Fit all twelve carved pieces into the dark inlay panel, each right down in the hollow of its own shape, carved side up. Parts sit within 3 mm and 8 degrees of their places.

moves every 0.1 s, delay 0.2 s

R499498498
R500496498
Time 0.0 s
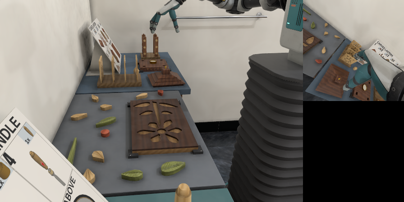C525 R510542543500600500401500487096t515488623i521606624m504606625r487607622l472604602e603515584

R500490498e498505497
R500482499e495509493
R499474498e492509490
R500471498e491503489
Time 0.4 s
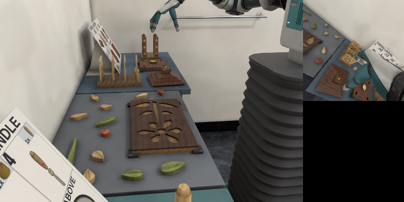C525 R510540543500600499401500487096t515488623i521606624m504606625r487607622l472604602e603516584

R500470498e492496490
R499473499e494490492
R499475498e497487494
R500477498e498484496
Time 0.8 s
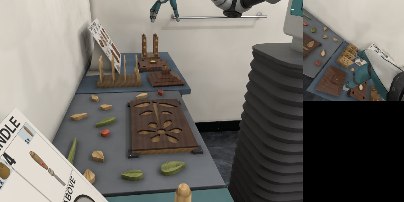C525 R510528543500600499401500487096t515488623i521606624m504606625r487607622l472604602e599518579

R500477498e499483497
R499478498e499483498
R499478498e500481498
R499481498e503479500
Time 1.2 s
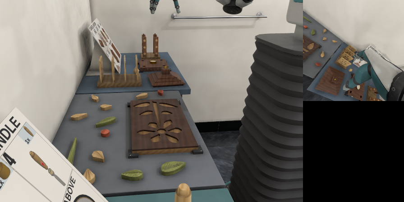C525 R510519543500600499401500487096t515488623i521606624m504606625r487607622l472604602e597512577

R500488499e505482501
hold
R500499498
hold
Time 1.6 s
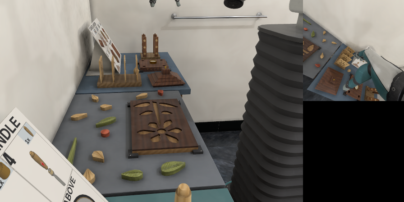C525 R510513543500600500401500487096t515488623i521606624m504606625r487607622l472604602e597506576

hold
hold
hold
B501501504
B504503513
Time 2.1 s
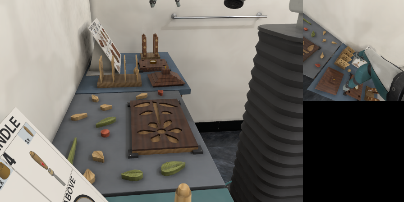C525 R510513543500600499401500487096t515488623i521606624m504606625r487607622l472604602e597506576

R499498498 B508506526
B512509538
B516512548
B519514557
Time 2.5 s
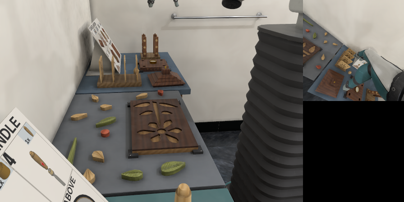C525 R507513538500600499401499484096t515488623i521606624m504606625r487607622l472604602e592506573

B521516565
B522518572
B524519577
B525520580
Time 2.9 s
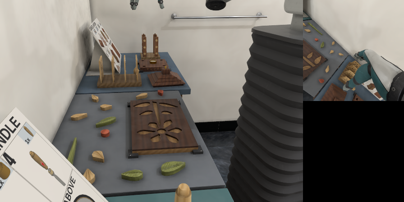C525 R489513509500600499405500468096t515488623i521606624m504606625r487607622l472604602e568506558

B525521583
B525521582
B525520580
B524518575
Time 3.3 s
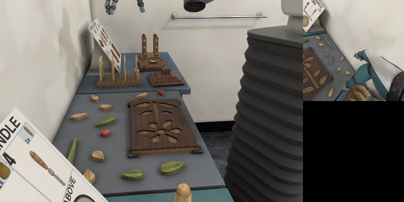C525 R473513465500600499415500448096t515488623i521606624m504606625r487607622l472604602e539506531

B522517570
B519515562
B517514555
B514511545
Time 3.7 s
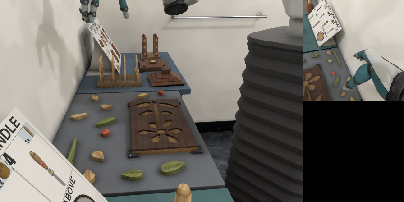C525 R467513420500600500428500430096t515488623i521606624m504606625r487607622l472604602e517506499

B510508533
B507505521
B503502510
hold
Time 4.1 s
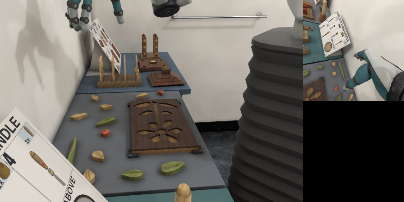C525 R469513392500600500438500421096t515488623i521606624m504606625r487607622l472604602e508505478

hold
hold
hold
hold
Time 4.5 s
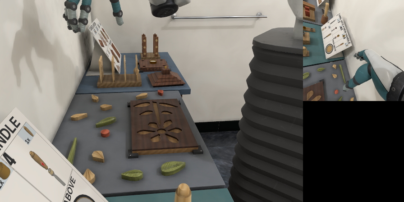C525 R469513390500600500440500420096t515488623i521606624m504606625r487607622l472604602e507505476

hold
hold
hold
hold
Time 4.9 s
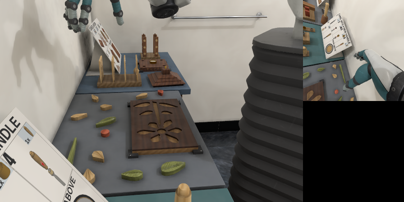C525 R470513390500600500440500420096t515488623i521606624m504606625r487607622l472604602e507506475

Rr500499500
Ri501500500m501500500r500482501l500495503
Ri502500500r501452490l503467506
Rm502500500r502437461l507440489
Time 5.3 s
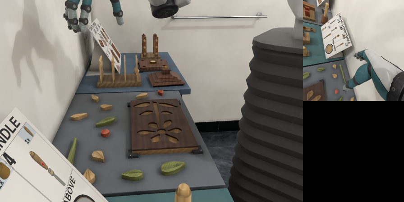C525 R469513390500600500440500420096t515488623i521606624m504606625r487606622l472604602e507505475

Ri502500500r502456449l507442460
Rr501482459l502470454
Rr501498483l500494469
Rl501502489
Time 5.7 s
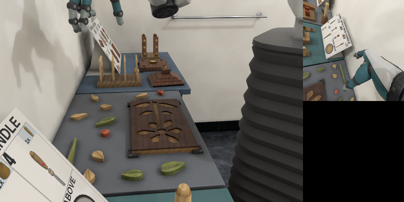C525 R469513390500600500440500420096t515488623i523605624m506606625r489542587l478544592e507505475

R501499498500501500500t500504501i500494501m500495500r500500496l501500496
R502504498500506500500t500512501i500485501m500488500l501500498
R504512497500512500500t500511501i500486501m500488500
R505521497500519501500t500513500i500489500m500488500
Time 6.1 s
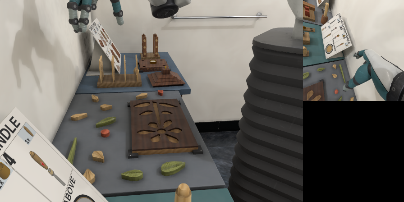C525 R469513390500600500439500421096t515489623i524604625m506605625r490540569l479539561e507506475

R507527496501525501500t500512500i500489500m500488500
R508531496501529500500t500513500i500489500m500488500
R509533496501530500500t500512500i500491500m500488500
R508536497501532500500t500512499i499496499m500495499r500500498l500500499
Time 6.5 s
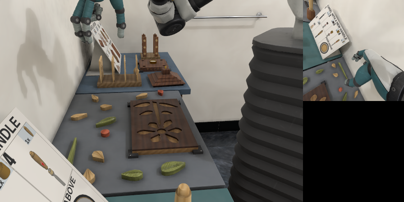C525 R471521389500600499422499438068t515504624i524587626m506589625r490540567l479539559e513523464

R509538497501535500500t500503500i500498500m500496500r500500499l500501500
R510539497501536500500t500505499i500495499m500496499
R510540497502536500500t501518497i499488499m500488498r500501498l500500498
R510541496502536501500t500499500i500501500m500499500r500500501l500500501
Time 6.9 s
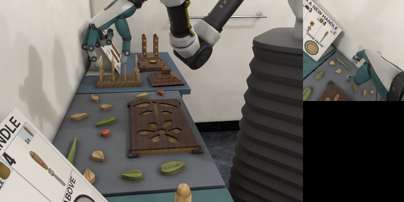C525 R474536388500600498403500478046t515518624i523578625m506579625r490540566l478539559e533543439

R510541492501537501500i500504501m500503501r500500501
R510541488501537501500l501500501
R510539485501537500500
R511540484501537500500
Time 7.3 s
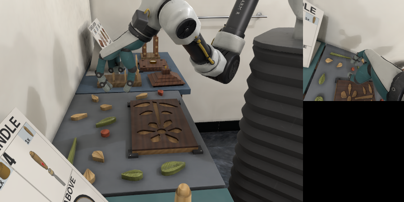C525 R477552386500600499404500528039t515521624i523575625m506575625r490540566l478539559e550548425

R511540483500537500500
R511540483500536501500
R510538483500536501500
R511540483500536500500
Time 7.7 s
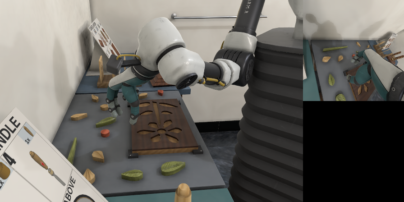C525 R482570380500600500431500572045t515517624i523577626m506577625r490540566l479539559e555546413

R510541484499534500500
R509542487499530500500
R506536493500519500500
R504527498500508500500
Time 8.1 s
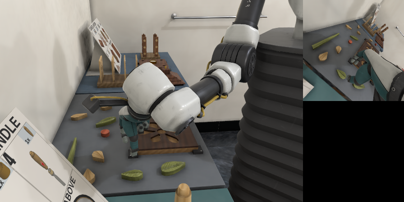C525 R485586373500600500473500596045t515517624i523577626m506577625r490540566l479539559e551539403

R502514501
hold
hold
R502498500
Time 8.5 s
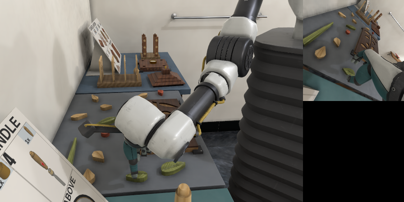C525 R487599371500600500490500600045t515517624i523577626m506577625r490540566l479539559e547534398

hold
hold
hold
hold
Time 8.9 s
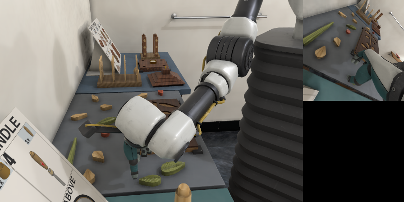C525 R487599371500600500490500599045t515517624i523577626m506577625r490540566l479539559e547534398

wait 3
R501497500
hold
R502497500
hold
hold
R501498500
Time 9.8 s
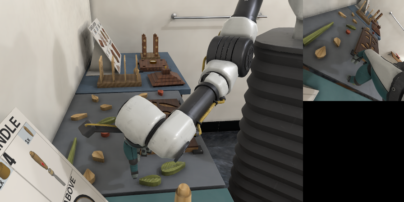C525 R487598371500600500490500599045t515517624i523577626m506577625r490540566l479539559e547534398

R504498499
R515498494
R526499490
R531499488
R527498491
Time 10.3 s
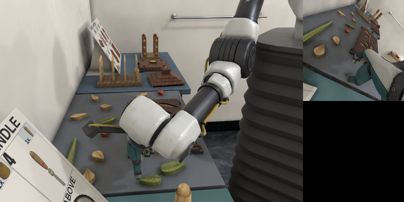C525 R490598369500600500490500599045t515517624i523577626m506577625r490540566l479539559e549535398

R516498494
R506499498
hold
hold
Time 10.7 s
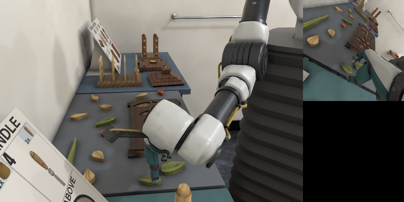C525 R499598366500600500490500599045t515517624i523577626m506577625r490540566l479539559e556537398

hold
hold
hold
R501505501t500505500i500494499m500495500
R500512501
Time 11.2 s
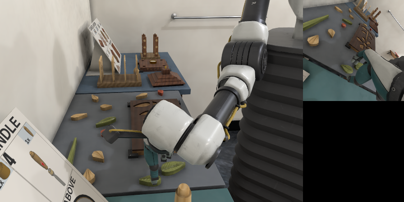C525 R499598366500600500490500599045t515517624i523577626m506577625r490540566l479539559e556537397

R499513501t500505500i500495500m500495500
R500509500t500504500i500496500m500495500
R501504500i500496500m500495500
Rt500503500i500495500m500495500
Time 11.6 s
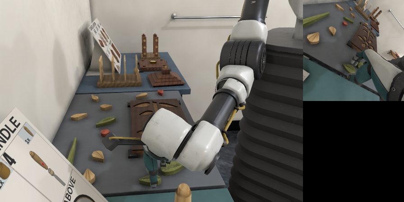C525 R498603366500600500490500599035t515522624i523571625m506572625r490540566l479539559e555536397

Rt500503500i500496500m500495500
Rt500503500i500496500m500495500
Rt500504500i500496500m500495500
R501499500t500499500i500496500m501500500
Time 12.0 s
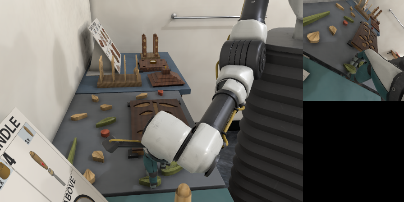C525 R499604366500600500490500599026t515525624i523566625m506566625r490540566l479539559e555536397

Rt500501500i501500500m500499500
Rt500506499i500499500m500497499r500500499l500500499
Rt501512498i499497499m500495498r500500497l500500497
R501493501t501512497i499495498
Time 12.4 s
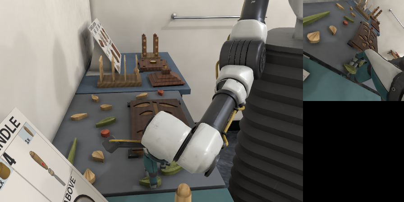C525 R499604366500600500490500599025t515524624i524564625m506564626r490540566l479539559e554536397

R501483501t500512497i499494498m500493498r500500497
R498472508500498501500r500500497l501501498
R492466522500494501500l501501498
R484470538500489500500m499493497r500500497l501501498
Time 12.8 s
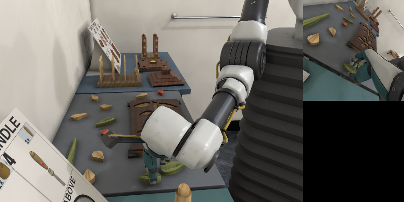C525 R498600366500600500490500599022t515527624i524563625m507564626r490540563l479539556e555536397

R478482551500485500500r500500497l500500498
R475494557501483500500
R474498559501483500500t501512497r500501497l500500498
R477498559501484500500
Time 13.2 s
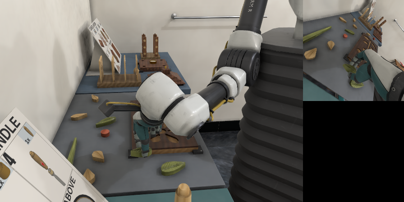C525 R491591382500600499473501596022t515526624i524563625m506563625r490540559l479540554e557544409

R483498560500485501500
R493498560500488501500r500501499l500501499
R505498562501492500500
R514498561501495500500
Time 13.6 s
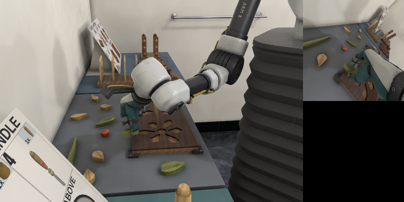C525 R481591407500600499453500588022t515526624i523563625m506563625r490541557l479540552e555551433

R519498560500497500500r500501499
R520498560500497500500
R519499560501497500500
R517503552501498500500
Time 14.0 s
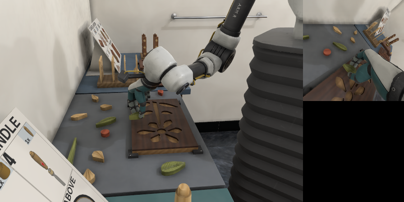C525 R486591432500600499447500585022t515526624i523563625m506563625r490542556l478541551e557551463

R513508538500499500500
R508512522500499500500
R503513509
R501509501
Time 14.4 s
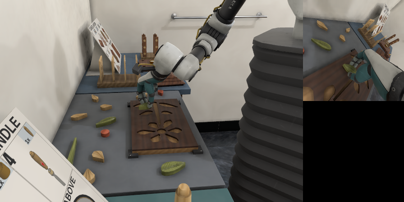C525 R492593451499600500444500583022t515526624i523563625m506563625r490542556l478541551e556538492

R500504498
hold
hold
hold
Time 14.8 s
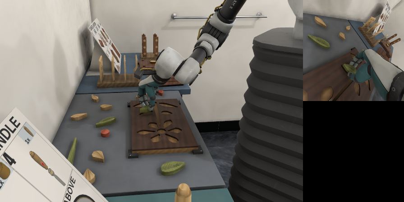C525 R492597453499600500444500583022t515526624i523563625m506563625r490542556l478541551e558538494

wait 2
R500499498
hold
R500499498
hold
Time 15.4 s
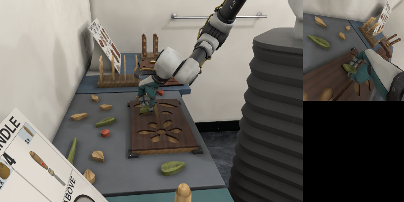C525 R492597453499600500444500583022t515526624i523563625m506563625r490542556l478541551e558538493

Rt500512497r499501500
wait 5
R499501498500502498500
R498503497501504497500
R498504497
R500505498
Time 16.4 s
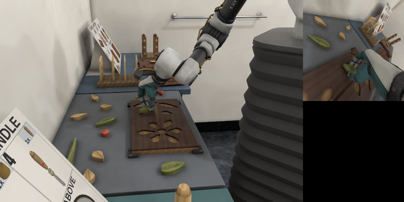C525 R492597453500600500444500583022t515526624i523563625m506563625r490543556l478541551e558538493

R500504499
R500503499
hold
hold
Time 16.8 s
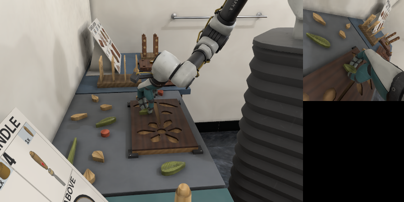C525 R492599452502600501447500585022t515526624i523563625m506563625r490543556l478541551e558540490

hold
Rt500506499i500498500m500497499
R501498499t501500500i500499500m500499500
R501498499500500501500t500498500i500502500m500502500
R500497499t500496500i500504500m500504500
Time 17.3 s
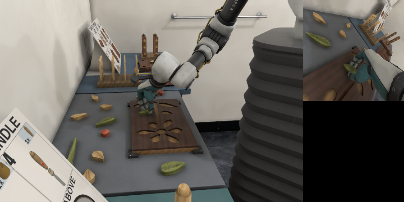C525 R492600452502600501447500585022t515526624i524563625m506564625r490543556l478541551e558540490

R500489498t500490500i500512500m500513500r500499502l500499501
R497480496499498501500t500490500i500513500m500513500r500498504l500499504
R485477485499490501500t500494500r500499503l500499503
R471480474500480500500i500504500r500499506l501499505
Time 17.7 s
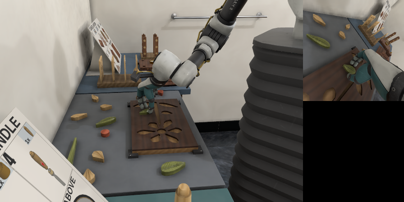C525 R492597452501600500446500584037t515519625i524571625m506572626r490542557l478541552e558540491

R461488464500473500500l501499504
R456495459500471500500r500499505l501499504
R455498457500470500500r500500502
R456499458500469501500r500500502
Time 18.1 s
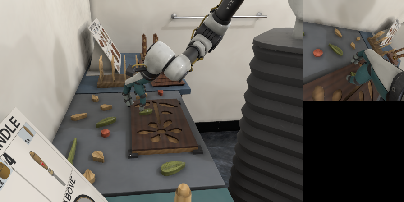C525 R480591441501600500425501566048t515515624i524578625m506578626r490541564l478539558e551539488

R458504461500470501500l500500501
R462510465499474501500
R476516477499483501500
R490519490
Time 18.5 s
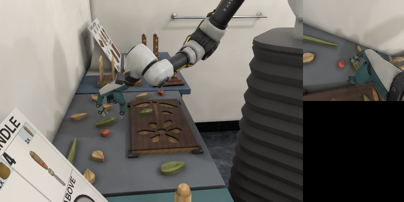C525 R462592425501600501404501530048t515515624i524578625m506578626r490540566l478539559e544543476

R500514498
hold
hold
R501499500500500500500
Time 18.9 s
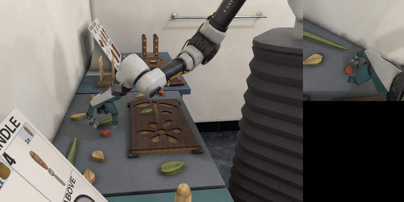C525 R458599420500600500402500519048t515515624i524578625m506579626r490541566l478539560e544545469

hold
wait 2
R500505499t500505500i500495500m500495500
R500512499
R501514499t500505500i500495500m500495500
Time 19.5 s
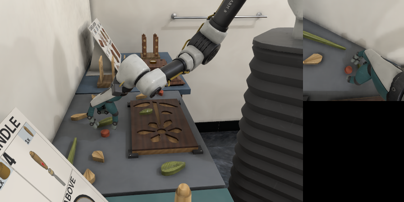C525 R458599421500600500402500519048t515515624i524578625m506579626r490541566l478539560e544545469

R501510500t500504500i500495500m500494500
R501504500t500504500i500495500m500494500
Rt500504500i500495500m500494500
Rt500505500i500495500m500494500
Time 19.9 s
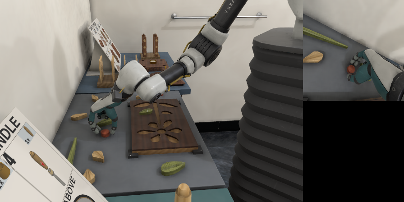C525 R458604421500600500402500519036t515521625i524572625m506572626r490541566l478539560e545546467

Rt500505500i500495500m500494500
Rt500505500i500495500m500494500
Rt499500500i500495500m500499499
Rt500505499i500499500m500497499
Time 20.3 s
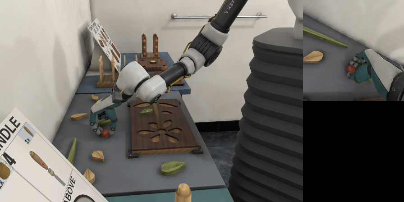C525 R458604421500600500402500519025t515525625i524565625m506565626r490541566l478539560e545546466

Rt500510498i499498499m500496498r500500498l501500498
Rt501515496i499496498m500494497r500500497
Rl501501497
Ri499494498m500492497r500500497
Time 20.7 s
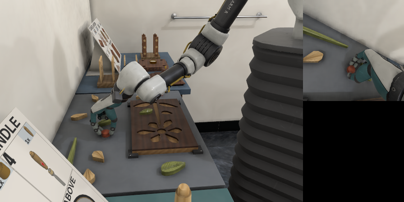C525 R458604421500600500402500519024t515525625i524564626m506564626r490541566l478539559e545546466

R501499500m500492498r500500497l501500497
Rl500500498
Rr500500497l500500498
Rt501513497l500500498
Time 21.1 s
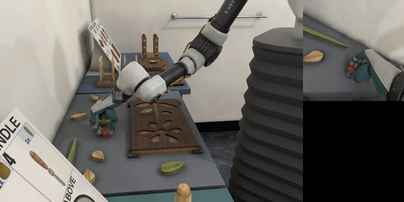C525 R458604421500600500402500519022t515527624i524564625m506564625r490541562l479540556e545546467

hold
Rr500501497l500501498
R501494500
R501485500
R508474499500498500500r500501499l500501499
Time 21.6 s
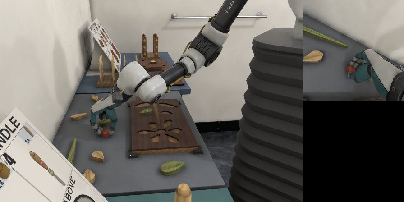C525 R458604421500600500402500519022t515527624i524564625m506564626r490541559l479540553e545546467

R521465498500497500500
R537468497500494500500
R551481497500492500500r500501499
R559493497500491500500
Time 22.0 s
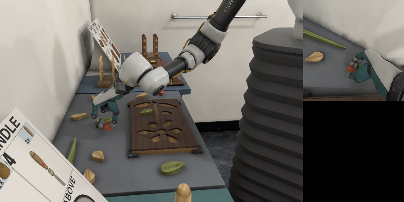C525 R461596421500600500402500517022t515527624i524564625m506564626r490542557l478541552e545544472

R561499497500491499500
R561500496500490499500
R560501496500490499500
R551504497500492500500
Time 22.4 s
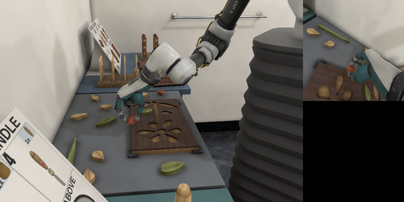C525 R483591420500600500400500506022t515527624i524564625m506564626r490543556l478541551e559545482

R536510497500495500500
R519514498500497500500
R508514498
R502510499500499499500
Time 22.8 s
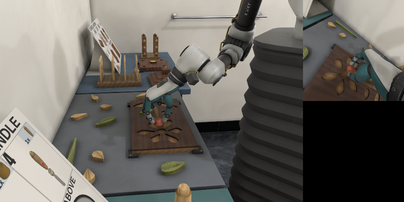C525 R503593420499600500400499495022t515527624i524564625m506564626r490543556l478541551e580547483

hold
R500500499
hold
hold
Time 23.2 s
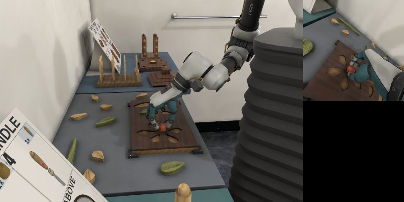C525 R505597420500600500400500493022t515527624i524564625m506564626r490543556l478541551e583547482

hold
hold
R499500498
hold
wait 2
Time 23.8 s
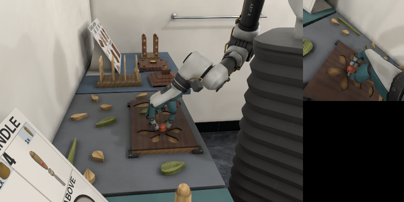C525 R505598420500600500400500493022t515527624i524564625m506564626r490543556l478541551e583547482

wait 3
R500500498502500501500
R501501497504500501500
R501502497
R500503498
R500504499
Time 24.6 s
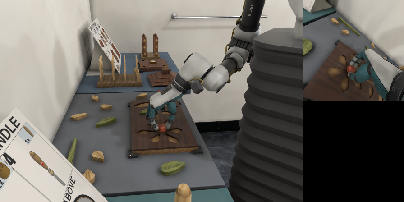C525 R505598420499600502400500493022t515527624i524564625m506564626r490543556l478541551e584548480

R500503499
hold
hold
hold
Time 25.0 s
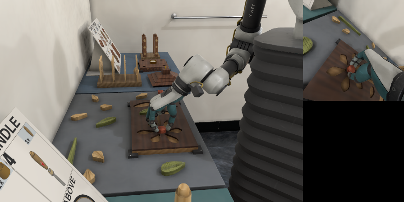C525 R505600419499600503400500493022t515527624i524564625m506564626r490543556l478541551e585548479

R500498499t501507499i500497500m500496499
Rt501500500i500499500m500499500
R500498499499500500500t500498500i500502500m500502500
R500497499t500496500i500504500m500504500
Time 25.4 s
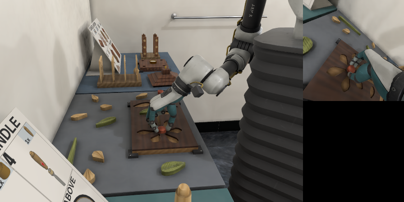C525 R505600419499600503400500493023t515526624i524564625m506564626r490543556l478541551e585548479

R500489499499500500500t499491499i500511499m500513499r500499502l500500501
R496481501499502500500t499490500i500511500m500513499r500497503l500499504
R480478507499507500500t500494500m500508499r500498506l500499503
R463481513499513500500t500499500r500499504l501498505
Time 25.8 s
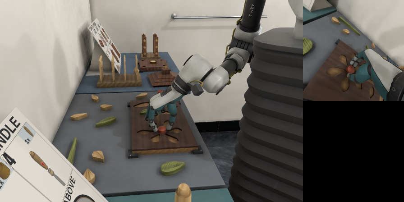C525 R505598419499600502400499493032t515522625i524569625m507569626r490542556l478541551e584548480

R450488517499517500500r500500503l501500503
R444495520500519500500r500500502l500500503
R443498521501520500500r500500502l500500502
R443498521501520500500r500500502
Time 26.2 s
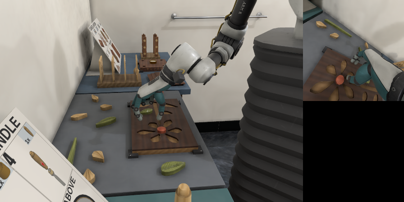C525 R492591424500600500400500509046t515516624i524577625m507578625r490540562l478540557e567544486

R444497520500520500500r500500502
R444497520500519501500r500500502l501500501
R444498521501519501500r500500502
R444499521501519501500
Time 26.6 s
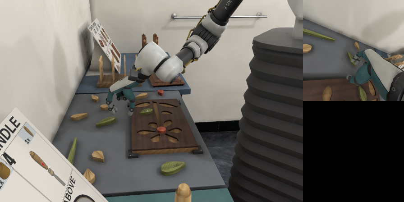C525 R468591433501600500407501536046t515517624i524577625m507578625r490540564l478540559e545539485

R444498521500520501500l500499500
R445499520500519501500
R453501517501516500500
R463505513501513500500
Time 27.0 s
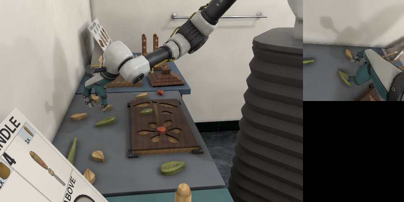C525 R445591441500600499420500560046t515517624i524577625m507578625r490540566l479539559e532536474

R471509510501511501500
R482514507501507501500
R493518502
R501513499
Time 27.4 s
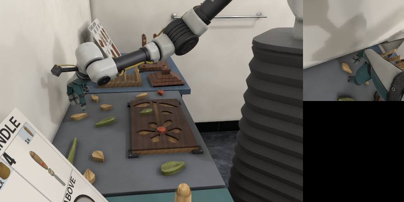C525 R428593447501600499434501575046t515517624i524577625m507578625r490540566l479539559e521533455

hold
R502499499
hold
hold
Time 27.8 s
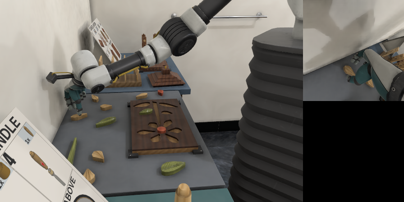C525 R425598448500600500436500577046t515517624i524577625m507578625r490540566l479539559e519531449

R502505500t500505500i500495500m500495500
R502511500
R502512500t500505500i500495500m500495500
R501508500t500504500i500495500m500495500
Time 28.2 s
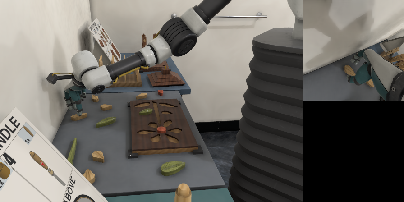C525 R425600448500600500436500577044t515517624i524576625m507577625r490540566l479539559e519532448

R502504500t500504500i500495500m500495500
Rt500504500i500495500m500495500
Rt500504500i500495500m500495500
Rt500504500i500495500m500495500
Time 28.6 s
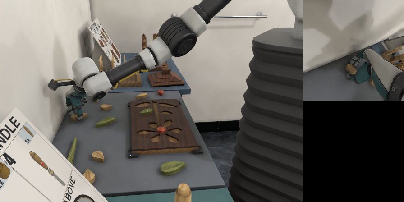C525 R425604448500600500436500577031t515523624i524569625m506570625r490540566l479539559e518531444

Rt500504500i500494500m500495500
Rt500499500i500499500m500495500
Rt500502500i499498500m500499500
Rt501508498i499496499m500499499r500500499
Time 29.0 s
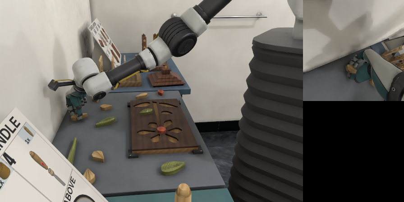C525 R425604448500600500436500577023t515526625i524565626m506564625r490540566l479539559e518531444

Rt501513497i499494498m500498498r500500497l501501498
Rt501514497i499493498m499496498
Rr500500497l501500497
R503497501i499492498m500495498r500500497l500500498
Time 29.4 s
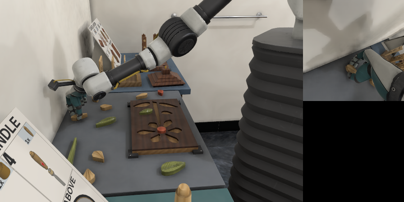C525 R425604448500600500436500577022t515526624i524564626m507563625r490540565l479539559e518531444

R504496501r500500497l500500498
Rr500500497l500500498
hold
Rr500500497l500501498
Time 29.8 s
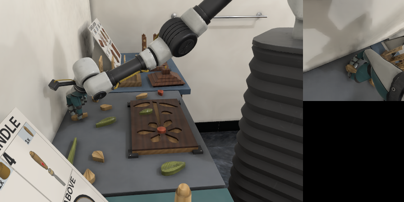C525 R426604448500600500436500577021t515527624i524564626m506563625r490540561l479539556e519531445

hold
R502494500r500501498l500501498
R502484500
R504475499500498500500
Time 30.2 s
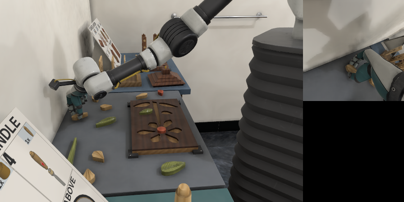C525 R426604448500600500436500577021t515527625i524564626m507563625r491540558l479540553e519531445

R512473495500494500500r499501499l500501499
R520476492500490500500
R525479490500488500500
R532483485500484500500t502513497r500502499
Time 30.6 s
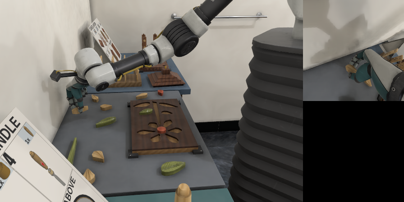C525 R429596447500600500432500573021t515527625i524564626m507563625r490541557l478541552e521533454

R542491479500478499500
R552497475500473499500
R558499472499470499500
R561500471499469499500
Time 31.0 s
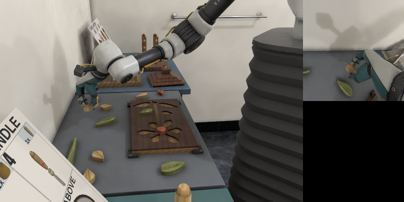C525 R443591441499600501415499553021t515527625i524564626m507563625r490543556l478542551e530536471

R562500470499468499500
R562500469500467499500
R560499469500467500500
R560500469499467500500
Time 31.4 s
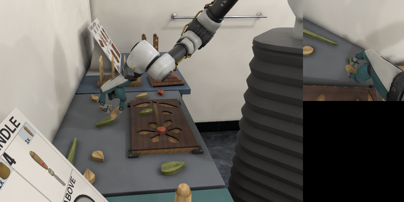C525 R467591430499600501401499513021t515527625i524564626m507563625r490543556l478542551e543535488

R561500470499468499500
R562500469500468499500
R560500469500468499500
R556503471500470499500
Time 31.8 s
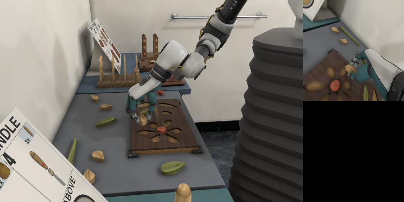C525 R492591419500600500405500468021t515527625i524564626m507563625r490543556l478542551e559538493

R544508477499476500500
R529513484499483500500
R514515491
R504513496
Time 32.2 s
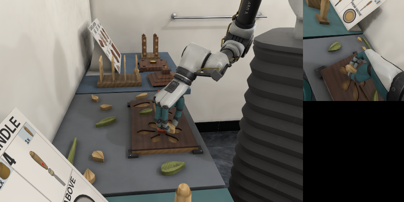C525 R513593409499600500423499436021t515527625i524564626m507563625r490543556l478542551e580544487

hold
R500502499
hold
Rt503513497m499495499
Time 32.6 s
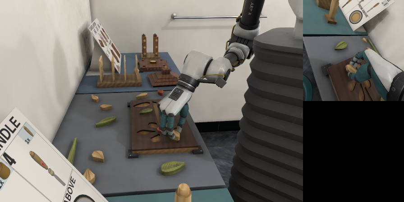C525 R515597408499600500426500432021t515527625i524564626m507563625r490543556l478542551e585545485

hold
hold
R500499498
R499500497
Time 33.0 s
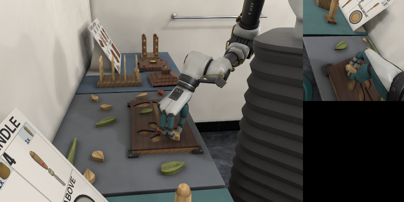C525 R515597408500600500426500433021t516527625i524564626m506563625r490543556l478542551e585545485

R498500497
hold
R500499499
hold
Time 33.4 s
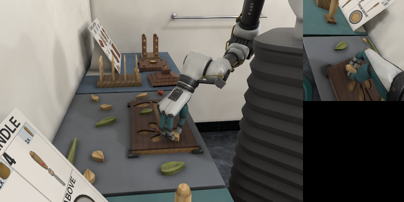C525 R514597408500600500426500433021t516527625i524564626m506562625r490543556l478542551e584546485

hold
hold
hold
Rt501513497m500496499
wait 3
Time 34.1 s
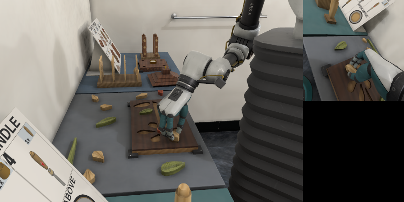C525 R514597408500600500426500433021t516527625i524564626m506563625r490543556l478542551e584546485

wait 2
R499500498502498501500
R499502498503497502500
R499504498
R500504499
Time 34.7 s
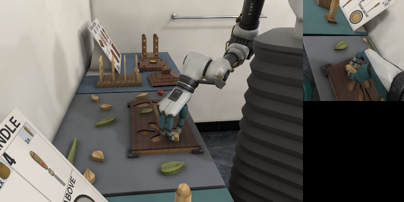C525 R514598408499600501427500431021t515527625i524564626m506563626r490543556l478542551e584546484

R500504499
R500503499
hold
hold
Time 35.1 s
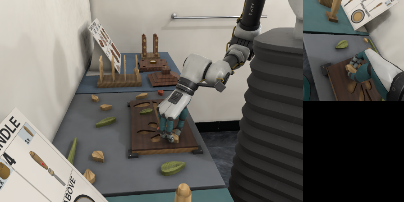C525 R514600408498600502428500431021t515527625i524564626m506563626r490543556l478542551e585546483

hold
R500499499t500506499i499496499m500498499
R500498499500500499500t500501500i500500501m500499500
R500498499499500499500t500498500i500502500m500502500
R500497499t500496500i500504500m500505500
R499488498499500499500t500490499i500511498m500512499r500499502l500499501
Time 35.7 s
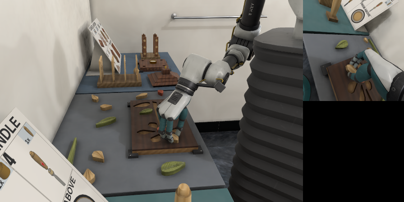C525 R514600408498600502428500431023t515526625i524565627m506563626r490543556l478542551e585546483

R495478495499501499500t500487499i500515499m500515499r500500504l500499504
R478477484499505499500t500492500i500511500m500511500r500499503l500499503
R459483471500509499500t500497500i500505500r500498506l501499505
R447491462500511499500r500498505
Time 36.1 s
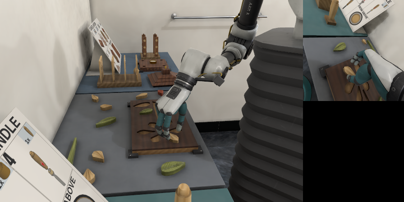C525 R512594407499600500427500431046t515515624i524577625m506576625r490542559l478541554e582546485

R445496461500512500500r500499505l501499504
R445498461500512501500r500500502
R445498462501512501500r500500502
R445498461501513501500l500500501
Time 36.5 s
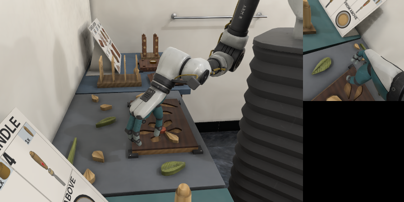C525 R491591392501600500417501444050t515514624i524580625m506579625r490540565l479539558e567552468

R446500461500513501500
R448503463500512501500
R451507466500511501500
R467514477500507501500
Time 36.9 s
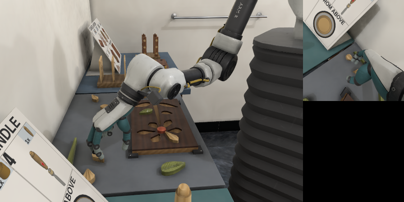C525 R469592376501600500409501459050t515514624i524580625m506579625r490540566l479539560e552552443

R486520489500504501500
R498516498
R502506500
hold
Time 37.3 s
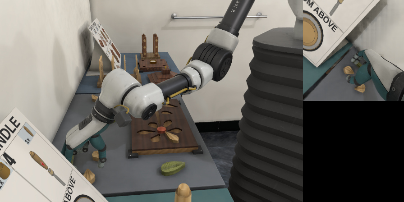C525 R457598367501600501405501468050t515514624i524580625m506579625r490540566l479539560e543546426

hold
hold
R501499500
R501500500t500505500i500495500m500495500
R501505501
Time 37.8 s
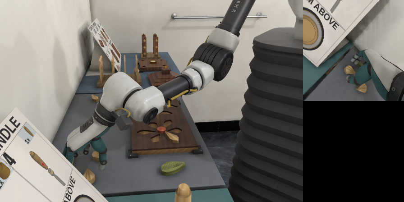C525 R457599367500600500405501468050t515514624i524580625m506579625r490540566l479539560e543546426

R501510501t500505500i500495500m500495500
R501512500t500504500i500495500m500495500
R501509500t500504500i500495500m500495500
R502504500t500504500i500495500m500495500
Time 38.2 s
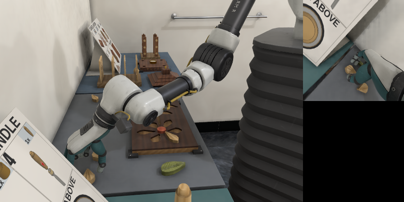C525 R457602368501600500405501468041t515519624i524575625m506574625r490540566l479539560e543545425

Rt500504500i500495500m500495500
Rt500504500i500495500m500495500
R501498500t500504500i500495500m500495500
Rt500499500i499495500m500497500
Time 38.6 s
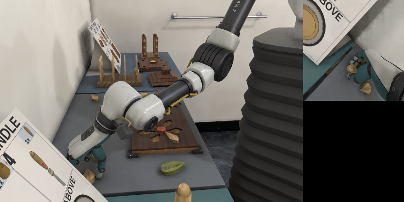C525 R457605368501600500405501468030t515523624i524569625m506568626r490540566l479539560e543545425

Rt500503499i499499499m500498499
Rt500508498i499498499m500497498r500500498l500500499
Rt501513497i500498499m500496498r500500497l501500497
Rt501509499m500497499
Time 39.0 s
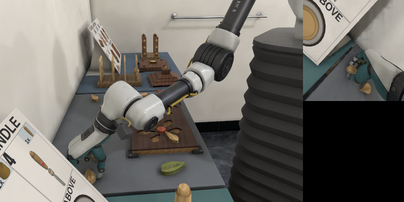C525 R457604367500600500405500468027t515523625i524565626m506565626r490540566l479539560e543545425

Rt501508499m500496499r500500497
Ri499496499r500500497l500500498
R502497501l500500498
R502497502r500500497l500500498
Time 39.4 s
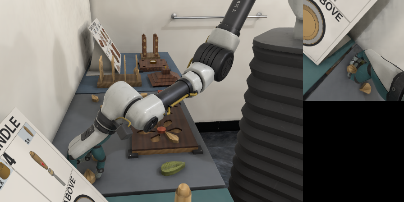C525 R457605368500600500405501468025t515525624i524566625m506566625r490540563l479539557e543545425

Rl501501498
Rr500501497l501501498
hold
Rl500501498
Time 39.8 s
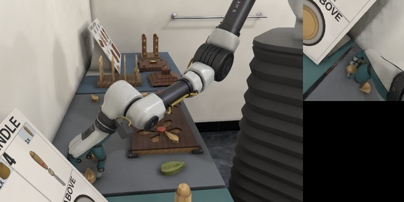C525 R458604368500600500405500468025t515525624i524566625m506566626r490540560l479539554e543546425

R501494500
R501484500r499501499l499501499
R506474504500497501500
R516467513500490500500
R528469523500483500500
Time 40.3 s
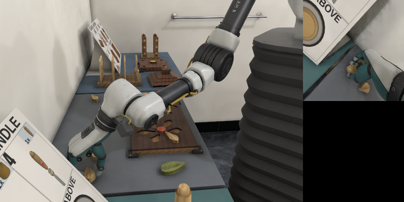C525 R458602368501600500405501468025t515525624i524566625m506566626r490541557l479541552e543546426

R539479533500477500500t500509498m500495498r500501499
R547491540500472499500t500510498
R551498543500469499500t500511497i499495499m500494498r500501499
R552499543500468499500l500500499
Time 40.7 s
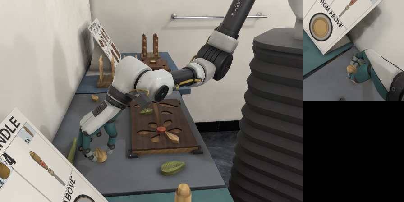C525 R467591376499600500414499449025t515525624i524566625m506566626r490542557l478541552e548550442

R552499542500468499500
R552499542500468499500
R551499541500468499500
R551499541500468499500
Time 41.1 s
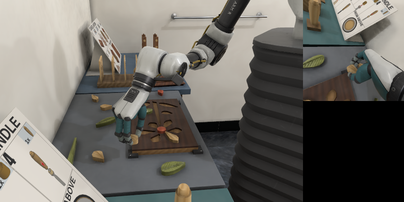C525 R487591394499600500443500418025t515526624i523566625m506566625r490543556l478542551e551545476

R548499540500470499500
R546501537500472498500
R537506529500477498500
R528512521500483498500
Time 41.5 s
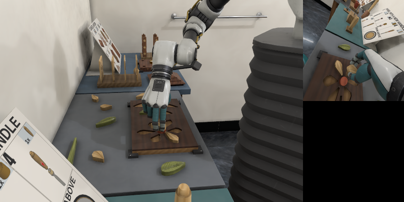C525 R507591412498600500484500401025t515526624i523566625m506566625r490543556l478541551e542519505

R514514511500491499500
R506513504
R501508500
hold
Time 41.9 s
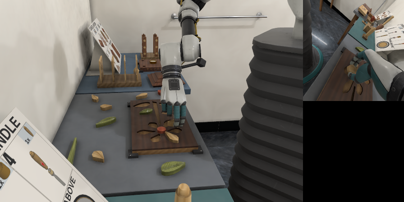C525 R518595422500600500508500400025t515526624i523566625m506566625r490543556l478541551e537506510

hold
R500499498
hold
hold
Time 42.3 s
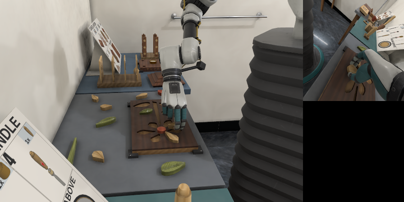C525 R518597422500600500509500400025t515526624i523566625m506566625r490543556l478541551e540509510

Rt502510498i500495499
hold
R500500498
hold
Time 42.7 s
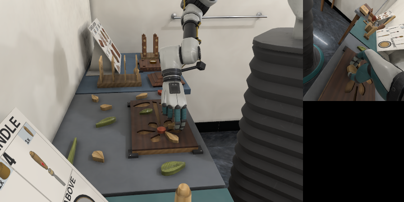C525 R518597422500600500509500400025t515526624i524565625m506566625r490543556l478541551e540510510

hold
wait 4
R500501497
R500503497500501500500
R500504497
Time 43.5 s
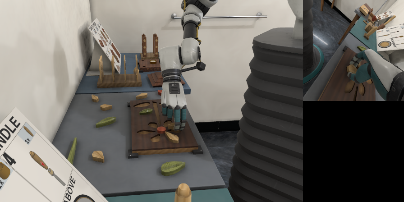C525 R518597422500600500509500400025t515526624i524565625m506565625r490543556l478541551e541510510

R500504498
R500503498
R500502499
hold
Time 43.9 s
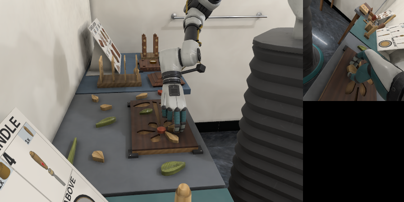C525 R518599421500600500508500400025t515526624i524565625m506565625r490543556l478541551e544514509

hold
hold
Rt500505499i500498499m500497499
R500498498t499500500i500499500m500499500
Rt500498500i500502500m500502500
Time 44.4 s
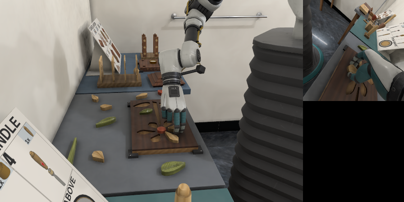C525 R518600421500600500508500400025t515526624i524565625m506565625r490543556l478541551e544515509

R500497498t500496500i500505500m500505500
R499488498t500490500i500513500m500513500r500499502l500500501
R495478496500502500500t500490500i500512500m500513500r500497503l501498505
R478477487500509500500t500494500i499508500m500508500r500498506l501499504
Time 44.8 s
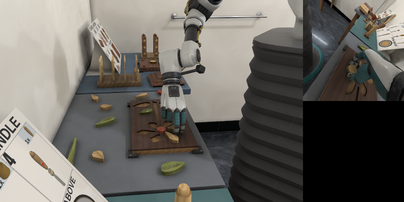C525 R518600421500600500508500400029t515523624i524567625m506568626r490543556l478541551e544515509

R459483478500517500500r500499504l501498506
R445490472500522500500r500500503
R441495470500523500500r500500502l501499504
R440498469500524501500r500500502
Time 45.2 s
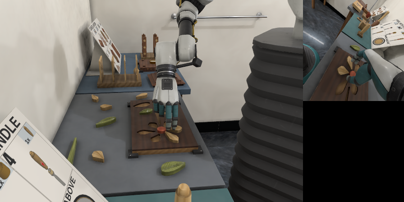C525 R509592417500600500496500400050t515514624i524579625m506579626r490540561l478540555e535509508

R441499469501524501500r500500502
R441500469501524501500r500500502
R441500469500524501500r500500502
R442504471500523501500
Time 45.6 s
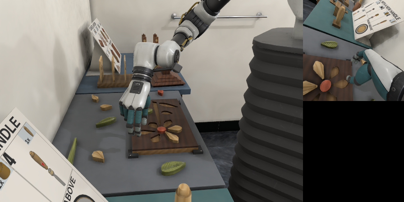C525 R485591405500600500464500407050t515514624i524579625m506579626r490540564l479539559e539530492

R447508473500521501500
R466516481501514501500
R485521491501507501500
R498516498
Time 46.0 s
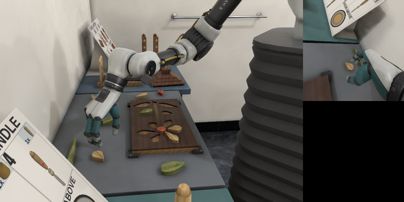C525 R462593393501600499436500423050t515514624i524579625m506579626r490540566l479539559e536542465

hold
hold
hold
hold
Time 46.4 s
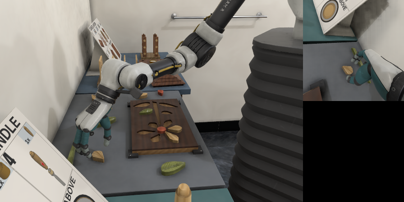C525 R458599390500600500432500427050t515514624i524579625m506579626r490540566l479539559e537544457

hold
hold
R501498501
hold
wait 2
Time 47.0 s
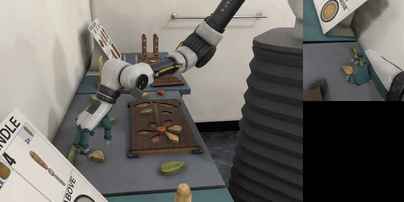C525 R458599390500600500432500427050t515514624i524579625m506579626r490540566l479539559e537544458

R501506500t500505500i500495500m500494500
R501512500
R501513500t500505500i500495500m500494500
R501508500t500504500i500495500m500494500
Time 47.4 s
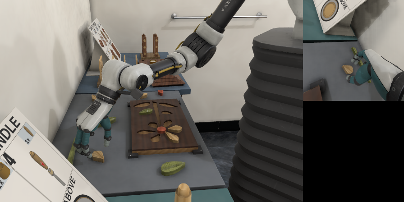C525 R458601391500600500432500427045t515516624i524577626m506576626r490540566l479539559e537544458

R501504500t500504500i500495500m500494500
Rt500504500i500495500m500494500
Rt500504500i500495500m500494500
Rt500504500i500495500m500494500
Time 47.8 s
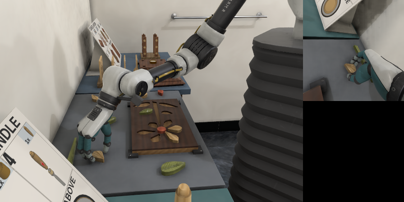C525 R458604391500600500432500427033t515522624i524570626m506569626r490540566l479539559e538545456

Rt500505500i500495500m500494500
Rt499500500i500494500m500499499
Rt500503499i500498499m500498498
Rt500509498i500498499m500496498r500500499l500500499
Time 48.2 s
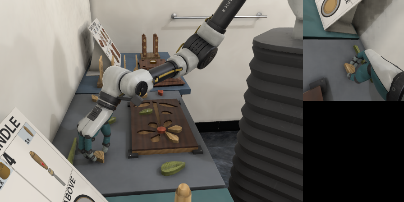C525 R458604391500600500432500427026t515524625i524565626m506564626r490540566l479539559e538545456

Rt501513497i499497498m500495498r500500497l501500497
R501493500t501510498i499497499m500496499
R501483500i499496499m500495499r500500497
R505472501500494500500r500500497l501500497
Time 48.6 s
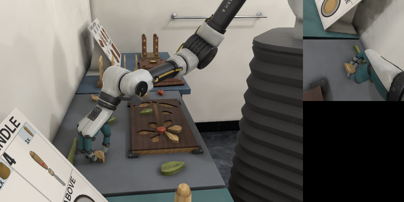C525 R458604391500600500432500427024t515525624i524565625m506563625r490540564l479539558e538545456

R512465504500484500500
R519470507500474500500t501510498i499495499r500500497
R524482509500468500500t501511498i499494499m500494498r500501497l500500498
R526494509500465499500t501512497
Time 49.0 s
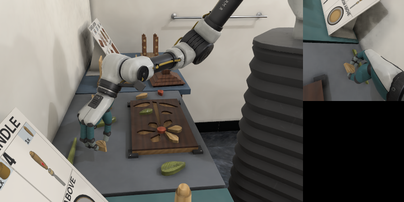C525 R461594392500600500443500418024t515525624i524565625m506563626r490540560l480539555e536543462

R527498509500463499500r500501498l500501498
R527499509500463499500r500501498
R527499509500464499500
R527499509500464499500
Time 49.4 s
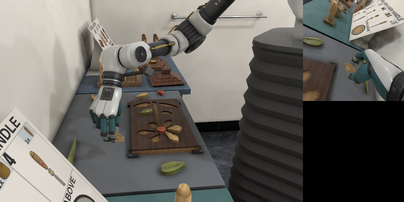C525 R471591396499600500488500401024t516525624i523565626m507563626r490541558l479539552e531536473

R526498509500463499500m499494497r499501499l500501499
R526498509500463499500
R526499509500463499500
R527499509500463499500
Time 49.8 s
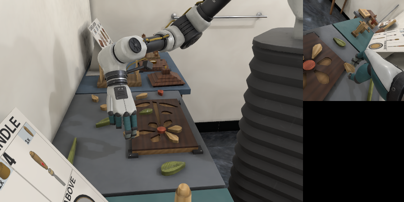C525 R481591400499600500537501407024t516525624i523565626m506563626r490542556l479540551e527532475

R526499509500464499500m500494498r500501500l500501500
R526498509500464499500
R526499509500464499500
R524503508500468499500
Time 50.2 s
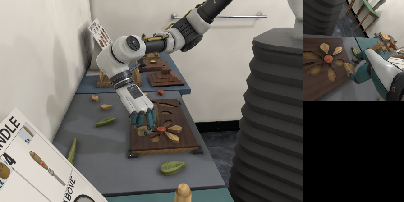C525 R491591404499600500578500437024t516525624i523565626m506563625r490542556l478541551e527534471

R518510506501475500500
R512514503501484500500
R506514501
R502509500
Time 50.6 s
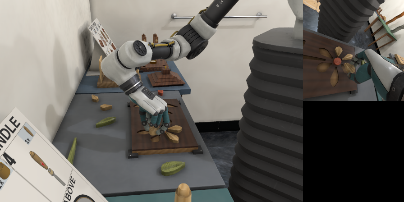C525 R500594407500600500596500473024t516525624i523565626m506563625r490543556l478542551e531539465

R501504500t500511498i500494498
hold
hold
hold
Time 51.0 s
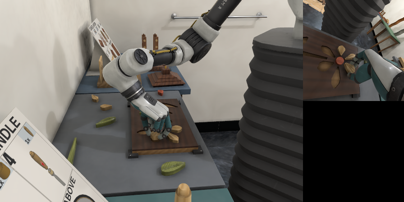C525 R500598408500600500597500476024t516525624i524565626m506563625r490543556l478542551e534541462

R501499500500499500500
hold
R500498499500500500500
hold
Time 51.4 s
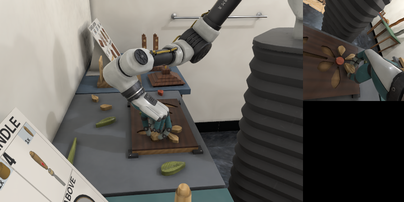C525 R501598408500600500597500477024t515525624i524564625m506563625r490543556l478542551e534541462

hold
R501499500
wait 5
R501500500499500500500
R501501500497501501500
R501502500
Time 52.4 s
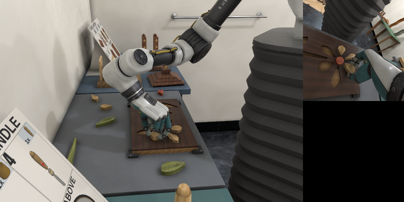C525 R500598407500600500597500477024t515525624i524564625m506563625r490543556l478542551e534541462

R501503499
R501503499
R501502499t500513497m500495498
hold
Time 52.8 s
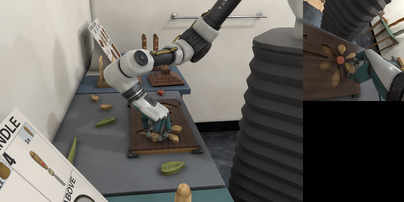C525 R500599407499600497597500476024t515525624i524564625m506563625r490543556l478542551e534541463

hold
R501499500
hold
hold
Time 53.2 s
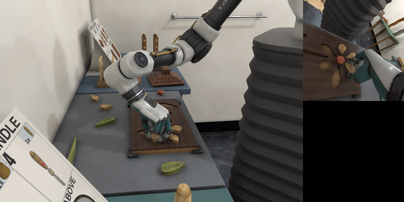C525 R500600407499600497597500476024t515525624i524564625m506563625r490543556l478542551e534542463

Rt501506499i499497499m500497499
R501498500501500500500t501500500i500500501m500499500
Rt500498500i500502500m500502500
R501496499501500499500t500496500i500504500m500504500
R501487498501501499500t500490499i500511499m500514499r500499502l500499501
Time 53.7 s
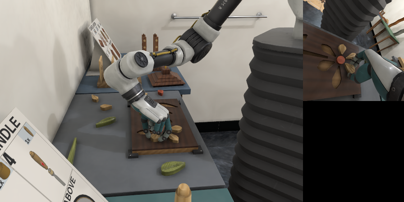C525 R500600408499600498597500476026t515524625i524565626m506564626r490543556l478542551e534542463

R502477493501504500500t500486500i500516500m500519500r500498504l500500503
R507476480501516500500t500491500m500514500r500499503l501498505
R512483465501529500500r500499506l500499503
R515491456501536500500l501498504
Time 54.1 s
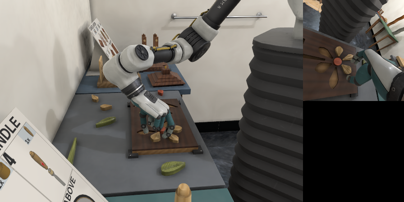C525 R501594406500600499596500472051t515513624i524578625m506579625r490541559l478541553e533541464

R516496453500538500500r500499505
R515501454499538500500r500500502l501499503
R514507457499536500500r500500502
R510516471500524501500
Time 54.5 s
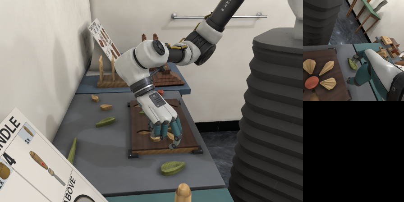C525 R507591389500600501570500429057t515511624i524582625m506582625r490540565l479539558e538544463

R506521485500512501500l500500501
R502516496500504501500
R501507499
hold
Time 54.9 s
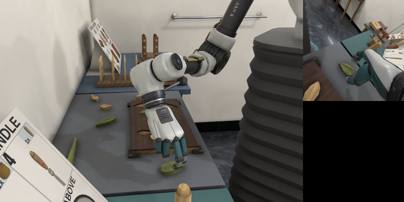C525 R510598379500600501547500412057t515511624i524582625m506582625r490540566l479539559e550550456

hold
hold
R501505499t500505500i500495500m500495500
R500512499
R500514499t500505500i500495500m500495500
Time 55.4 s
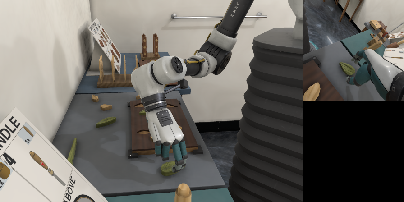C525 R510599379500600500547500411057t515511624i524582625m506582625r490540566l479539560e551551456

R500510500t500504500i500495500m500495500
R501504500t500504500i500495500m500495500
Rt500504500i500494500m500495500
Rt500504500i500494500m500495500
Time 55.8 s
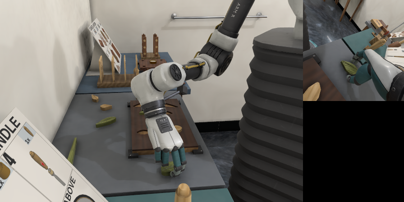C525 R510604379500600500547500412045t515516624i524577626m506576625r490540566l479539560e552551454

Rt500504500i500494500m500495500
R501499499t500504500i500494500m500495500
Rt500499500i499499500m500497500
Rt500505499i499498499m500498499
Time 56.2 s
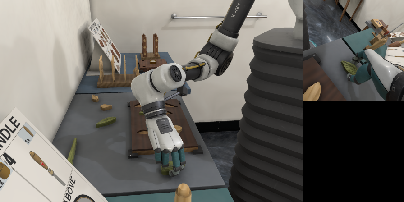C525 R510604379500600500547500412035t515520625i524570626m506570626r490540566l479539560e552551454

Rt501510498i499496499m500497498r500500497l500501498
Rt501514497i499494498m500496498l501500497
R501493500r500500497l501501497
R501482500i499493499m500494499r500500497l501501497
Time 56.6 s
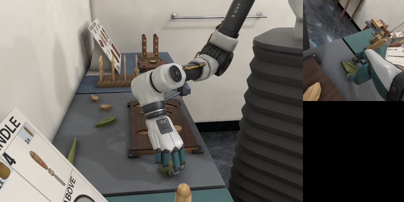C525 R510604379500600500547500412033t515521624i524569626m506569625r490540565l478539558e552551454

R499472506500506500500m500494498r500500497
R496466516500516500500r500500497l500500498
R495471526500526500500r500500497l500500498
R494484532500532500500
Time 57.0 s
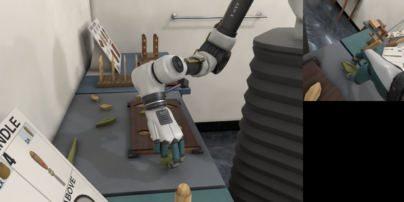C525 R510597380500600500541500409032t515521624i524569626m506569625r490540561l479540555e551550457

R494495536500535500500r500501497l500501498
R493499536500536500500
R493499536500537501500
R492499535500536501500r500501499l500501499
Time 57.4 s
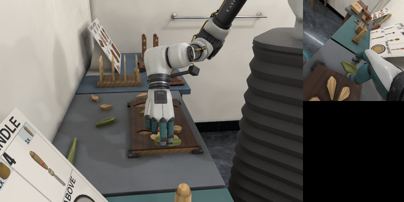C525 R507591394500600500498500400032t515521624i524568626m506569625r490541558l479541553e550543480

R492499535500536501500
R492499536500536500500
R492500536500536500500r499501499
R492500536501536501500
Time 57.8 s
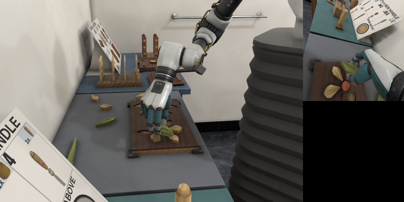C525 R503591408500600500449500414032t515521624i524568626m506569625r490542557l478542551e554534497

R491500536501537501500
R491500536501538501500
R491500536501537500500
R491500537501537500500
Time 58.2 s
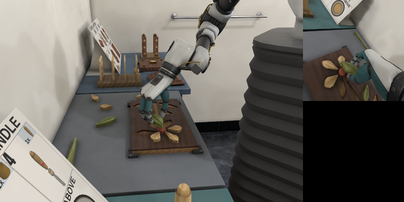C525 R499591423500600499414500449032t515521624i524568626m506569625r490543556l478542551e558527505

R491499537501537500500
R491500537502537500500
R491499537502537500500
R492499537502537500500
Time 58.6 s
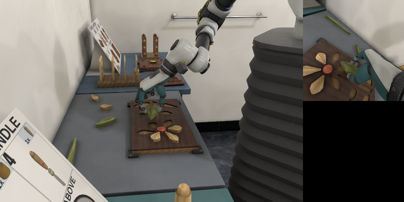C525 R496591438501600498400501498032t515521624i524568626m506569625r490543556l478542551e557523509

R491499537502537501500
R491500537501537500500
R491500537501537500500
R491499537502537499500
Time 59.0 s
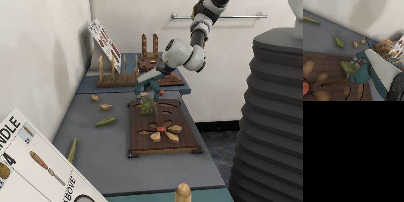C525 R492591453500600499412500547032t515521624i524568626m506569625r490543556l478542551e551519510

R492502533502533499500
R494508526502526500500
R497512516501517500500
R500513506
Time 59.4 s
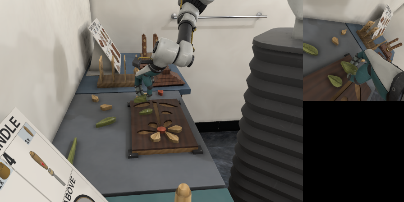C525 R488592467500600499443500582032t515521624i524568626m506569625r490543556l478542551e538507510

R500509501
R501505499
R500500499
hold
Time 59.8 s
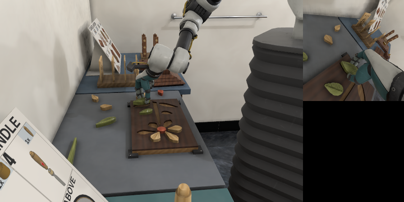C525 R488597470500600500452500588032t515521624i524568626m506569625r490543556l478542551e542515508

hold
hold
hold
R500498498
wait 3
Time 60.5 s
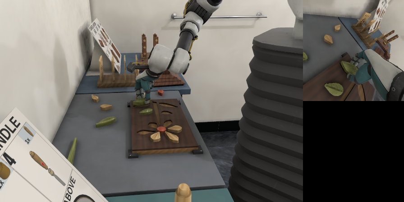C525 R488597470500600500452500588032t515521624i524568626m506569625r490543556l478542551e543516508

Rt500512498i500493498m499495499
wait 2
R501501499499501502500
R501503499498501503500
R501504499
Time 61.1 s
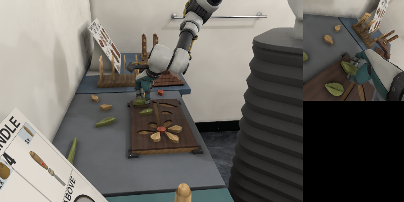C525 R488597470500600500452500588032t514521624i524568626m506569626r490543556l478542551e543516508

R501504499
R500503498
R500502499
hold
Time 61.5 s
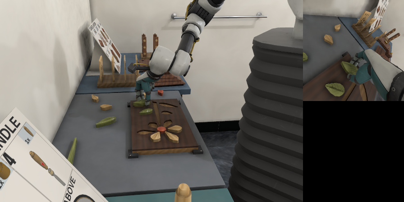C525 R488599470497600498452501588032t514521624i524568625m506569626r490543556l478542551e546518508

hold
hold
R500497498
R501494498t503512498
R501492498
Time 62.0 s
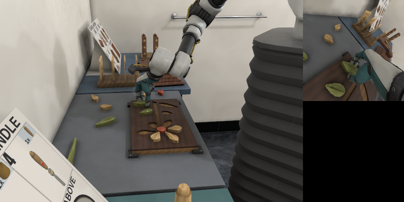C525 R488600470497600498452500588032t514521624i524568625m506569626r490543556l478542551e546519507

R500493499
hold
hold
hold
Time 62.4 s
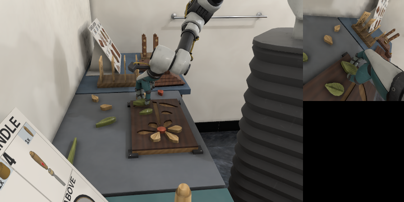C525 R488598470497600498452500588032t515521624i524568625m506569626r490543556l478542551e544516508

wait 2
R499499499502500498500
R499501499503500496500
R499502498
R501503498
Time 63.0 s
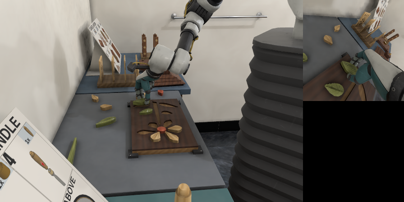C525 R488598470499600499452500588032t515521624i524568625m506569626r490543556l478542551e544516508

R501503499
R501502499
R500501499
hold
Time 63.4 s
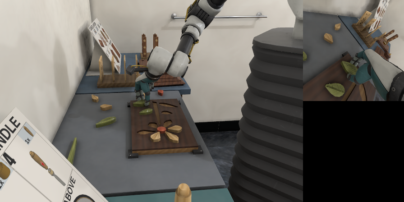C525 R488600470501600501452500588032t515521624i524568625m506569626r490543556l478542551e545520506

hold
R500498498
Rt500512498
hold
hold
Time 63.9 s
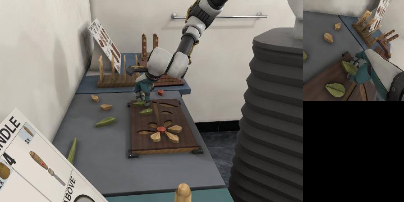C525 R488600470501600500452500588032t515521624i524568625m506569626r490543556l478542551e546521506

Rt501506499i499497499m500497499
R500498499t501500500i500501500m500499500
Rt501498500i500502500m500502500
R500496499500500501500t500496500i500504500m500505500
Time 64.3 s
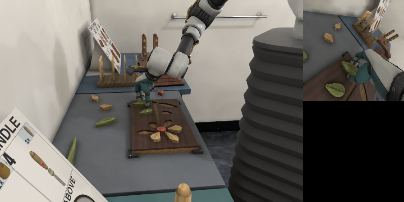C525 R488600470501600500452500588033t515520624i524568625m506569626r490543556l478542551e546521506

R500489498t500494500i500509500m500509500r500499502l500499501
R499481495500498501500t500496500i500507500r501497503l500500503
R492477481500490500500t500499500m501504500r500498506l500499504
R484479466500481500500t500502500r500499504
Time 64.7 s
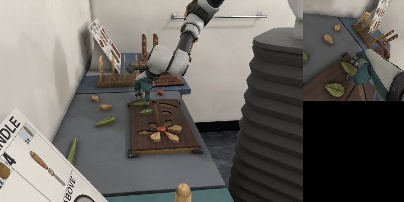C525 R487597470500600500452500588045t515515624i524575626m506575626r490542557l478541552e544518507

R478485453500474500500r500500503l501497504
R475492448500470500500i499500500r500500502l501498503
R473496449500468500500r500500502l501499503
R472497455500467500500r500500502
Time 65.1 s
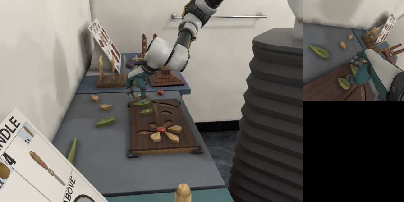C525 R481590456500600500430500571046t515516624i524577625m507578626r490540562l478539557e541519505

R472497466500467501500r500500502l500500502
R472497476500467501500r500500502
R473497483500467501500
R475497487500469500500
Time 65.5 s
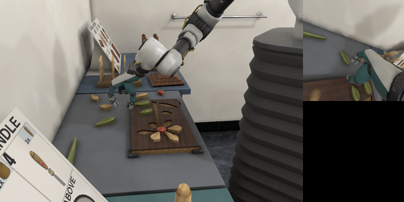C525 R470589439500600500406500533046t515517624i523577625m507578626r490540565l479539559e543530495

R481497491500476500500
R486497493500483500500
R493498496500491501500
hold
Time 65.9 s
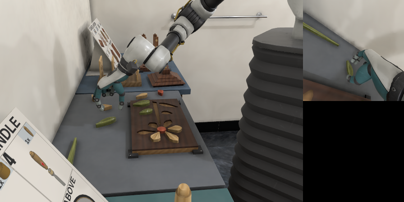C525 R461588434500600501400500495046t515517624i523577625m507578626r490540566l478539560e535522498

hold
hold
hold
hold
R500500500
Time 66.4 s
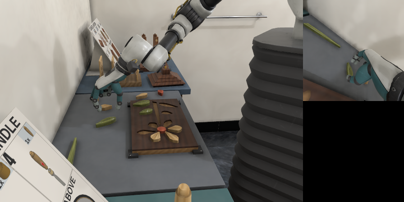C525 R459588434499600500401499490046t515517624i523577625m507578626r490540566l478539560e534521498

hold
R501499499
hold
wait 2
B498498499
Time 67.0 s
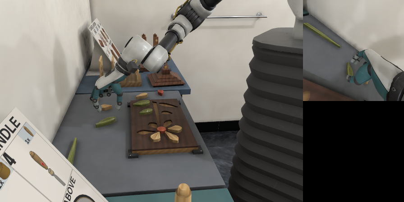C525 R459589434499600500401499490046t515517624i523577625m507578626r490540566l478539560e534521498

B495493498
B491488496
B488483495
B484479493
B481475492
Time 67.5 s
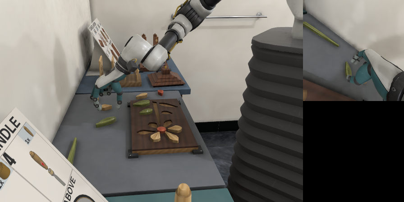C525 R459589437499600501400499490046t515517624i523577625m507578626r490540566l478539560e534521501

B479472491
B477469490
B476468489
B475467489
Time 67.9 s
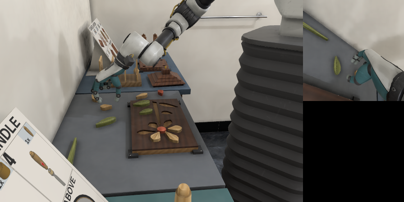C525 R456589453499600501400499492046t515517624i523577625m507578626r490540566l478539560e532521515

B475467489
B475467489
B476468489
B477470490
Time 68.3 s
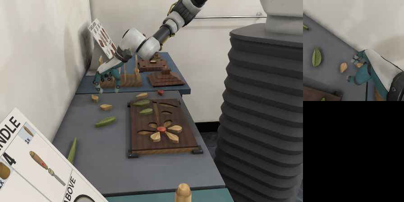C525 R452589475499600500400499496046t515517624i523577625m507578626r490540566l478539560e531521534

B479473491
B482477492
B485480493
B489485495
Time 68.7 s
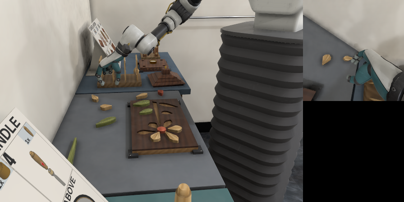C525 R450589495499600500400499499046t515517624i523577625m507578626r490540566l478539560e530521552

B493490497
R500499498500500499500 B497495499
hold
hold
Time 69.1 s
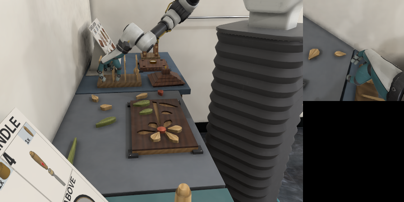C525 R449589505499600500400499500046t515517624i523577625m507578626r490540566l478539560e530521561

hold
hold
hold
hold
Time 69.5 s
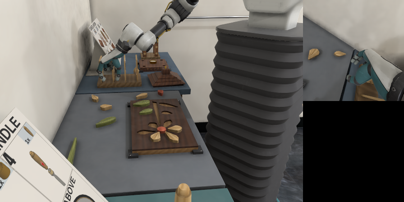C525 R449588505500600500400500500046t515517624i523577625m507578626r490540566l478539560e529520561

hold
hold
R495499493500494500500
R489501487500487500500
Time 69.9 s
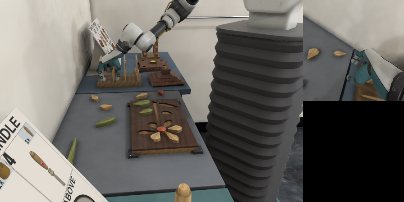C525 R448589506500600500400500500046t515517624i523577625m507578626r490540566l478539560e529520561

R480502478500478500500
R474504472500472500500
R471507469500469500500
R472511471500470500500
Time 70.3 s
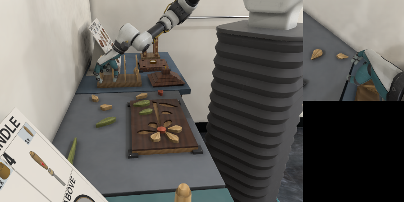C525 R444590501500600500401500483046t515517624i523577625m507578626r490540566l478539560e528524558

R481515478500478500500
R491520488500488501500
R499516496
R501507500
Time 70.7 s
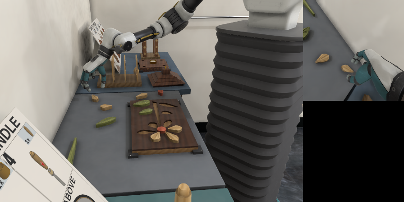C525 R434594490501600500415501447046t515517624i523577625m507578626r490540566l478539560e523532543

hold
hold
hold
hold
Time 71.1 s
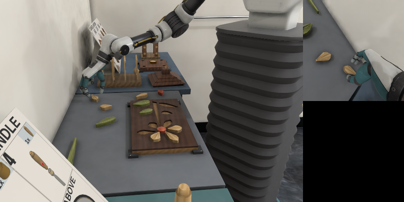C525 R433599489500600500417500444046t515517624i523577625m507578626r490540566l478539560e523534539

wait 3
R502504499t500505500i500495500m500494500
R502511499
R501513499t500505500i500495500m500494500
R501510500t500504500i500495500m500494500
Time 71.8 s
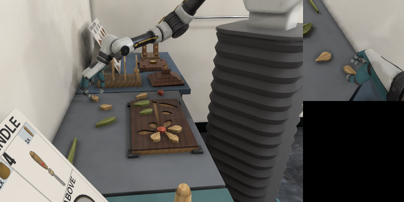C525 R433600489500600500417500444041t515519624i523575625m507575626r490540566l478539560e523534539

R501504500t500504500i500495500m500494500
Rt500504500i500495500m500494500
Rt500504500i500495500m500494500
Rt500504500i500495500m500494500
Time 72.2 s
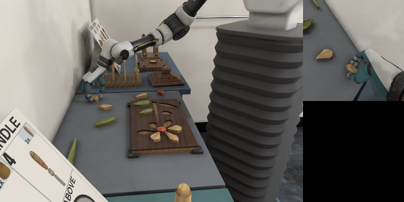C525 R433604489500600500417500444029t515524624i523568625m507567626r490540566l478539560e524536536

Rt500505500i500495500m500494499
Rt499500500m500499499
Rt500506498i500498499m500497498l501500499
Rt501510497i500497498m499495497r500501498l501501498
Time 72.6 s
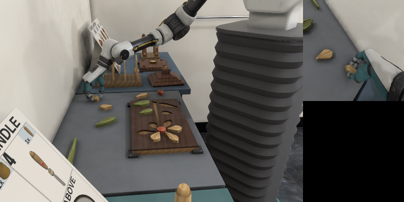C525 R433604489500600500417500444023t515525625i524564626m507563626r490540566l478539560e524536536

Rt501514496i499496498m499493497r500500497l501500497
R501493499t501513497l501500497
R501482499i499495499m500494498r500500497l501500497
R504470494500506500500r500500497
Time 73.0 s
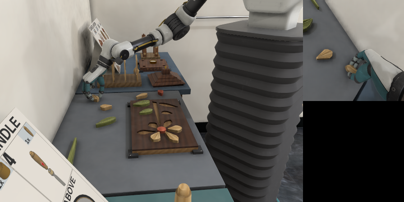C525 R433604489500600500417500445021t515527624i524564625m506562625r490540563l479539558e524536536

R512464484500516500500l500500498
R519469473499527500500m500493498r500500497l500500498
R524482467500534500500
R525493465500537500500r500501497l500501498
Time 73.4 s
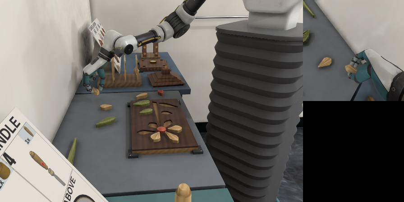C525 R436593485500600500410500457021t515527624i523564625m506563626r490540560l479539555e525535540

R525497463500538500500
R525497463500538500500
R525497463501537499500r499501499l500501499
R526497464501537499500
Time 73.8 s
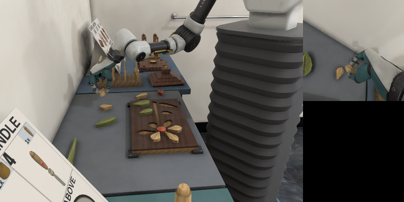C525 R446590472500600499400500507021t515527624i524564625m507563626r490541557l479540552e535547522

R526497464501537500500
R523497468501532500500r500501499l500501499
R518497474501524500500
R511498485500515500500
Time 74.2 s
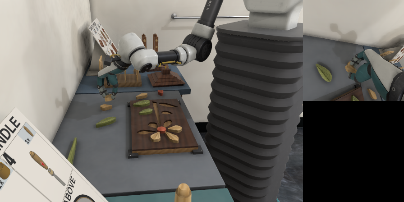C525 R456589458500600499417500555021t515527624i524564625m507563626r490541557l478541552e542551495

R506498493
R502498499
hold
hold
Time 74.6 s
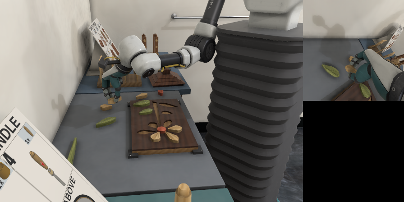C525 R460588453499600500428500570021t515527624i524564625m507563626r490542556l478542551e543549483

hold
hold
B500504500
B500516500
B500531500
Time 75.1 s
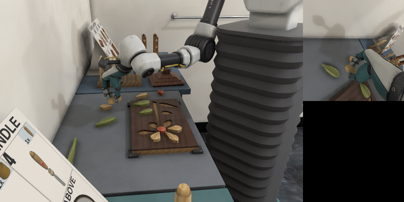C525 R460588453500600500428500569021t515527624i524564625m507563626r490542556l478542551e543549483

R505497496501500500500 B501543499
B501547499
B501543499
B501531500
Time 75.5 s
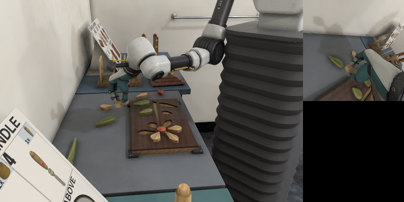C525 R470588444500600500428500570021t515527624i524564625m507563626r490542556l478542551e551549475

B500514500
hold
hold
hold
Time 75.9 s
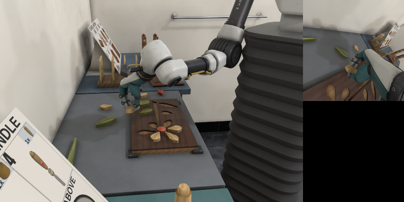C525 R478588435500600501428499570021t515527624i524564625m507563626r490542556l478542551e560549466

hold
hold
hold
hold
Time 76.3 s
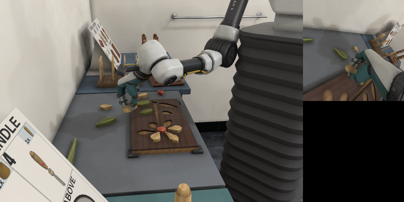C525 R477589437500600500428500570021t515527624i524564625m507563626r490542556l478542551e560549467

hold
R503499500500506500500
R508500498500513500500
R514501492500522500500
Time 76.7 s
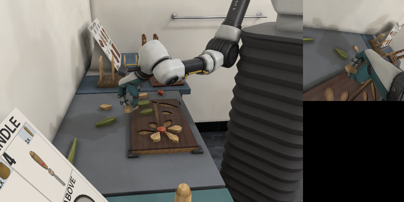C525 R477589437500600500428500570021t515527624i524564625m507563626r490542556l478542551e560549467

R518503486500529500500
R521503471500533500500
R523505460500533500500
R520508461500526500500
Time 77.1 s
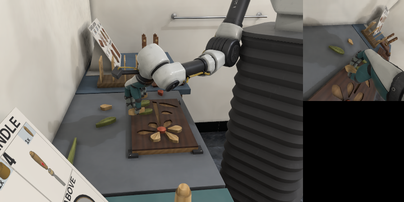C525 R483590433500600500455500590021t515527624i524564625m507563626r490542556l478542551e559546460

R515512473500517500500
R508513487500509500500
R504512496
R501507500
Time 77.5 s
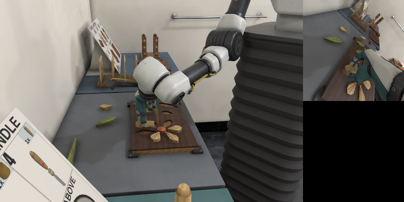C525 R490595419500600500487500599021t515527624i524564625m507563626r490542556l478542551e555537445

hold
hold
hold
hold
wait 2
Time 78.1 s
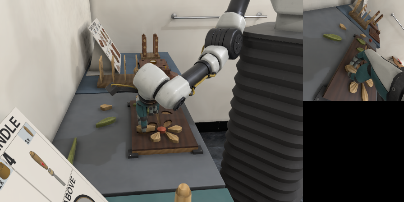C525 R490597419500600500488500599021t515527624i524564625m507563626r490542556l478542551e554536443

R501499499500500499500
R502500498500501497500
R501502498
R501503500
R501503500
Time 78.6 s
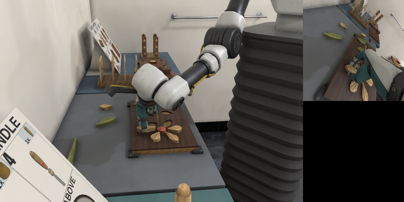C525 R490598418503600500489500599021t515527624i524564625m507563626r490542556l478542551e554535443

R502502500
hold
R501500500
hold
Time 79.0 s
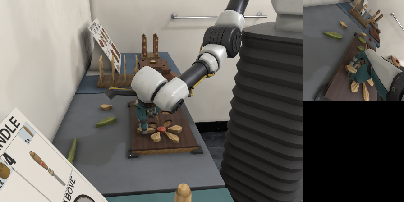C525 R490600418503600500489501599021t515527624i524564625m507563626r490542556l478542551e553534442

hold
hold
hold
hold
R502498501
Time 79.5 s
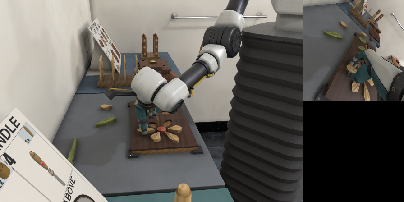C525 R490600418503600500489501599021t515527624i524564625m507563626r490542556l478542551e553534442

hold
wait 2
Rt501506499i500497499m500496498
R501497500500500501500t499500500i500499500m500499500
Rt500498500i500502500m500502500
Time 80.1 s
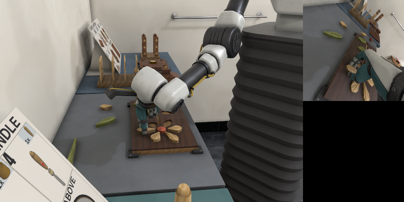C525 R491600418503600500489501599021t515527624i524564625m507563626r490542556l478542551e553534443

R502496500500500501500t500496500i500505500m500505500
R501488501500499501500t500490500i500512500m500514499r500499502l500499501
R496478504500497502500t500490500i500512500m500514499r500497503l501498505
R479476515500489502500t500494500m500510500r500499506l500499503
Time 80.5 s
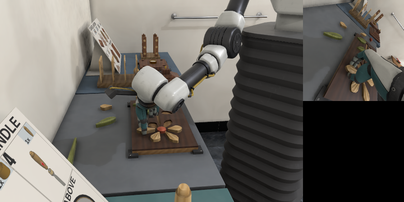C525 R490599418502600500489500599026t515524624i524566625m507565626r490542556l478542551e553535443

R461482528500481501500m500503500r500499504l501499506
R449491537500475501500r500500503
R446496538500473501500r500500502l501499504
R447502538501472500500r500500502
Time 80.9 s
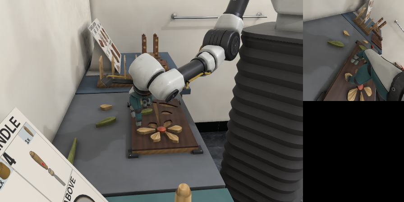C525 R482592424500600500475500597047t515516624i524577625m507578626r490540561l478540555e552538448

R451506534500475500500r500500502
R469514522500483501500r500500502
R487520510500492501500r500500502
R499515502
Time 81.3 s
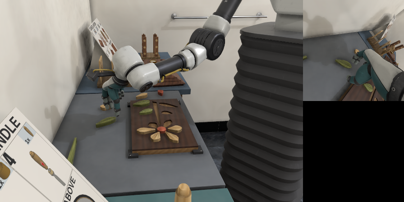C525 R460593439501600500441500581047t515516624i524577625m507578625r490540564l479539559e543539461

R501505500
hold
hold
hold
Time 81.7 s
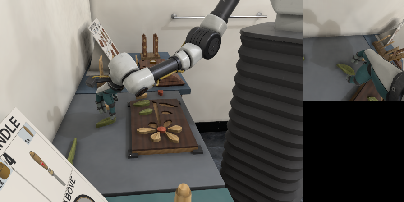C525 R456599441500600500436500577047t515516624i524578625m507578625r490540566l479539559e542539462

R501505500t500505500i500495500m500495500
R500512499
R501513499t500505500i500495500m500495500
R501509499t500504500i500495500m500495500
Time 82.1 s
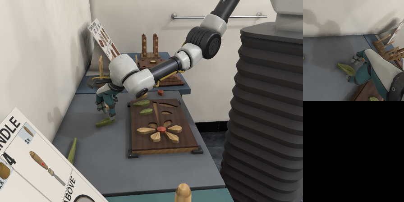C525 R456600441500600500436500577042t515518624i524575625m507575625r490540566l479539559e542539462

Rt500504500i500495500m500495500
Rt500504500i500495500m500495500
Rt500504500i500495500m500495500
Rt500505500i500495500m500495500
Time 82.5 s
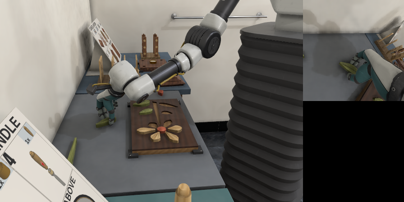C525 R456604441500600500436500577031t515523625i524569625m507569625r490540566l479539559e541538461

Rt500505500i500495500m500494500
Rt499500500i500495500m500499500
Rt500504499i500498499m499498499
Rt500510498i499497499m499497498r500501498l500500498
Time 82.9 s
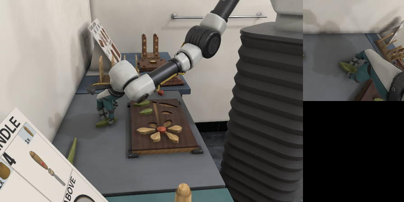C525 R456604441500600500436500577024t515526625i524564626m507565626r490540566l479539559e541538461

Rt501514496i499497498m499495497r500500497
R502493500i499496499m500495498l501500497
R502483500t501513497i499494498m500493498r500500497
R505474502499495500500t501511497i499493498r500500497l501501498
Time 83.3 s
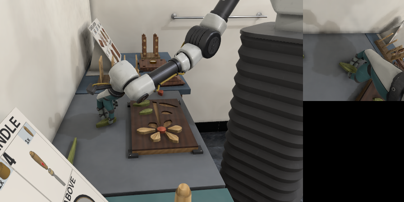C525 R456604441500600500436500577022t515527624i524564625m506565625r490540564l479539557e541538461

R511470506500489500500l500500498
R518471509500483500500t501512497r500500497l500500498
R525479512500476500500
R531490515500469500500r500501497l500501498
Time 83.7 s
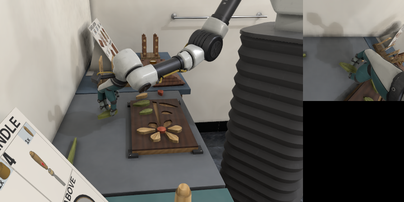C525 R459595442500600500428500570022t515527624i524564625m506564625r490540561l479540555e545542466

R534497516500465500500
R534498516500464500500
R534499516500465500500i499494499r499501499l500501498
R534499516500465500500
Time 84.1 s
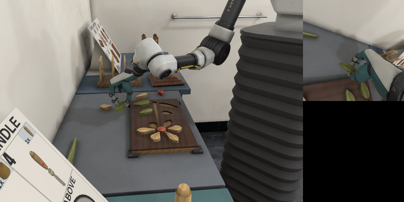C525 R470591448500600500406500533022t515527624i524564625m506564625r490541558l479541553e557551485

R534499515500465500500
R534499515500465500500r500501499
R534499515500465499500
R533499516500465499500
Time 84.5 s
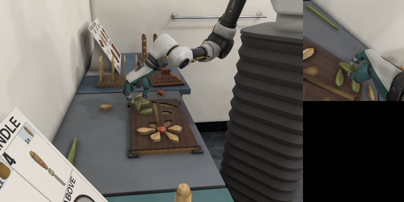C525 R484591455499600500401499484022t515527624i523564626m506564625r490541557l478541551e568551509

R533499515499465499500
R533500515499465499500
R533500515499465499500
R532501514500466499500
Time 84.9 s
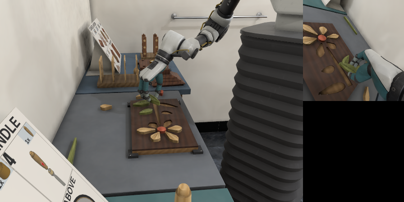C525 R498591462499600500420499439022t515527624i523564626m506564625r490542556l478541551e568539536

R526506511500472499500
R517511508500480500500
R508514504500489500500
R503513501
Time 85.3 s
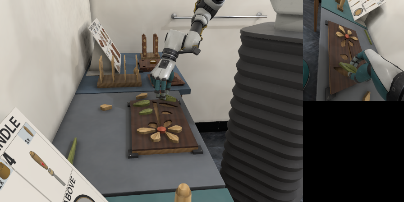C525 R510593468499600500453500412022t515527624i523564626m506564625r490542556l478541551e560518553

R500509499500500499500
hold
hold
hold
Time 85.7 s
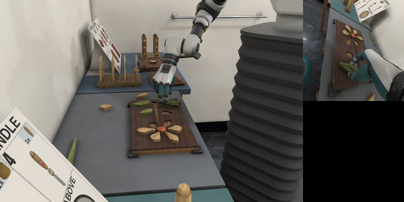C525 R511597469500600500459500409022t515527624i523564626m506564625r490542556l478541551e562520553

hold
hold
R500499498
R499499498
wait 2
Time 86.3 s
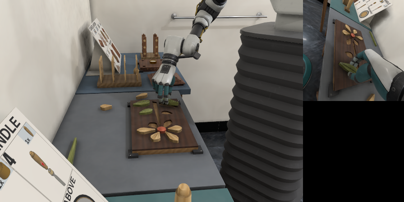C525 R511597469500600500459500409022t515527624i523564626m506564625r490542556l478541551e562520553

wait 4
R501501497
R501502497500501500500
R500503497
R500503498
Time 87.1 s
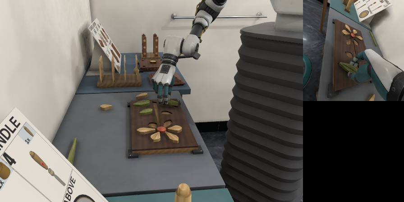C525 R510598469500600500459500409022t515527624i523564626m506564625r490542556l478541551e562521552

R500504498
R500503499
hold
hold
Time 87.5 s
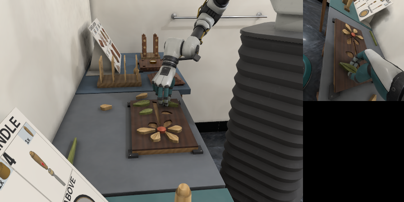C525 R511600468500600500458500409022t515527624i523564626m506564625r490542556l478541551e564524551

hold
Rt500506499i500497499m500497499
R500499499t499500500i500499500m500499500
Rt500498500i500502500m500502500
R500497499t500496500i500505500m500504500
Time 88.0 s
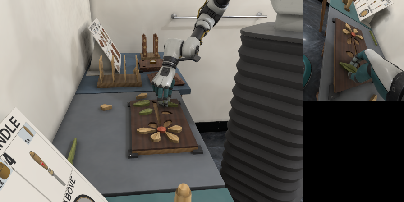C525 R510600468500600499458499409022t515526624i524564626m506564626r490542556l478541551e565524551

R500488499t500490500i500513500m500512500r500499502l500499501
R500478498t500490500i500513500m500512500l501497503
R500472498t500495500i500508500m500508500r500499506l501498505
R500474498
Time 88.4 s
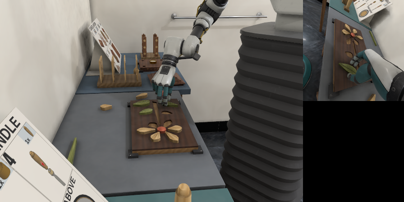C525 R510597469500600500458500409038t515520625i524572626m506572626r490541557l478541551e563522552

R501483498
R501493498r500500502l500501503
Ri500499500r500500502
Rr500500502l500500503
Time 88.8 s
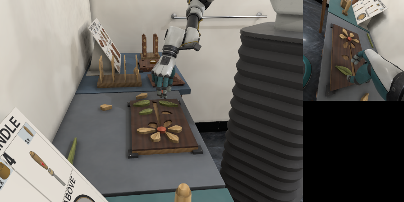C525 R510589469500600500458500409046t515517624i524577626m506577626r490541562l479539556e552508556

Rr500500502
Rr500500502 B498499501
B494494504
B488486509
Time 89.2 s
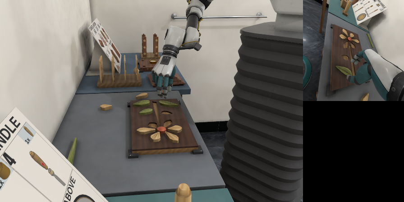C525 R511589468500600500458500409045t515517624i524576626m506577626r490541565l479539559e551507556

B483480514
B479476516
B477474517
B477474517
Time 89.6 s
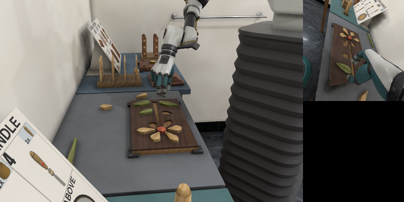C525 R509589473500600500461500408045t515517624i524576626m506577626r490541566l479539559e548507561

B479476516
B484481513
B490488508
hold
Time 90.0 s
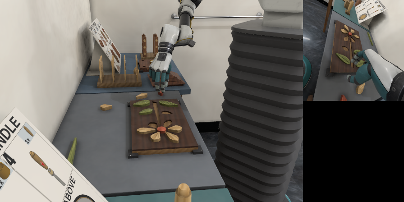C525 R508589482500600500465500406045t515517624i524576626m506577626r490541566l479539559e542507572

hold
hold
hold
hold
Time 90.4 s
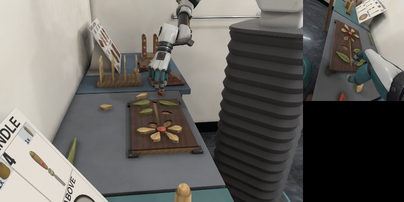C525 R507588483500600500466500406045t515517624i524576626m506577626r490541566l479539559e540508574

hold
hold
hold
hold
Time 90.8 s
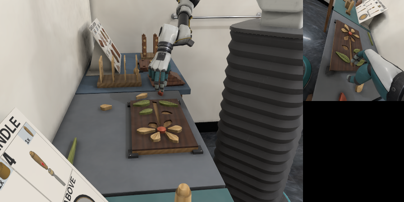C525 R507589483500600500466500406045t515517624i524576626m506577626r490541566l479539559e540507574

hold
R494500499500505500500
R486500500500512500500
R476501501500521500500
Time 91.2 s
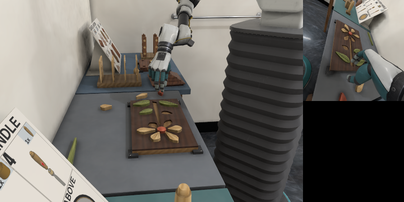C525 R507589483500600500465500406045t515517624i524576626m506577626r490541566l479539559e540507574

R470502503501528500500
R474502509501532500500
R484502517501534500500
R503502531500533501500
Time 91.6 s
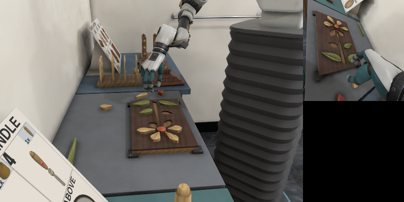C525 R497590484500600500438500421045t515517624i524576626m506577626r490541566l479539559e544514573

R520502541500531501500
R530506545500528501500
R530511543500526500500
R520517529501518500500
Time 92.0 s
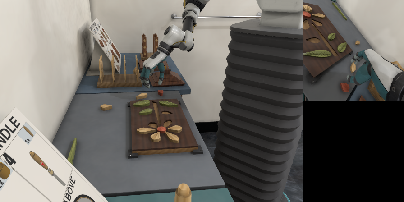C525 R499591498500600500410500456045t515517624i524576626m506577626r490541566l479539559e549512576

R509520513501508500500
R502515501501502500500
hold
hold
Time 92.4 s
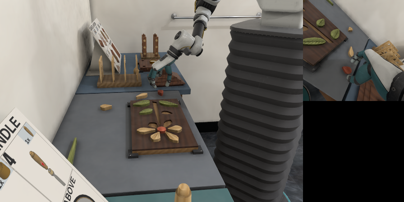C525 R506598508500600500403500476045t515517624i524576626m506577626r490541566l479539559e563515579

hold
hold
R501506498t500505500i500494500m500494500
R501512498
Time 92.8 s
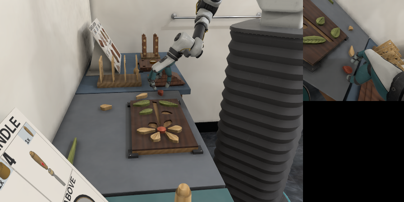C525 R506599508500600500403500476045t515517624i524576626m506577626r490541566l479539559e566517578

R501513498t500505500i500494500m500494500
R500509498t500504500i500494500m500494500
R500505499t500504500i500494500m500494500
Rt500504500i500494500m500494500
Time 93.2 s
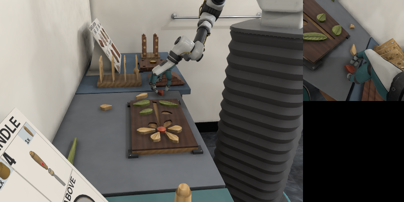C525 R506603508500600500403500476034t515522624i524570626m506571626r490541566l479539559e570522576

Rt500505500i500493500m500494500
Rt500505500i500493500m500494500
Rt500501500i500495500m500494500
Rt500505499i499497499m500498499
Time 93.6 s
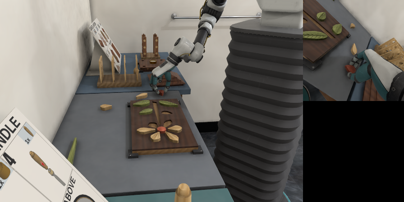C525 R506604508500600500403500476023t515526625i524563626m506564626r490541566l479539559e571523575

Rt501511497i499497498m500497497r500500498l500500498
Rt502515496i499496498m500496497r500500497l501500497
Ri499495498
R500493498t501513497i499493498m500493498r500500497l501501497
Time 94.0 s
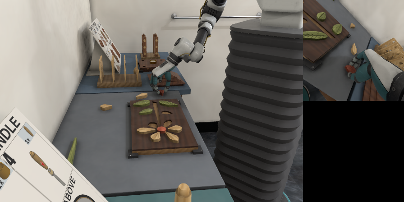C525 R506604508500600500403500476021t515526625i524562626m506563625r490541565l478539558e571523575

R499482498t501512497i499492498r500500497
R497473489500495500500l500500498
R495469474500487500500m499493497r500500497l500500498
R492473460500481499500
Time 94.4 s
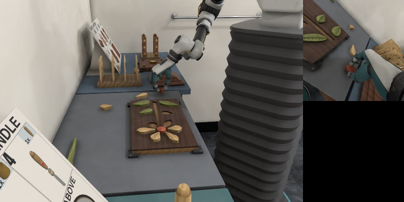C525 R506600508500600500403500475020t515527624i524561626m507563626r490541561l479540555e569520577

R491483453500478499500i499493498r500501497l500501498
R491492450500476500500
R494497449500475500500
R499499448500473500500r500501498l500501498
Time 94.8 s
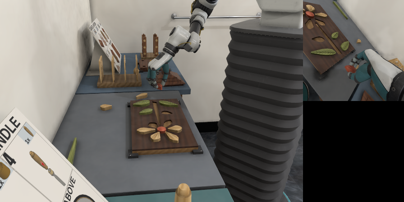C525 R503591493501600500413501451020t515527624i524561626m506562625r490541558l479541553e559519575

R504499445500471500500
R509500443500469500500
R515500443500469500500
R517504449500472500500
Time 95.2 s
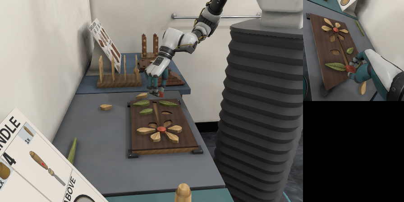C525 R503591471500600500438500422020t515527624i524561626m506562625r490542556l478542551e563537559

R515509460499477500500
R510512475500485500500
R504513489500493500500
R501510498
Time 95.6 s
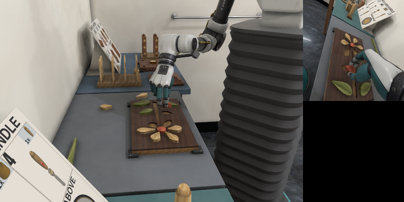C525 R509594453500600500470500405020t515527624i524561626m506562625r490542556l478542551e567550537

hold
R501500500
R501499499
hold
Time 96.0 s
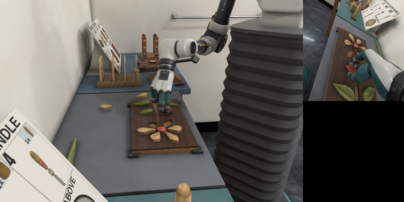C525 R510598452500600500473500404020t515527624i524561626m506562625r490542556l478542551e568551533

hold
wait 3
R500500500500501500500
R500501500499502499500
R500503500
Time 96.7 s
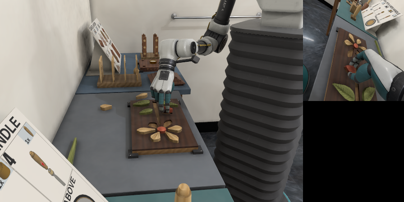C525 R510598452500600500473500404020t515527624i524561626m506562625r490542556l478542551e568551533

R500504500
R501503499
R501502499
R501501499
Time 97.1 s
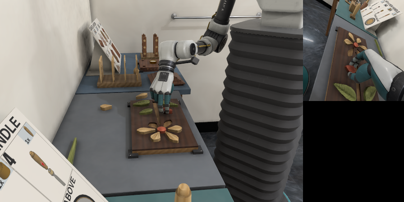C525 R510599452501600499471500404020t515527624i524561626m506562625r490542556l478542551e568551534

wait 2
Rt501507499i499496499m500497499
R500499499t500499500i500499500m500499500
R500498499501500501500t500498500i500502500m500502500
R500497499t500496500i500505500m500505500
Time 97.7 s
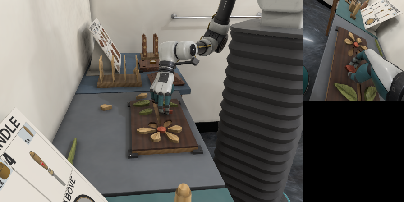C525 R510600452501600499471499404020t515526624i524561626m506562625r490542556l478542551e569551534

R500488500500499501500t500491499i501515499m500512499r500499502l500499501
R499479504500497500500t500489500i500515500m500513500r500499506l501498505
R492478516500490500500t500495500r500499505l500499504
R485484529500482500500i499504500m500504500l501498504
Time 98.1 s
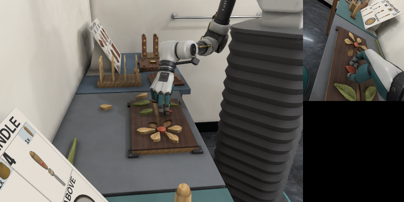C525 R510598452500600500471500404031t515521624i524567626m506568625r490542556l478542551e568551534

R481489538500477500500r500500502l500499504
R480494541500476500500l500499504
R480498541500475500500r500500502
R479499542500474500500i500499500r500500502
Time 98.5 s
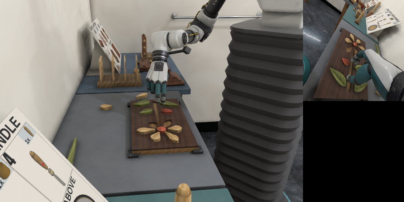C525 R504592462500600500492500400046t515516624i524578626m506577625r491541561l479539556e550538551

R477498544500474500500l501500501
R475498547501473500500r499500502
R474502550501471499500
R474507549500470499500r500500502
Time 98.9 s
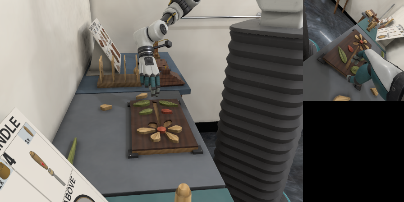C525 R496592480499600500528500404046t515516624i524577626m506577625r491541564l478539559e529512562

R483514534499479499500
R494520516500490499500
R501515503
R502506499501499500500
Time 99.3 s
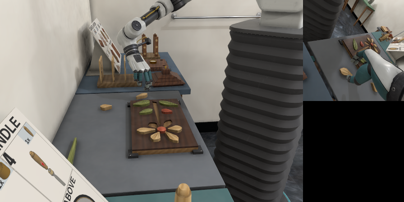C525 R485595498500600499560500420046t515516624i524577626m506577625r490541566l479539560e523509559

hold
hold
hold
hold
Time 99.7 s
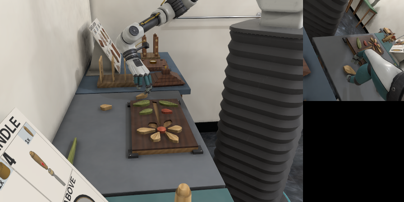C525 R485599499500600500563500422046t515516624i524577626m506577625r490541566l479539560e525515557

hold
R501498500
hold
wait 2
R501505499t500505500i500494500m500495500
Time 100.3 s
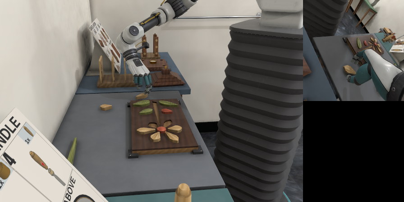C525 R485599499500600500563500422046t515516624i524577626m506577625r490541566l479539560e525515557

R501512499
R501513499t500505500i500494500m500495500
R501509499t500504500i500494500m500495500
R501504499t500504500i500494500m500495500
Rt500504500i500494500m500495500
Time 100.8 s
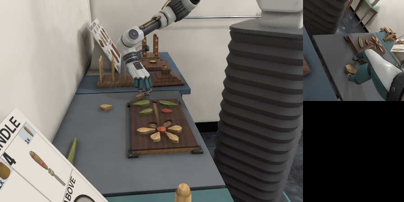C525 R485603499500600500562500422036t515521624i524571626m506572625r490541566l479539560e527519555

Rt500505500i500494500m500495500
Rt500505500i500494500m500495500
Rt500502500m500495500
Rt500500499i500499499m500495500
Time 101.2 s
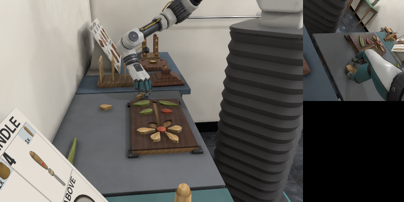C525 R485604499500600500563500422025t515525625i524564626m506566625r490541566l479539560e528521554

Rt501506498i499496498m500499499
Rt501512497i499495498m500499498r500500498l500501498
Rt501516497i499494499m500497498r500500497l500500497
R501493499t501514497l501500497
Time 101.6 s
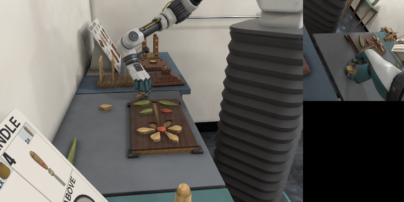C525 R485604499500600500563500422022t515525624i524562625m506563626r490541566l479539560e528521554

R501482499t502512497i499492498m500495498r500500497l501500497
R504471490500499500500r500500497
R510465473500497500500l500500498
R517471455500494500500r500500497l500500498
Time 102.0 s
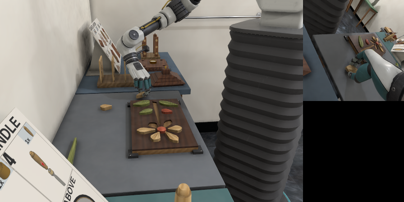C525 R485602499500600500563500422021t514528624i524562626m506564625r490540563l479539556e527518555

R521484444500492500500
R524495437500492500500r499500497l500501498
R524498435500492500500
R523499436500492500500
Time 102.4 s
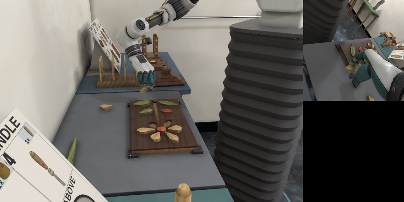C525 R491591484500600500568500427021t515527624i525562626m507564625r491540559l479539554e526520553

R523499437500492500500r500501498l500501499
R524499437500491500500
R525499437500491500500
R522502445500492500500r500502499l500501499
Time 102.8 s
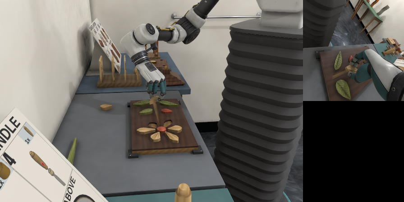C525 R501591458500600500576500435021t515527624i525562626m507564625r490540557l478540552e536542527

R517508456500494500500
R511513473
R505514489500499501500
R502510499
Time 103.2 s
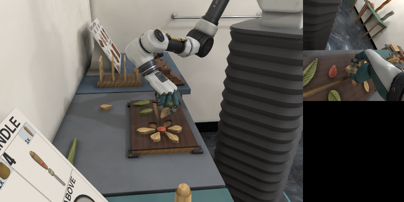C525 R510593436501600500583499444020t515527624i525562626m507564625r490543556l478542551e545548500

hold
hold
hold
hold
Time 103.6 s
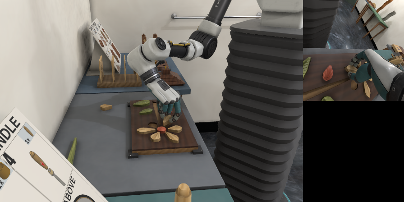C525 R511598433500600500583500445020t515527624i525562626m507564625r490543556l478542551e547548496

hold
hold
R501499500
hold
Rt503512497i498492497
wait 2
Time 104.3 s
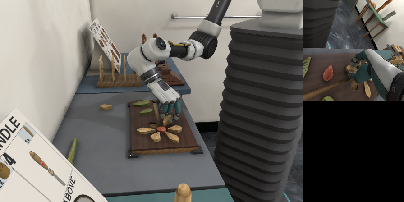C525 R511598433500600500583500445020t515527624i525562626m507564625r490543556l478542551e548548496

hold
hold
hold
R501499499502498499500
R502501499504496498500
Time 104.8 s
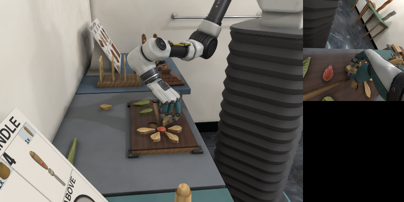C525 R511598433500600500583500445021t516527624i524562626m507564625r490543556l478542551e548548496

R502502499504496498500
R501503499
R501503500
R501502500
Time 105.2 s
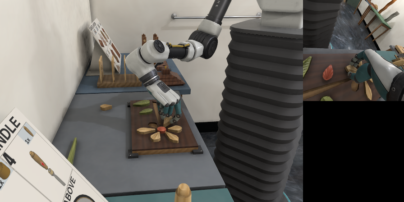C525 R511599433502600504586500448021t516527624i524562626m507564625r490543556l478542551e547547493

hold
R501499500
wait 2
R501498500499500500500t501506499i499496499m500498499
Rt500501500i500500501m500499500
R501498501499500501500t500498500i500502500m500502500
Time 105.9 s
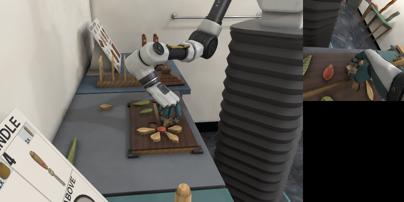C525 R511600433502600504586500448021t516527624i524562626m506564625r490543556l478542551e547547492

R501496501499500501500t500496500i500504500m500504500
R501488501498500501500t500490500i500514499m500511500r500499502l500499501
R499478505498502501500t500488499i500516499m500514500r500497503l501497503
R491474520499507501500t500492500r500498506l500499504
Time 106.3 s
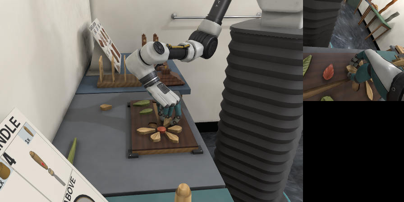C525 R511599433501600503586500448025t515525624i524564626m507566625r490543556l478542551e547548493

R483476535499512501500i499505500m500505500r500499504l500499503
R482483538500512501500l501499506
R487490529500510500500r500501504
R493495515
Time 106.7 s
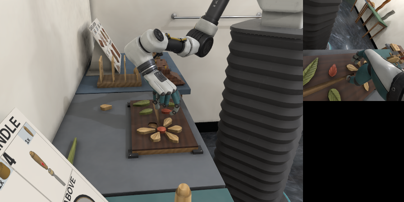C525 R507591440500600500581500441050t515514624i524580625m507579625r490540561l478540554e543547505

Rr500500502
Rr500500502
Rr500499501
hold
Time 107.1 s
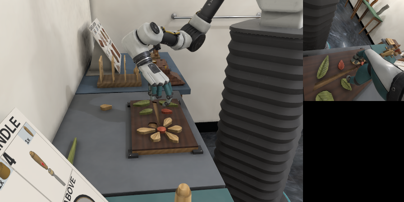C525 R503588448500600500575500434050t515514624i523580625m507579625r490541565l479539559e539545516

B503500502
B511502510
B522504520
B532507529
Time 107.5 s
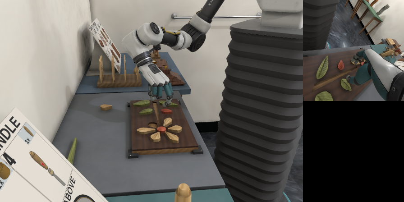C525 R503588448500600500575500434050t515514624i523580625m507579625r490540566l479539559e539545516

B539508535
B542509538
B540508536
B535507531
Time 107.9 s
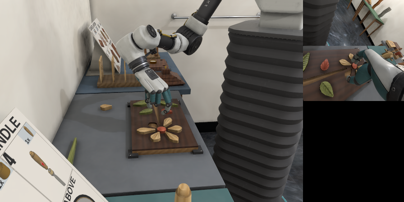C525 R501588428500600500580500440050t515514624i523580625m507579625r490540566l479539559e531545498

B526505523
B514503514
hold
hold
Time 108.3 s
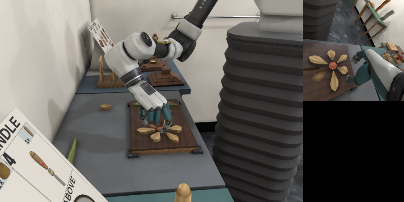C525 R499589404500600501585500448050t515514624i523580625m507579625r490540566l479539559e523545478

hold
hold
hold
hold
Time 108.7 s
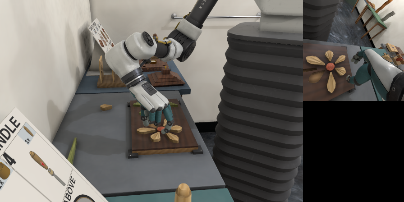C525 R500588404500600500586500448050t515514624i523580625m507579625r490540566l479539559e523545477

hold
hold
hold
R495499509500503500500
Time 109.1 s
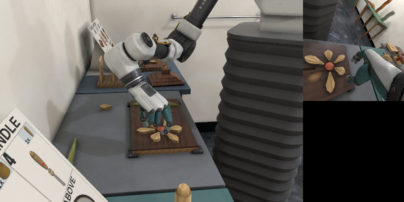C525 R500589402500600501586500448050t515514624i523580625m507579625r490540566l479539559e523545476

R487499519500507500500
R475500534500513500500
R467500544500517500500
R463501551499519500500
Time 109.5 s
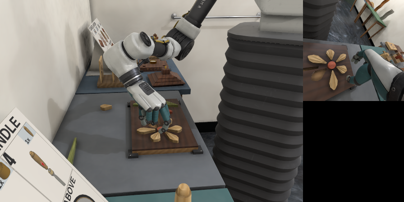C525 R497589406500600501583500445050t515514624i523580625m507579625r490540566l479539559e520543481

R463500552499519500500
R462500553500520500500
R462500551500520501500
R462501551500520501500
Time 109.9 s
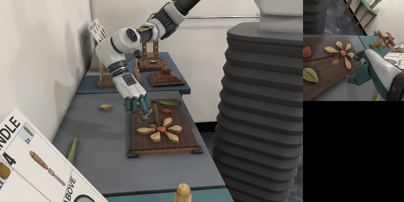C525 R483590425500600500567500426050t515514624i523580625m507579625r490540566l479539559e507526506

R461501552500520500500
R461500551500520500500
R460500551500519500500
R462504549500519500500
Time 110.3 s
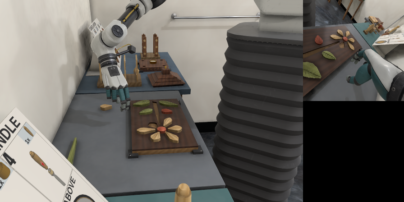C525 R467590446500600500544500410050t515514624i523580625m507579625r490540566l479539559e496498518

R467509545499518500500
R480515530500512500500
R492519514
R501514502
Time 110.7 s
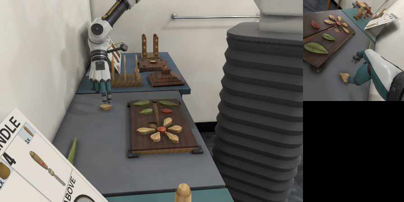C525 R450593466500600500518500402050t515514624i523580625m507579625r490540566l479539559e493490517

hold
hold
hold
hold
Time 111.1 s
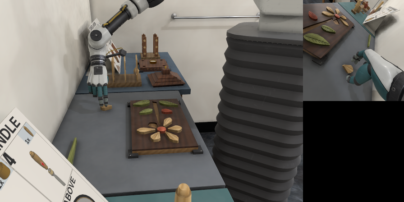C525 R448599470500600500514500401050t515514624i523580625m507579625r490540566l479539559e497499518

hold
hold
R502497498
hold
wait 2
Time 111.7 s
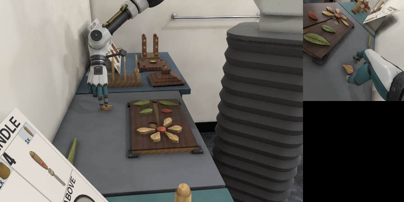C525 R448599470500600500514500401050t515514624i523580625m507579625r490540566l479539559e497499519

R501505499t500505500i500495500m500496500
R501511499
R502512499500501500500t500505500i500495500m500495500
R501508499t500504500i500495500m500496500
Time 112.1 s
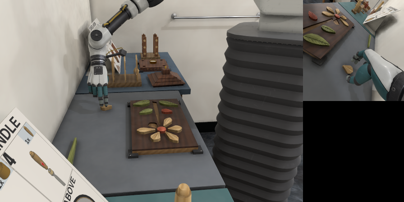C525 R448599469500600500514500401049t515515625i523579625m507578625r490540566l479539559e497500518

R501504499t500504500i500495500m500496500
Rt500504500i500495500m500496500
Rt499504500i500495500m500496500
Rt499505500i500495500m500496500
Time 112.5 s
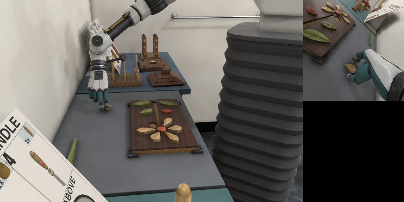C525 R448604469500600500514500401036t516521625i523572626m507572625r490540566l479539559e500507517

Rt500505500i500495500m500496500
Rt500502500i500494500m500496500
Rt500503499i500498499m500499500
Rt501508498i500497499m500498499r500500499l500501499
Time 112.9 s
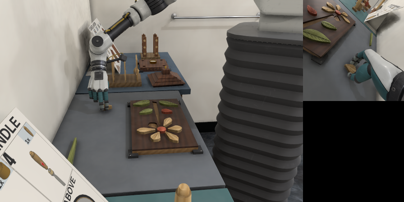C525 R448604469500600500514500401027t515525625i524566626m507568625r490540566l479539559e500507517

Rt501513496i499497498m500497498r500500497l500500497
R501493499t501513497i499495498m499496498l501500497
R501483499i499494498m499494498r500500497l501500497
R504473492i499493499r500500497l501501497
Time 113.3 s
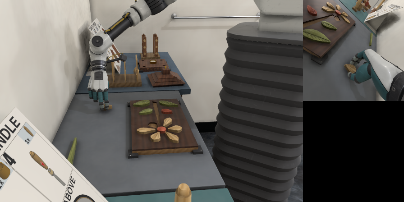C525 R448604469500600500514500401026t515526624i524566625m507568625r490540564l479539558e500507517

R510465480500502501500
R518470466500504500500r500500497l500500498
R524482456500505499500r500500497l500500498
R525492453500505499500
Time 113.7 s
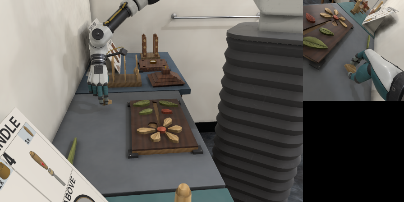C525 R449595466499600500513500401025t515526624i524565626m506567625r490540561l479540554e494492518

R521496458500504500500
R518498463499504500500r499501499l500501499
R518499466499506500500
R520499466500507501500
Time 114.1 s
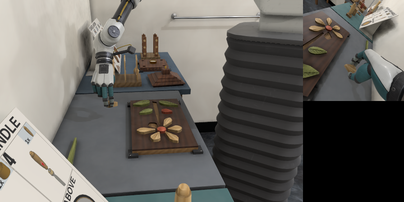C525 R458591449500600501507501400025t515526624i524565626m506567625r491540558l479540553e493488517

R523498467500510501500r500501499l500501499
R527498468500513501500
R530499474500518501500
R531499484500522501500i499494498r500502499
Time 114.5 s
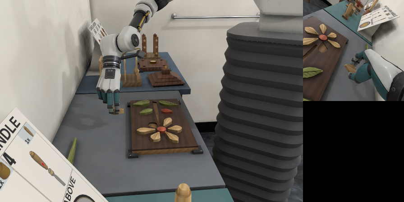C525 R466591435501600500497500400025t515526624i524565626m506567625r490541557l479541552e502506521

R533499494500526500500
R535499499500530500500
R537499501500533501500
R537499501500533501500
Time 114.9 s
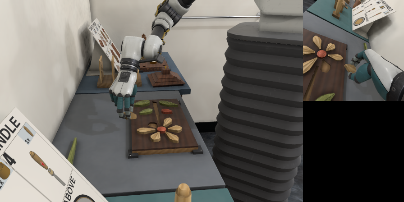C525 R479591429501600500468500405025t515526624i523565625m506567625r490543556l478541551e517523523

R535502501500531501500
R526507500501524500500
R518513499501516500500
R509515499501508500500
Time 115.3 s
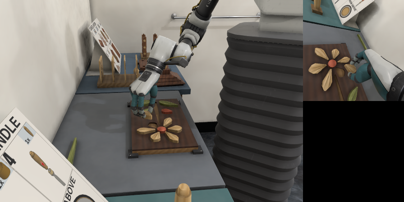C525 R493591430500600499430499428025t515526624i523565625m506567625r490543556l478541551e546541520

R503513499
R500506500
R500502499
hold
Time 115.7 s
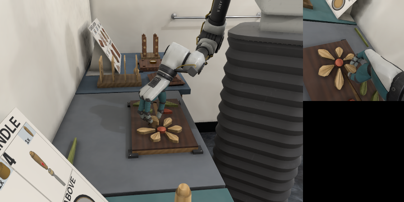C525 R498596430500600500420500440025t515526624i523565625m506567625r490543556l478541551e559547513

hold
hold
hold
hold
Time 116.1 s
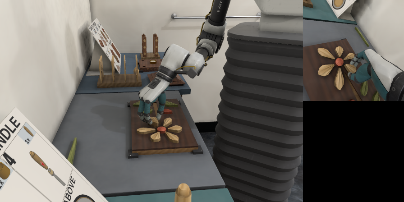C525 R498597430500600500420500440025t515526624i523565625m506567625r490543556l478541551e560547513

R499500499
hold
hold
hold
hold
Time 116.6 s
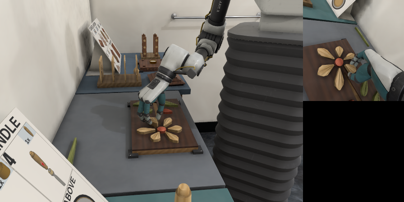C525 R498597430500600500420500440025t515526624i523565625m506567625r490543556l478541551e559547513

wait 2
R501500498
R502501498t500511498m501495499
R502503498
R501504498
R500504499
R500503499500500501500
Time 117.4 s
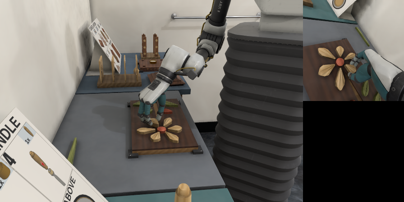C525 R498599430500600500420500440025t514526624i523565625m507568625r490543556l478541551e560547512

Rt501509498i500496499
Rt501510498m499494498
Ri499496499
hold
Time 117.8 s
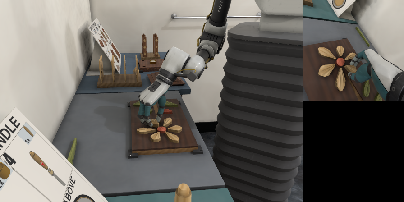C525 R498599429499600499420499440024t514527624i524564625m507568625r490543556l478541551e561548512

hold
R500498500
R500496500
R500494499t501508498
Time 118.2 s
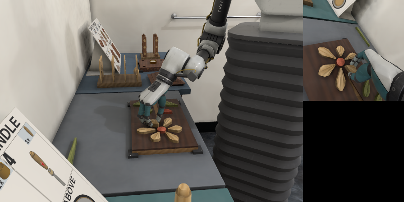C525 R498599429499600499420499440024t514527624i523564625m506568625r490543556l478541551e561548512

R501494499t501507498i500497499m500495498
R501495499
hold
Ri500498500
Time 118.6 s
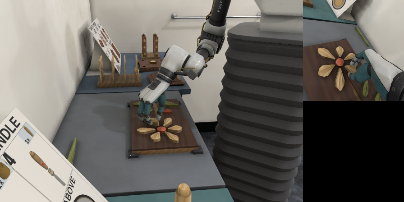C525 R498598430500600500420499440024t515526624i523564625m506567625r490543556l478541551e560547512

hold
hold
R500501496505507503500
R500502495509513505500
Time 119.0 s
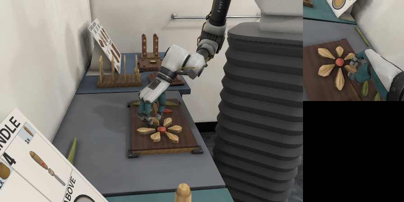C525 R498598430499600500420499440024t515526624i524564625m506567625r490543556l478541551e560547513

R502503494507511504500
R502503497503505502500
R500503499
R500502500
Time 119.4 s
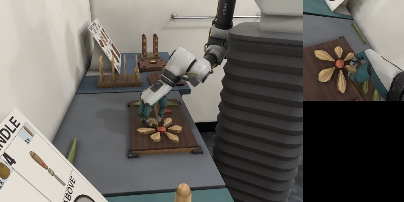C525 R498599429495600508413500450024t515526624i524564625m506567625r490543556l478541551e567551503

Ri499498499
hold
hold
hold
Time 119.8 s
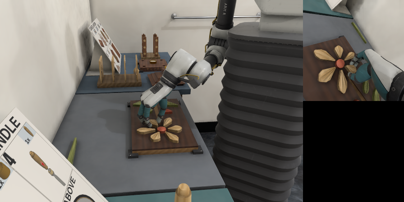C525 R498600429495600508413499451024t515526624i524564625m506567625r490543556l478541551e568551502

R500498499499500500500t500506499m500497499
R500498499498500499500t500502500i500499500m500499500
R500498499497500498500t500499500i500501500m500501500
R500497499497500498500t500497500i500504500m500503500
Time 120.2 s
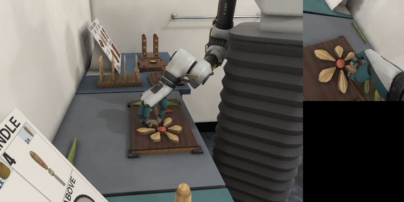C525 R498600429495600507413499451024t515526624i523564625m506567625r490543556l478541551e568551503

R499489499497500498500t500495500i500506500m500505500
R496480496497501498500t500495500i500508500m500506500r500498504l500500503
R482478485497503498500m500503500r500499503l500499503
R466482472498506498500r500498507l501498506
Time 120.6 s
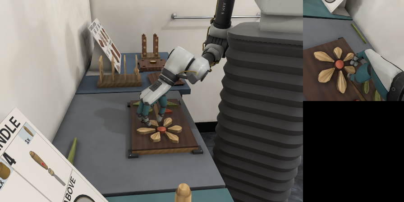C525 R498597429498600503413500451032t515522624i523568625m506571625r490543556l478541551e566550505

R454489463499508499500r500500504
R451495460500509500500r500500504l500500503
R451499460500509500500r500500502l500500502
R451498460500509501500r500500502l500500502
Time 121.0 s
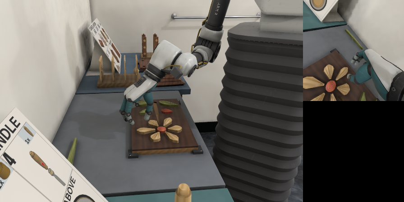C525 R484591417501600500409501459038t515520624i523573625m506574625r490541563l479539557e552552496

R451498460500508501500
R452498460500508501500r500499501
R452499460500509501500r500499501
R454499461500509501500
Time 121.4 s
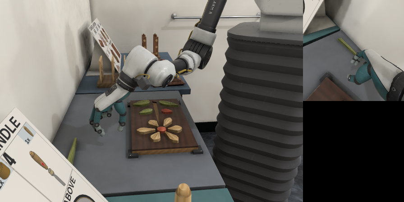C525 R464592401501600500405501470038t515520624i523573625m506573625r490541565l479539559e539552474

R460502466500508501500r500500501
R466505472500506501500
R473509478500505501500
R484514486
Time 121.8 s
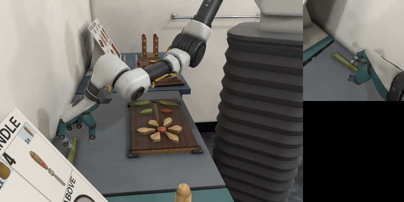C525 R446593386501600501402501481038t515520624i523573625m506573625r490540566l479540559e528543450

R495518494
R501513499
R502504500499500501500
hold
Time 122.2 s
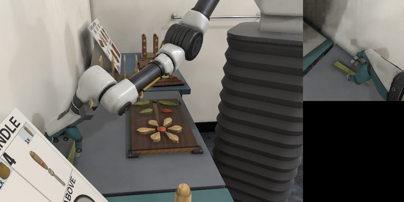C525 R440599380501600501401501485038t515520624i523573625m506573625r490540566l479540559e522533438

R502499501
Rt500502500m500499500
R502502501t500505500i500496500m500495500
R502508501t500505500
R502512500t500505500m500495500
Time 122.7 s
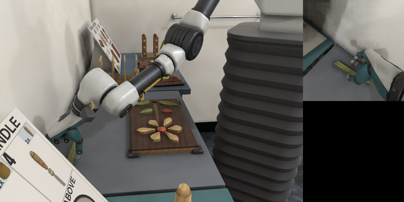C525 R440599380500600500401500485038t515520624i523573625m506573625r490540566l479540559e522533437

R502510500t500504500i500497500m500495500
R502505500t500504500i500497500m500495500
Rt500504500i500497500m500495500
Rt500504500i500497500m500495500
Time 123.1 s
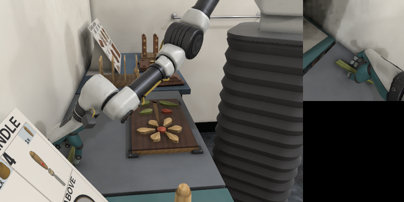C525 R440604380500600500401500485027t515526624i523569625m506567625r490540566l479540559e522532435

Rt500504500i500497500m500495500
Rt500504500i500497500m500495500
Rt500505500i500497500m500495500
Rt500500499i500497501m500500499
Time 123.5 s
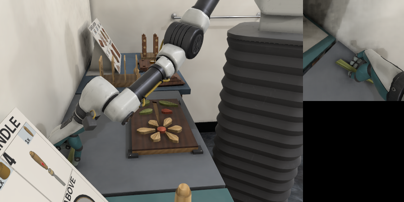C525 R440605380500600500401500485017t515531624i523565625m506561625r490540566l479540559e522531435

Ri500497501m500501500
Rt500500499i500496500
Rt500499500i500494499
Ri500493500
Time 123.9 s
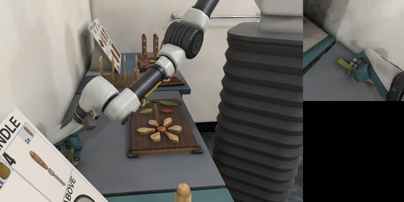C525 R440605380500600500401500485014t515531624i523561626m506560625r490540566l479540559e522531435

R502497502t500503499i500498499m500497499
Rt501509498i499498499m500495498r500500498l500500498
Rt502514497i499497498m500494498r500500497
R501497501t502512497m500496498l501500497
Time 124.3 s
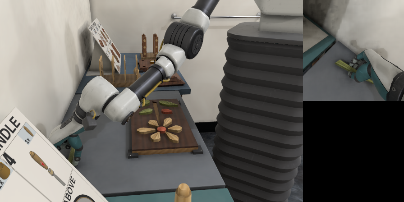C525 R440604380500600500401500485014t515530624i524557626m506560626r490540566l479540559e522532435

Ri499494498m499494498r500500497
Rt501510497r500500497l501501498
R502497500l500500498
R502488500r500500497l500500498
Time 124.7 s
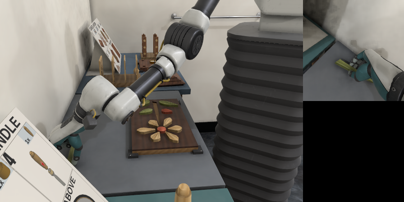C525 R440604381500600500401500485011t515533624i524558626m507559625r490540563l479540556e522532436

R502478501
R505473506500494500500r500500497l500501498
R509473512500488500500
R513474516500484500500
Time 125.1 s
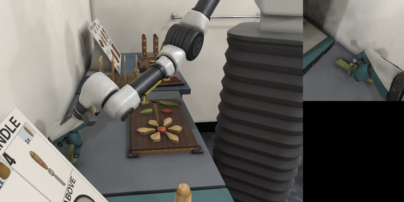C525 R440601381500600500401500485011t515533624i523558626m506558625r490540560l479540554e523534438

R517481521500478500500r499501498l500501498
R522491527501471500500
R525498531501466500500
R526498532500464499500r500502499
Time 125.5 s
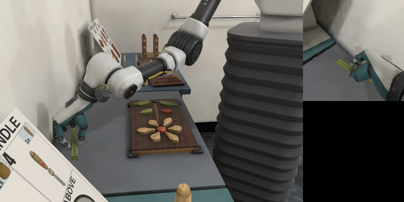C525 R444591387500600500407500464010t515533624i523558626m506558625r490540557l479541552e525542453

R527498532499463499500
R526498532499464499500
R526498531500464499500
R526498531500464499500
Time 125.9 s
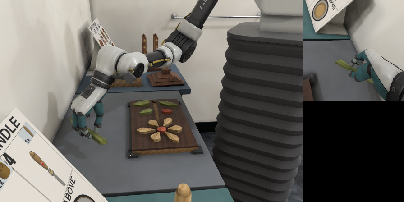C525 R454591400500600500435500424010t515533624i523558626m506558625r490542556l478542551e523545479

R526499531500465499500
R525499532500465499500
R525499532500465499500
R524498532499465499500
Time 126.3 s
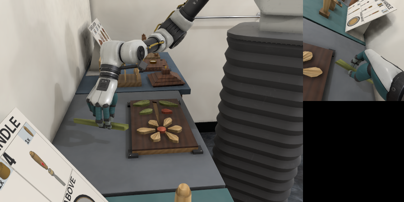C525 R465591413499600501479500402010t515533624i523558626m506558625r490543556l478542551e515536501

R524498532500465499500
R524498532500464499500
R524499531500464499500
R524499531500465499500t500511497
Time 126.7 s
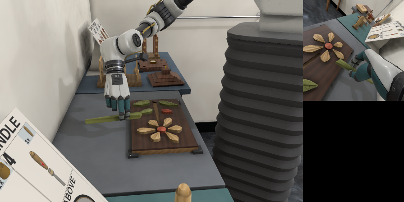C525 R475591426499600500529500404010t515533624i523558626m506558625r490543556l478542551e506520513

R524498531500465499500
R524498532501465499500
R524498532501465499500
R524499532501465499500
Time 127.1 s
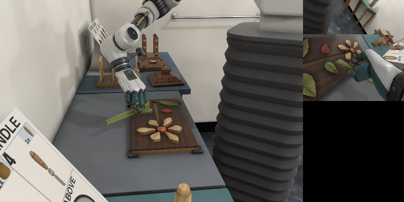C525 R485591439500600499571500430011t515533624i523558626m506558625r490543556l478542551e502511517

R524499531500465500500
R523499531500466500500
R519502527501470500500
R514505520501478500500
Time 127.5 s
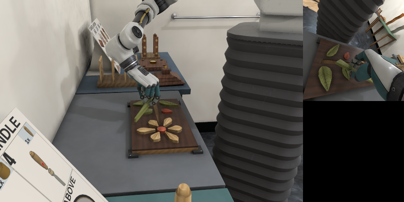C525 R495591452500600499596500472010t515533624i523558626m506558625r490543556l478542551e501507519

R508509511501487500500
R503511504
R501508499
R500503499
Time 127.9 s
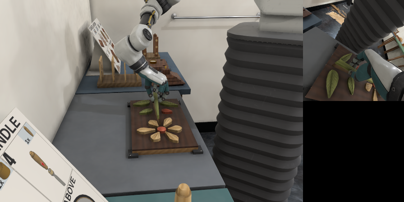C525 R501593461500600500600500505010t515533624i523558626m506558625r490543556l478542551e504510521

hold
hold
hold
hold
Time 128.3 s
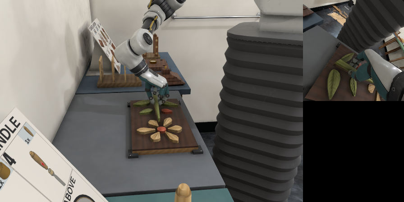C525 R501596461500600500600500506010t515533624i523558626m506558625r490543556l478542551e507514521

hold
R501499497
hold
R500499498
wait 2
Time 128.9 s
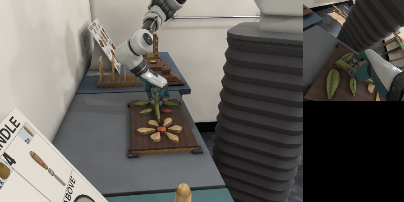C525 R501596461500600500600500506010t515533624i523558626m506558625r490543556l478542551e507515520

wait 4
R501502501498498500500
R501505502497497500500
R501505501
R501504499
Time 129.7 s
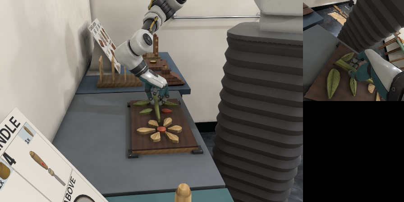C525 R501597461500600499600500508010t515533624i523558626m506558625r490543556l478542551e507515520

hold
hold
hold
hold
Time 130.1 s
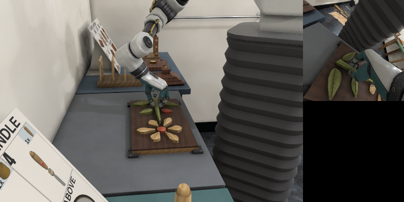C525 R501598461500600497600500508010t515533624i523558626m506558625r490543556l478542551e509517521

hold
R500500500500499500500
R500501500499499500500
R501501499
R501501499
R501501499
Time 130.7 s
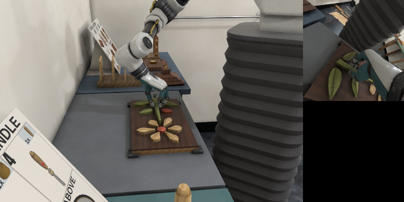C525 R501599461500600497600500509010t515533624i523558626m506558625r490543556l478542551e509517520

R500501499
hold
hold
hold
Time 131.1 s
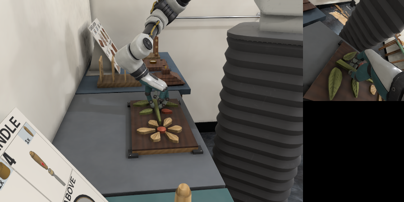C525 R501600461500600496600500509010t515533624i523558626m506558625r490543556l478542551e510518520

R501498499501500501500t500506498i500497499m500497498
Rt499500500i500499500m500499500
R501498499501500500500t500498500i500502500m500502500
R500497499501500500500t500496500i500505500m500504500
R500489499501500500500t500490500i501513500m500513500r500499502l500499501
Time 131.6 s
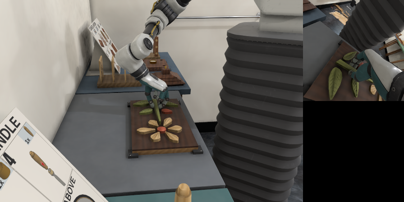C525 R501600461500600497600501509012t515532624i524558626m506559625r490543556l478542551e510519520

R499477497502500500500t500478500i500522500m500523500r500497503l501497503
R493463490t500476500i500526500m500525500r500498506l501498505
R485454481t500483500m500518500r500499504
R479452474501500500500r500500503l500500502
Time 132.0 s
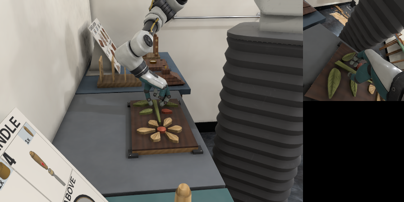C525 R501596461500600499600500509035t515521624i524571626m506571626r490541557l478540552e507515521

R477454472r500500502l500500502
R481464476r500500502
R487474483r500500502
R494487491r500500502l500500502
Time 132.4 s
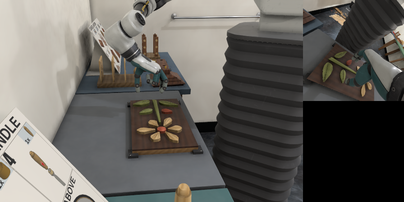C525 R493578452500600500600500509070t514504624i524589626m506589626r490540562l478539556e497504515

Rr500500502
Rr500500502
Rl501500501
hold
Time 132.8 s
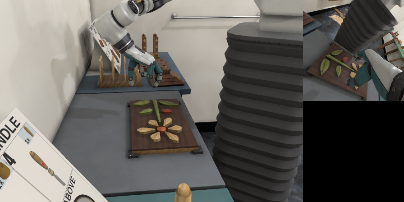C525 R490571448500600500600500509070t514504624i524589626m506589626r490540565l478539558e496505512

hold
R501498499
hold
hold
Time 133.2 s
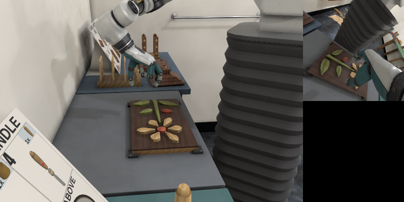C525 R490571448500600500600500509070t514504624i524589626m506589626r490540566l479539559e496505512

hold
hold
hold
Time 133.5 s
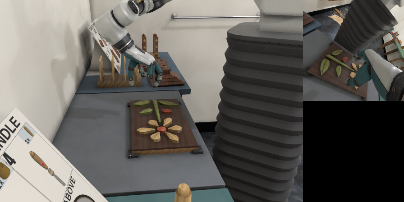C525 R490571448500600500600500509070t514504624i524589626m506589626r490540566l479539559e496505512

hold
hold
hold
hold
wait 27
done
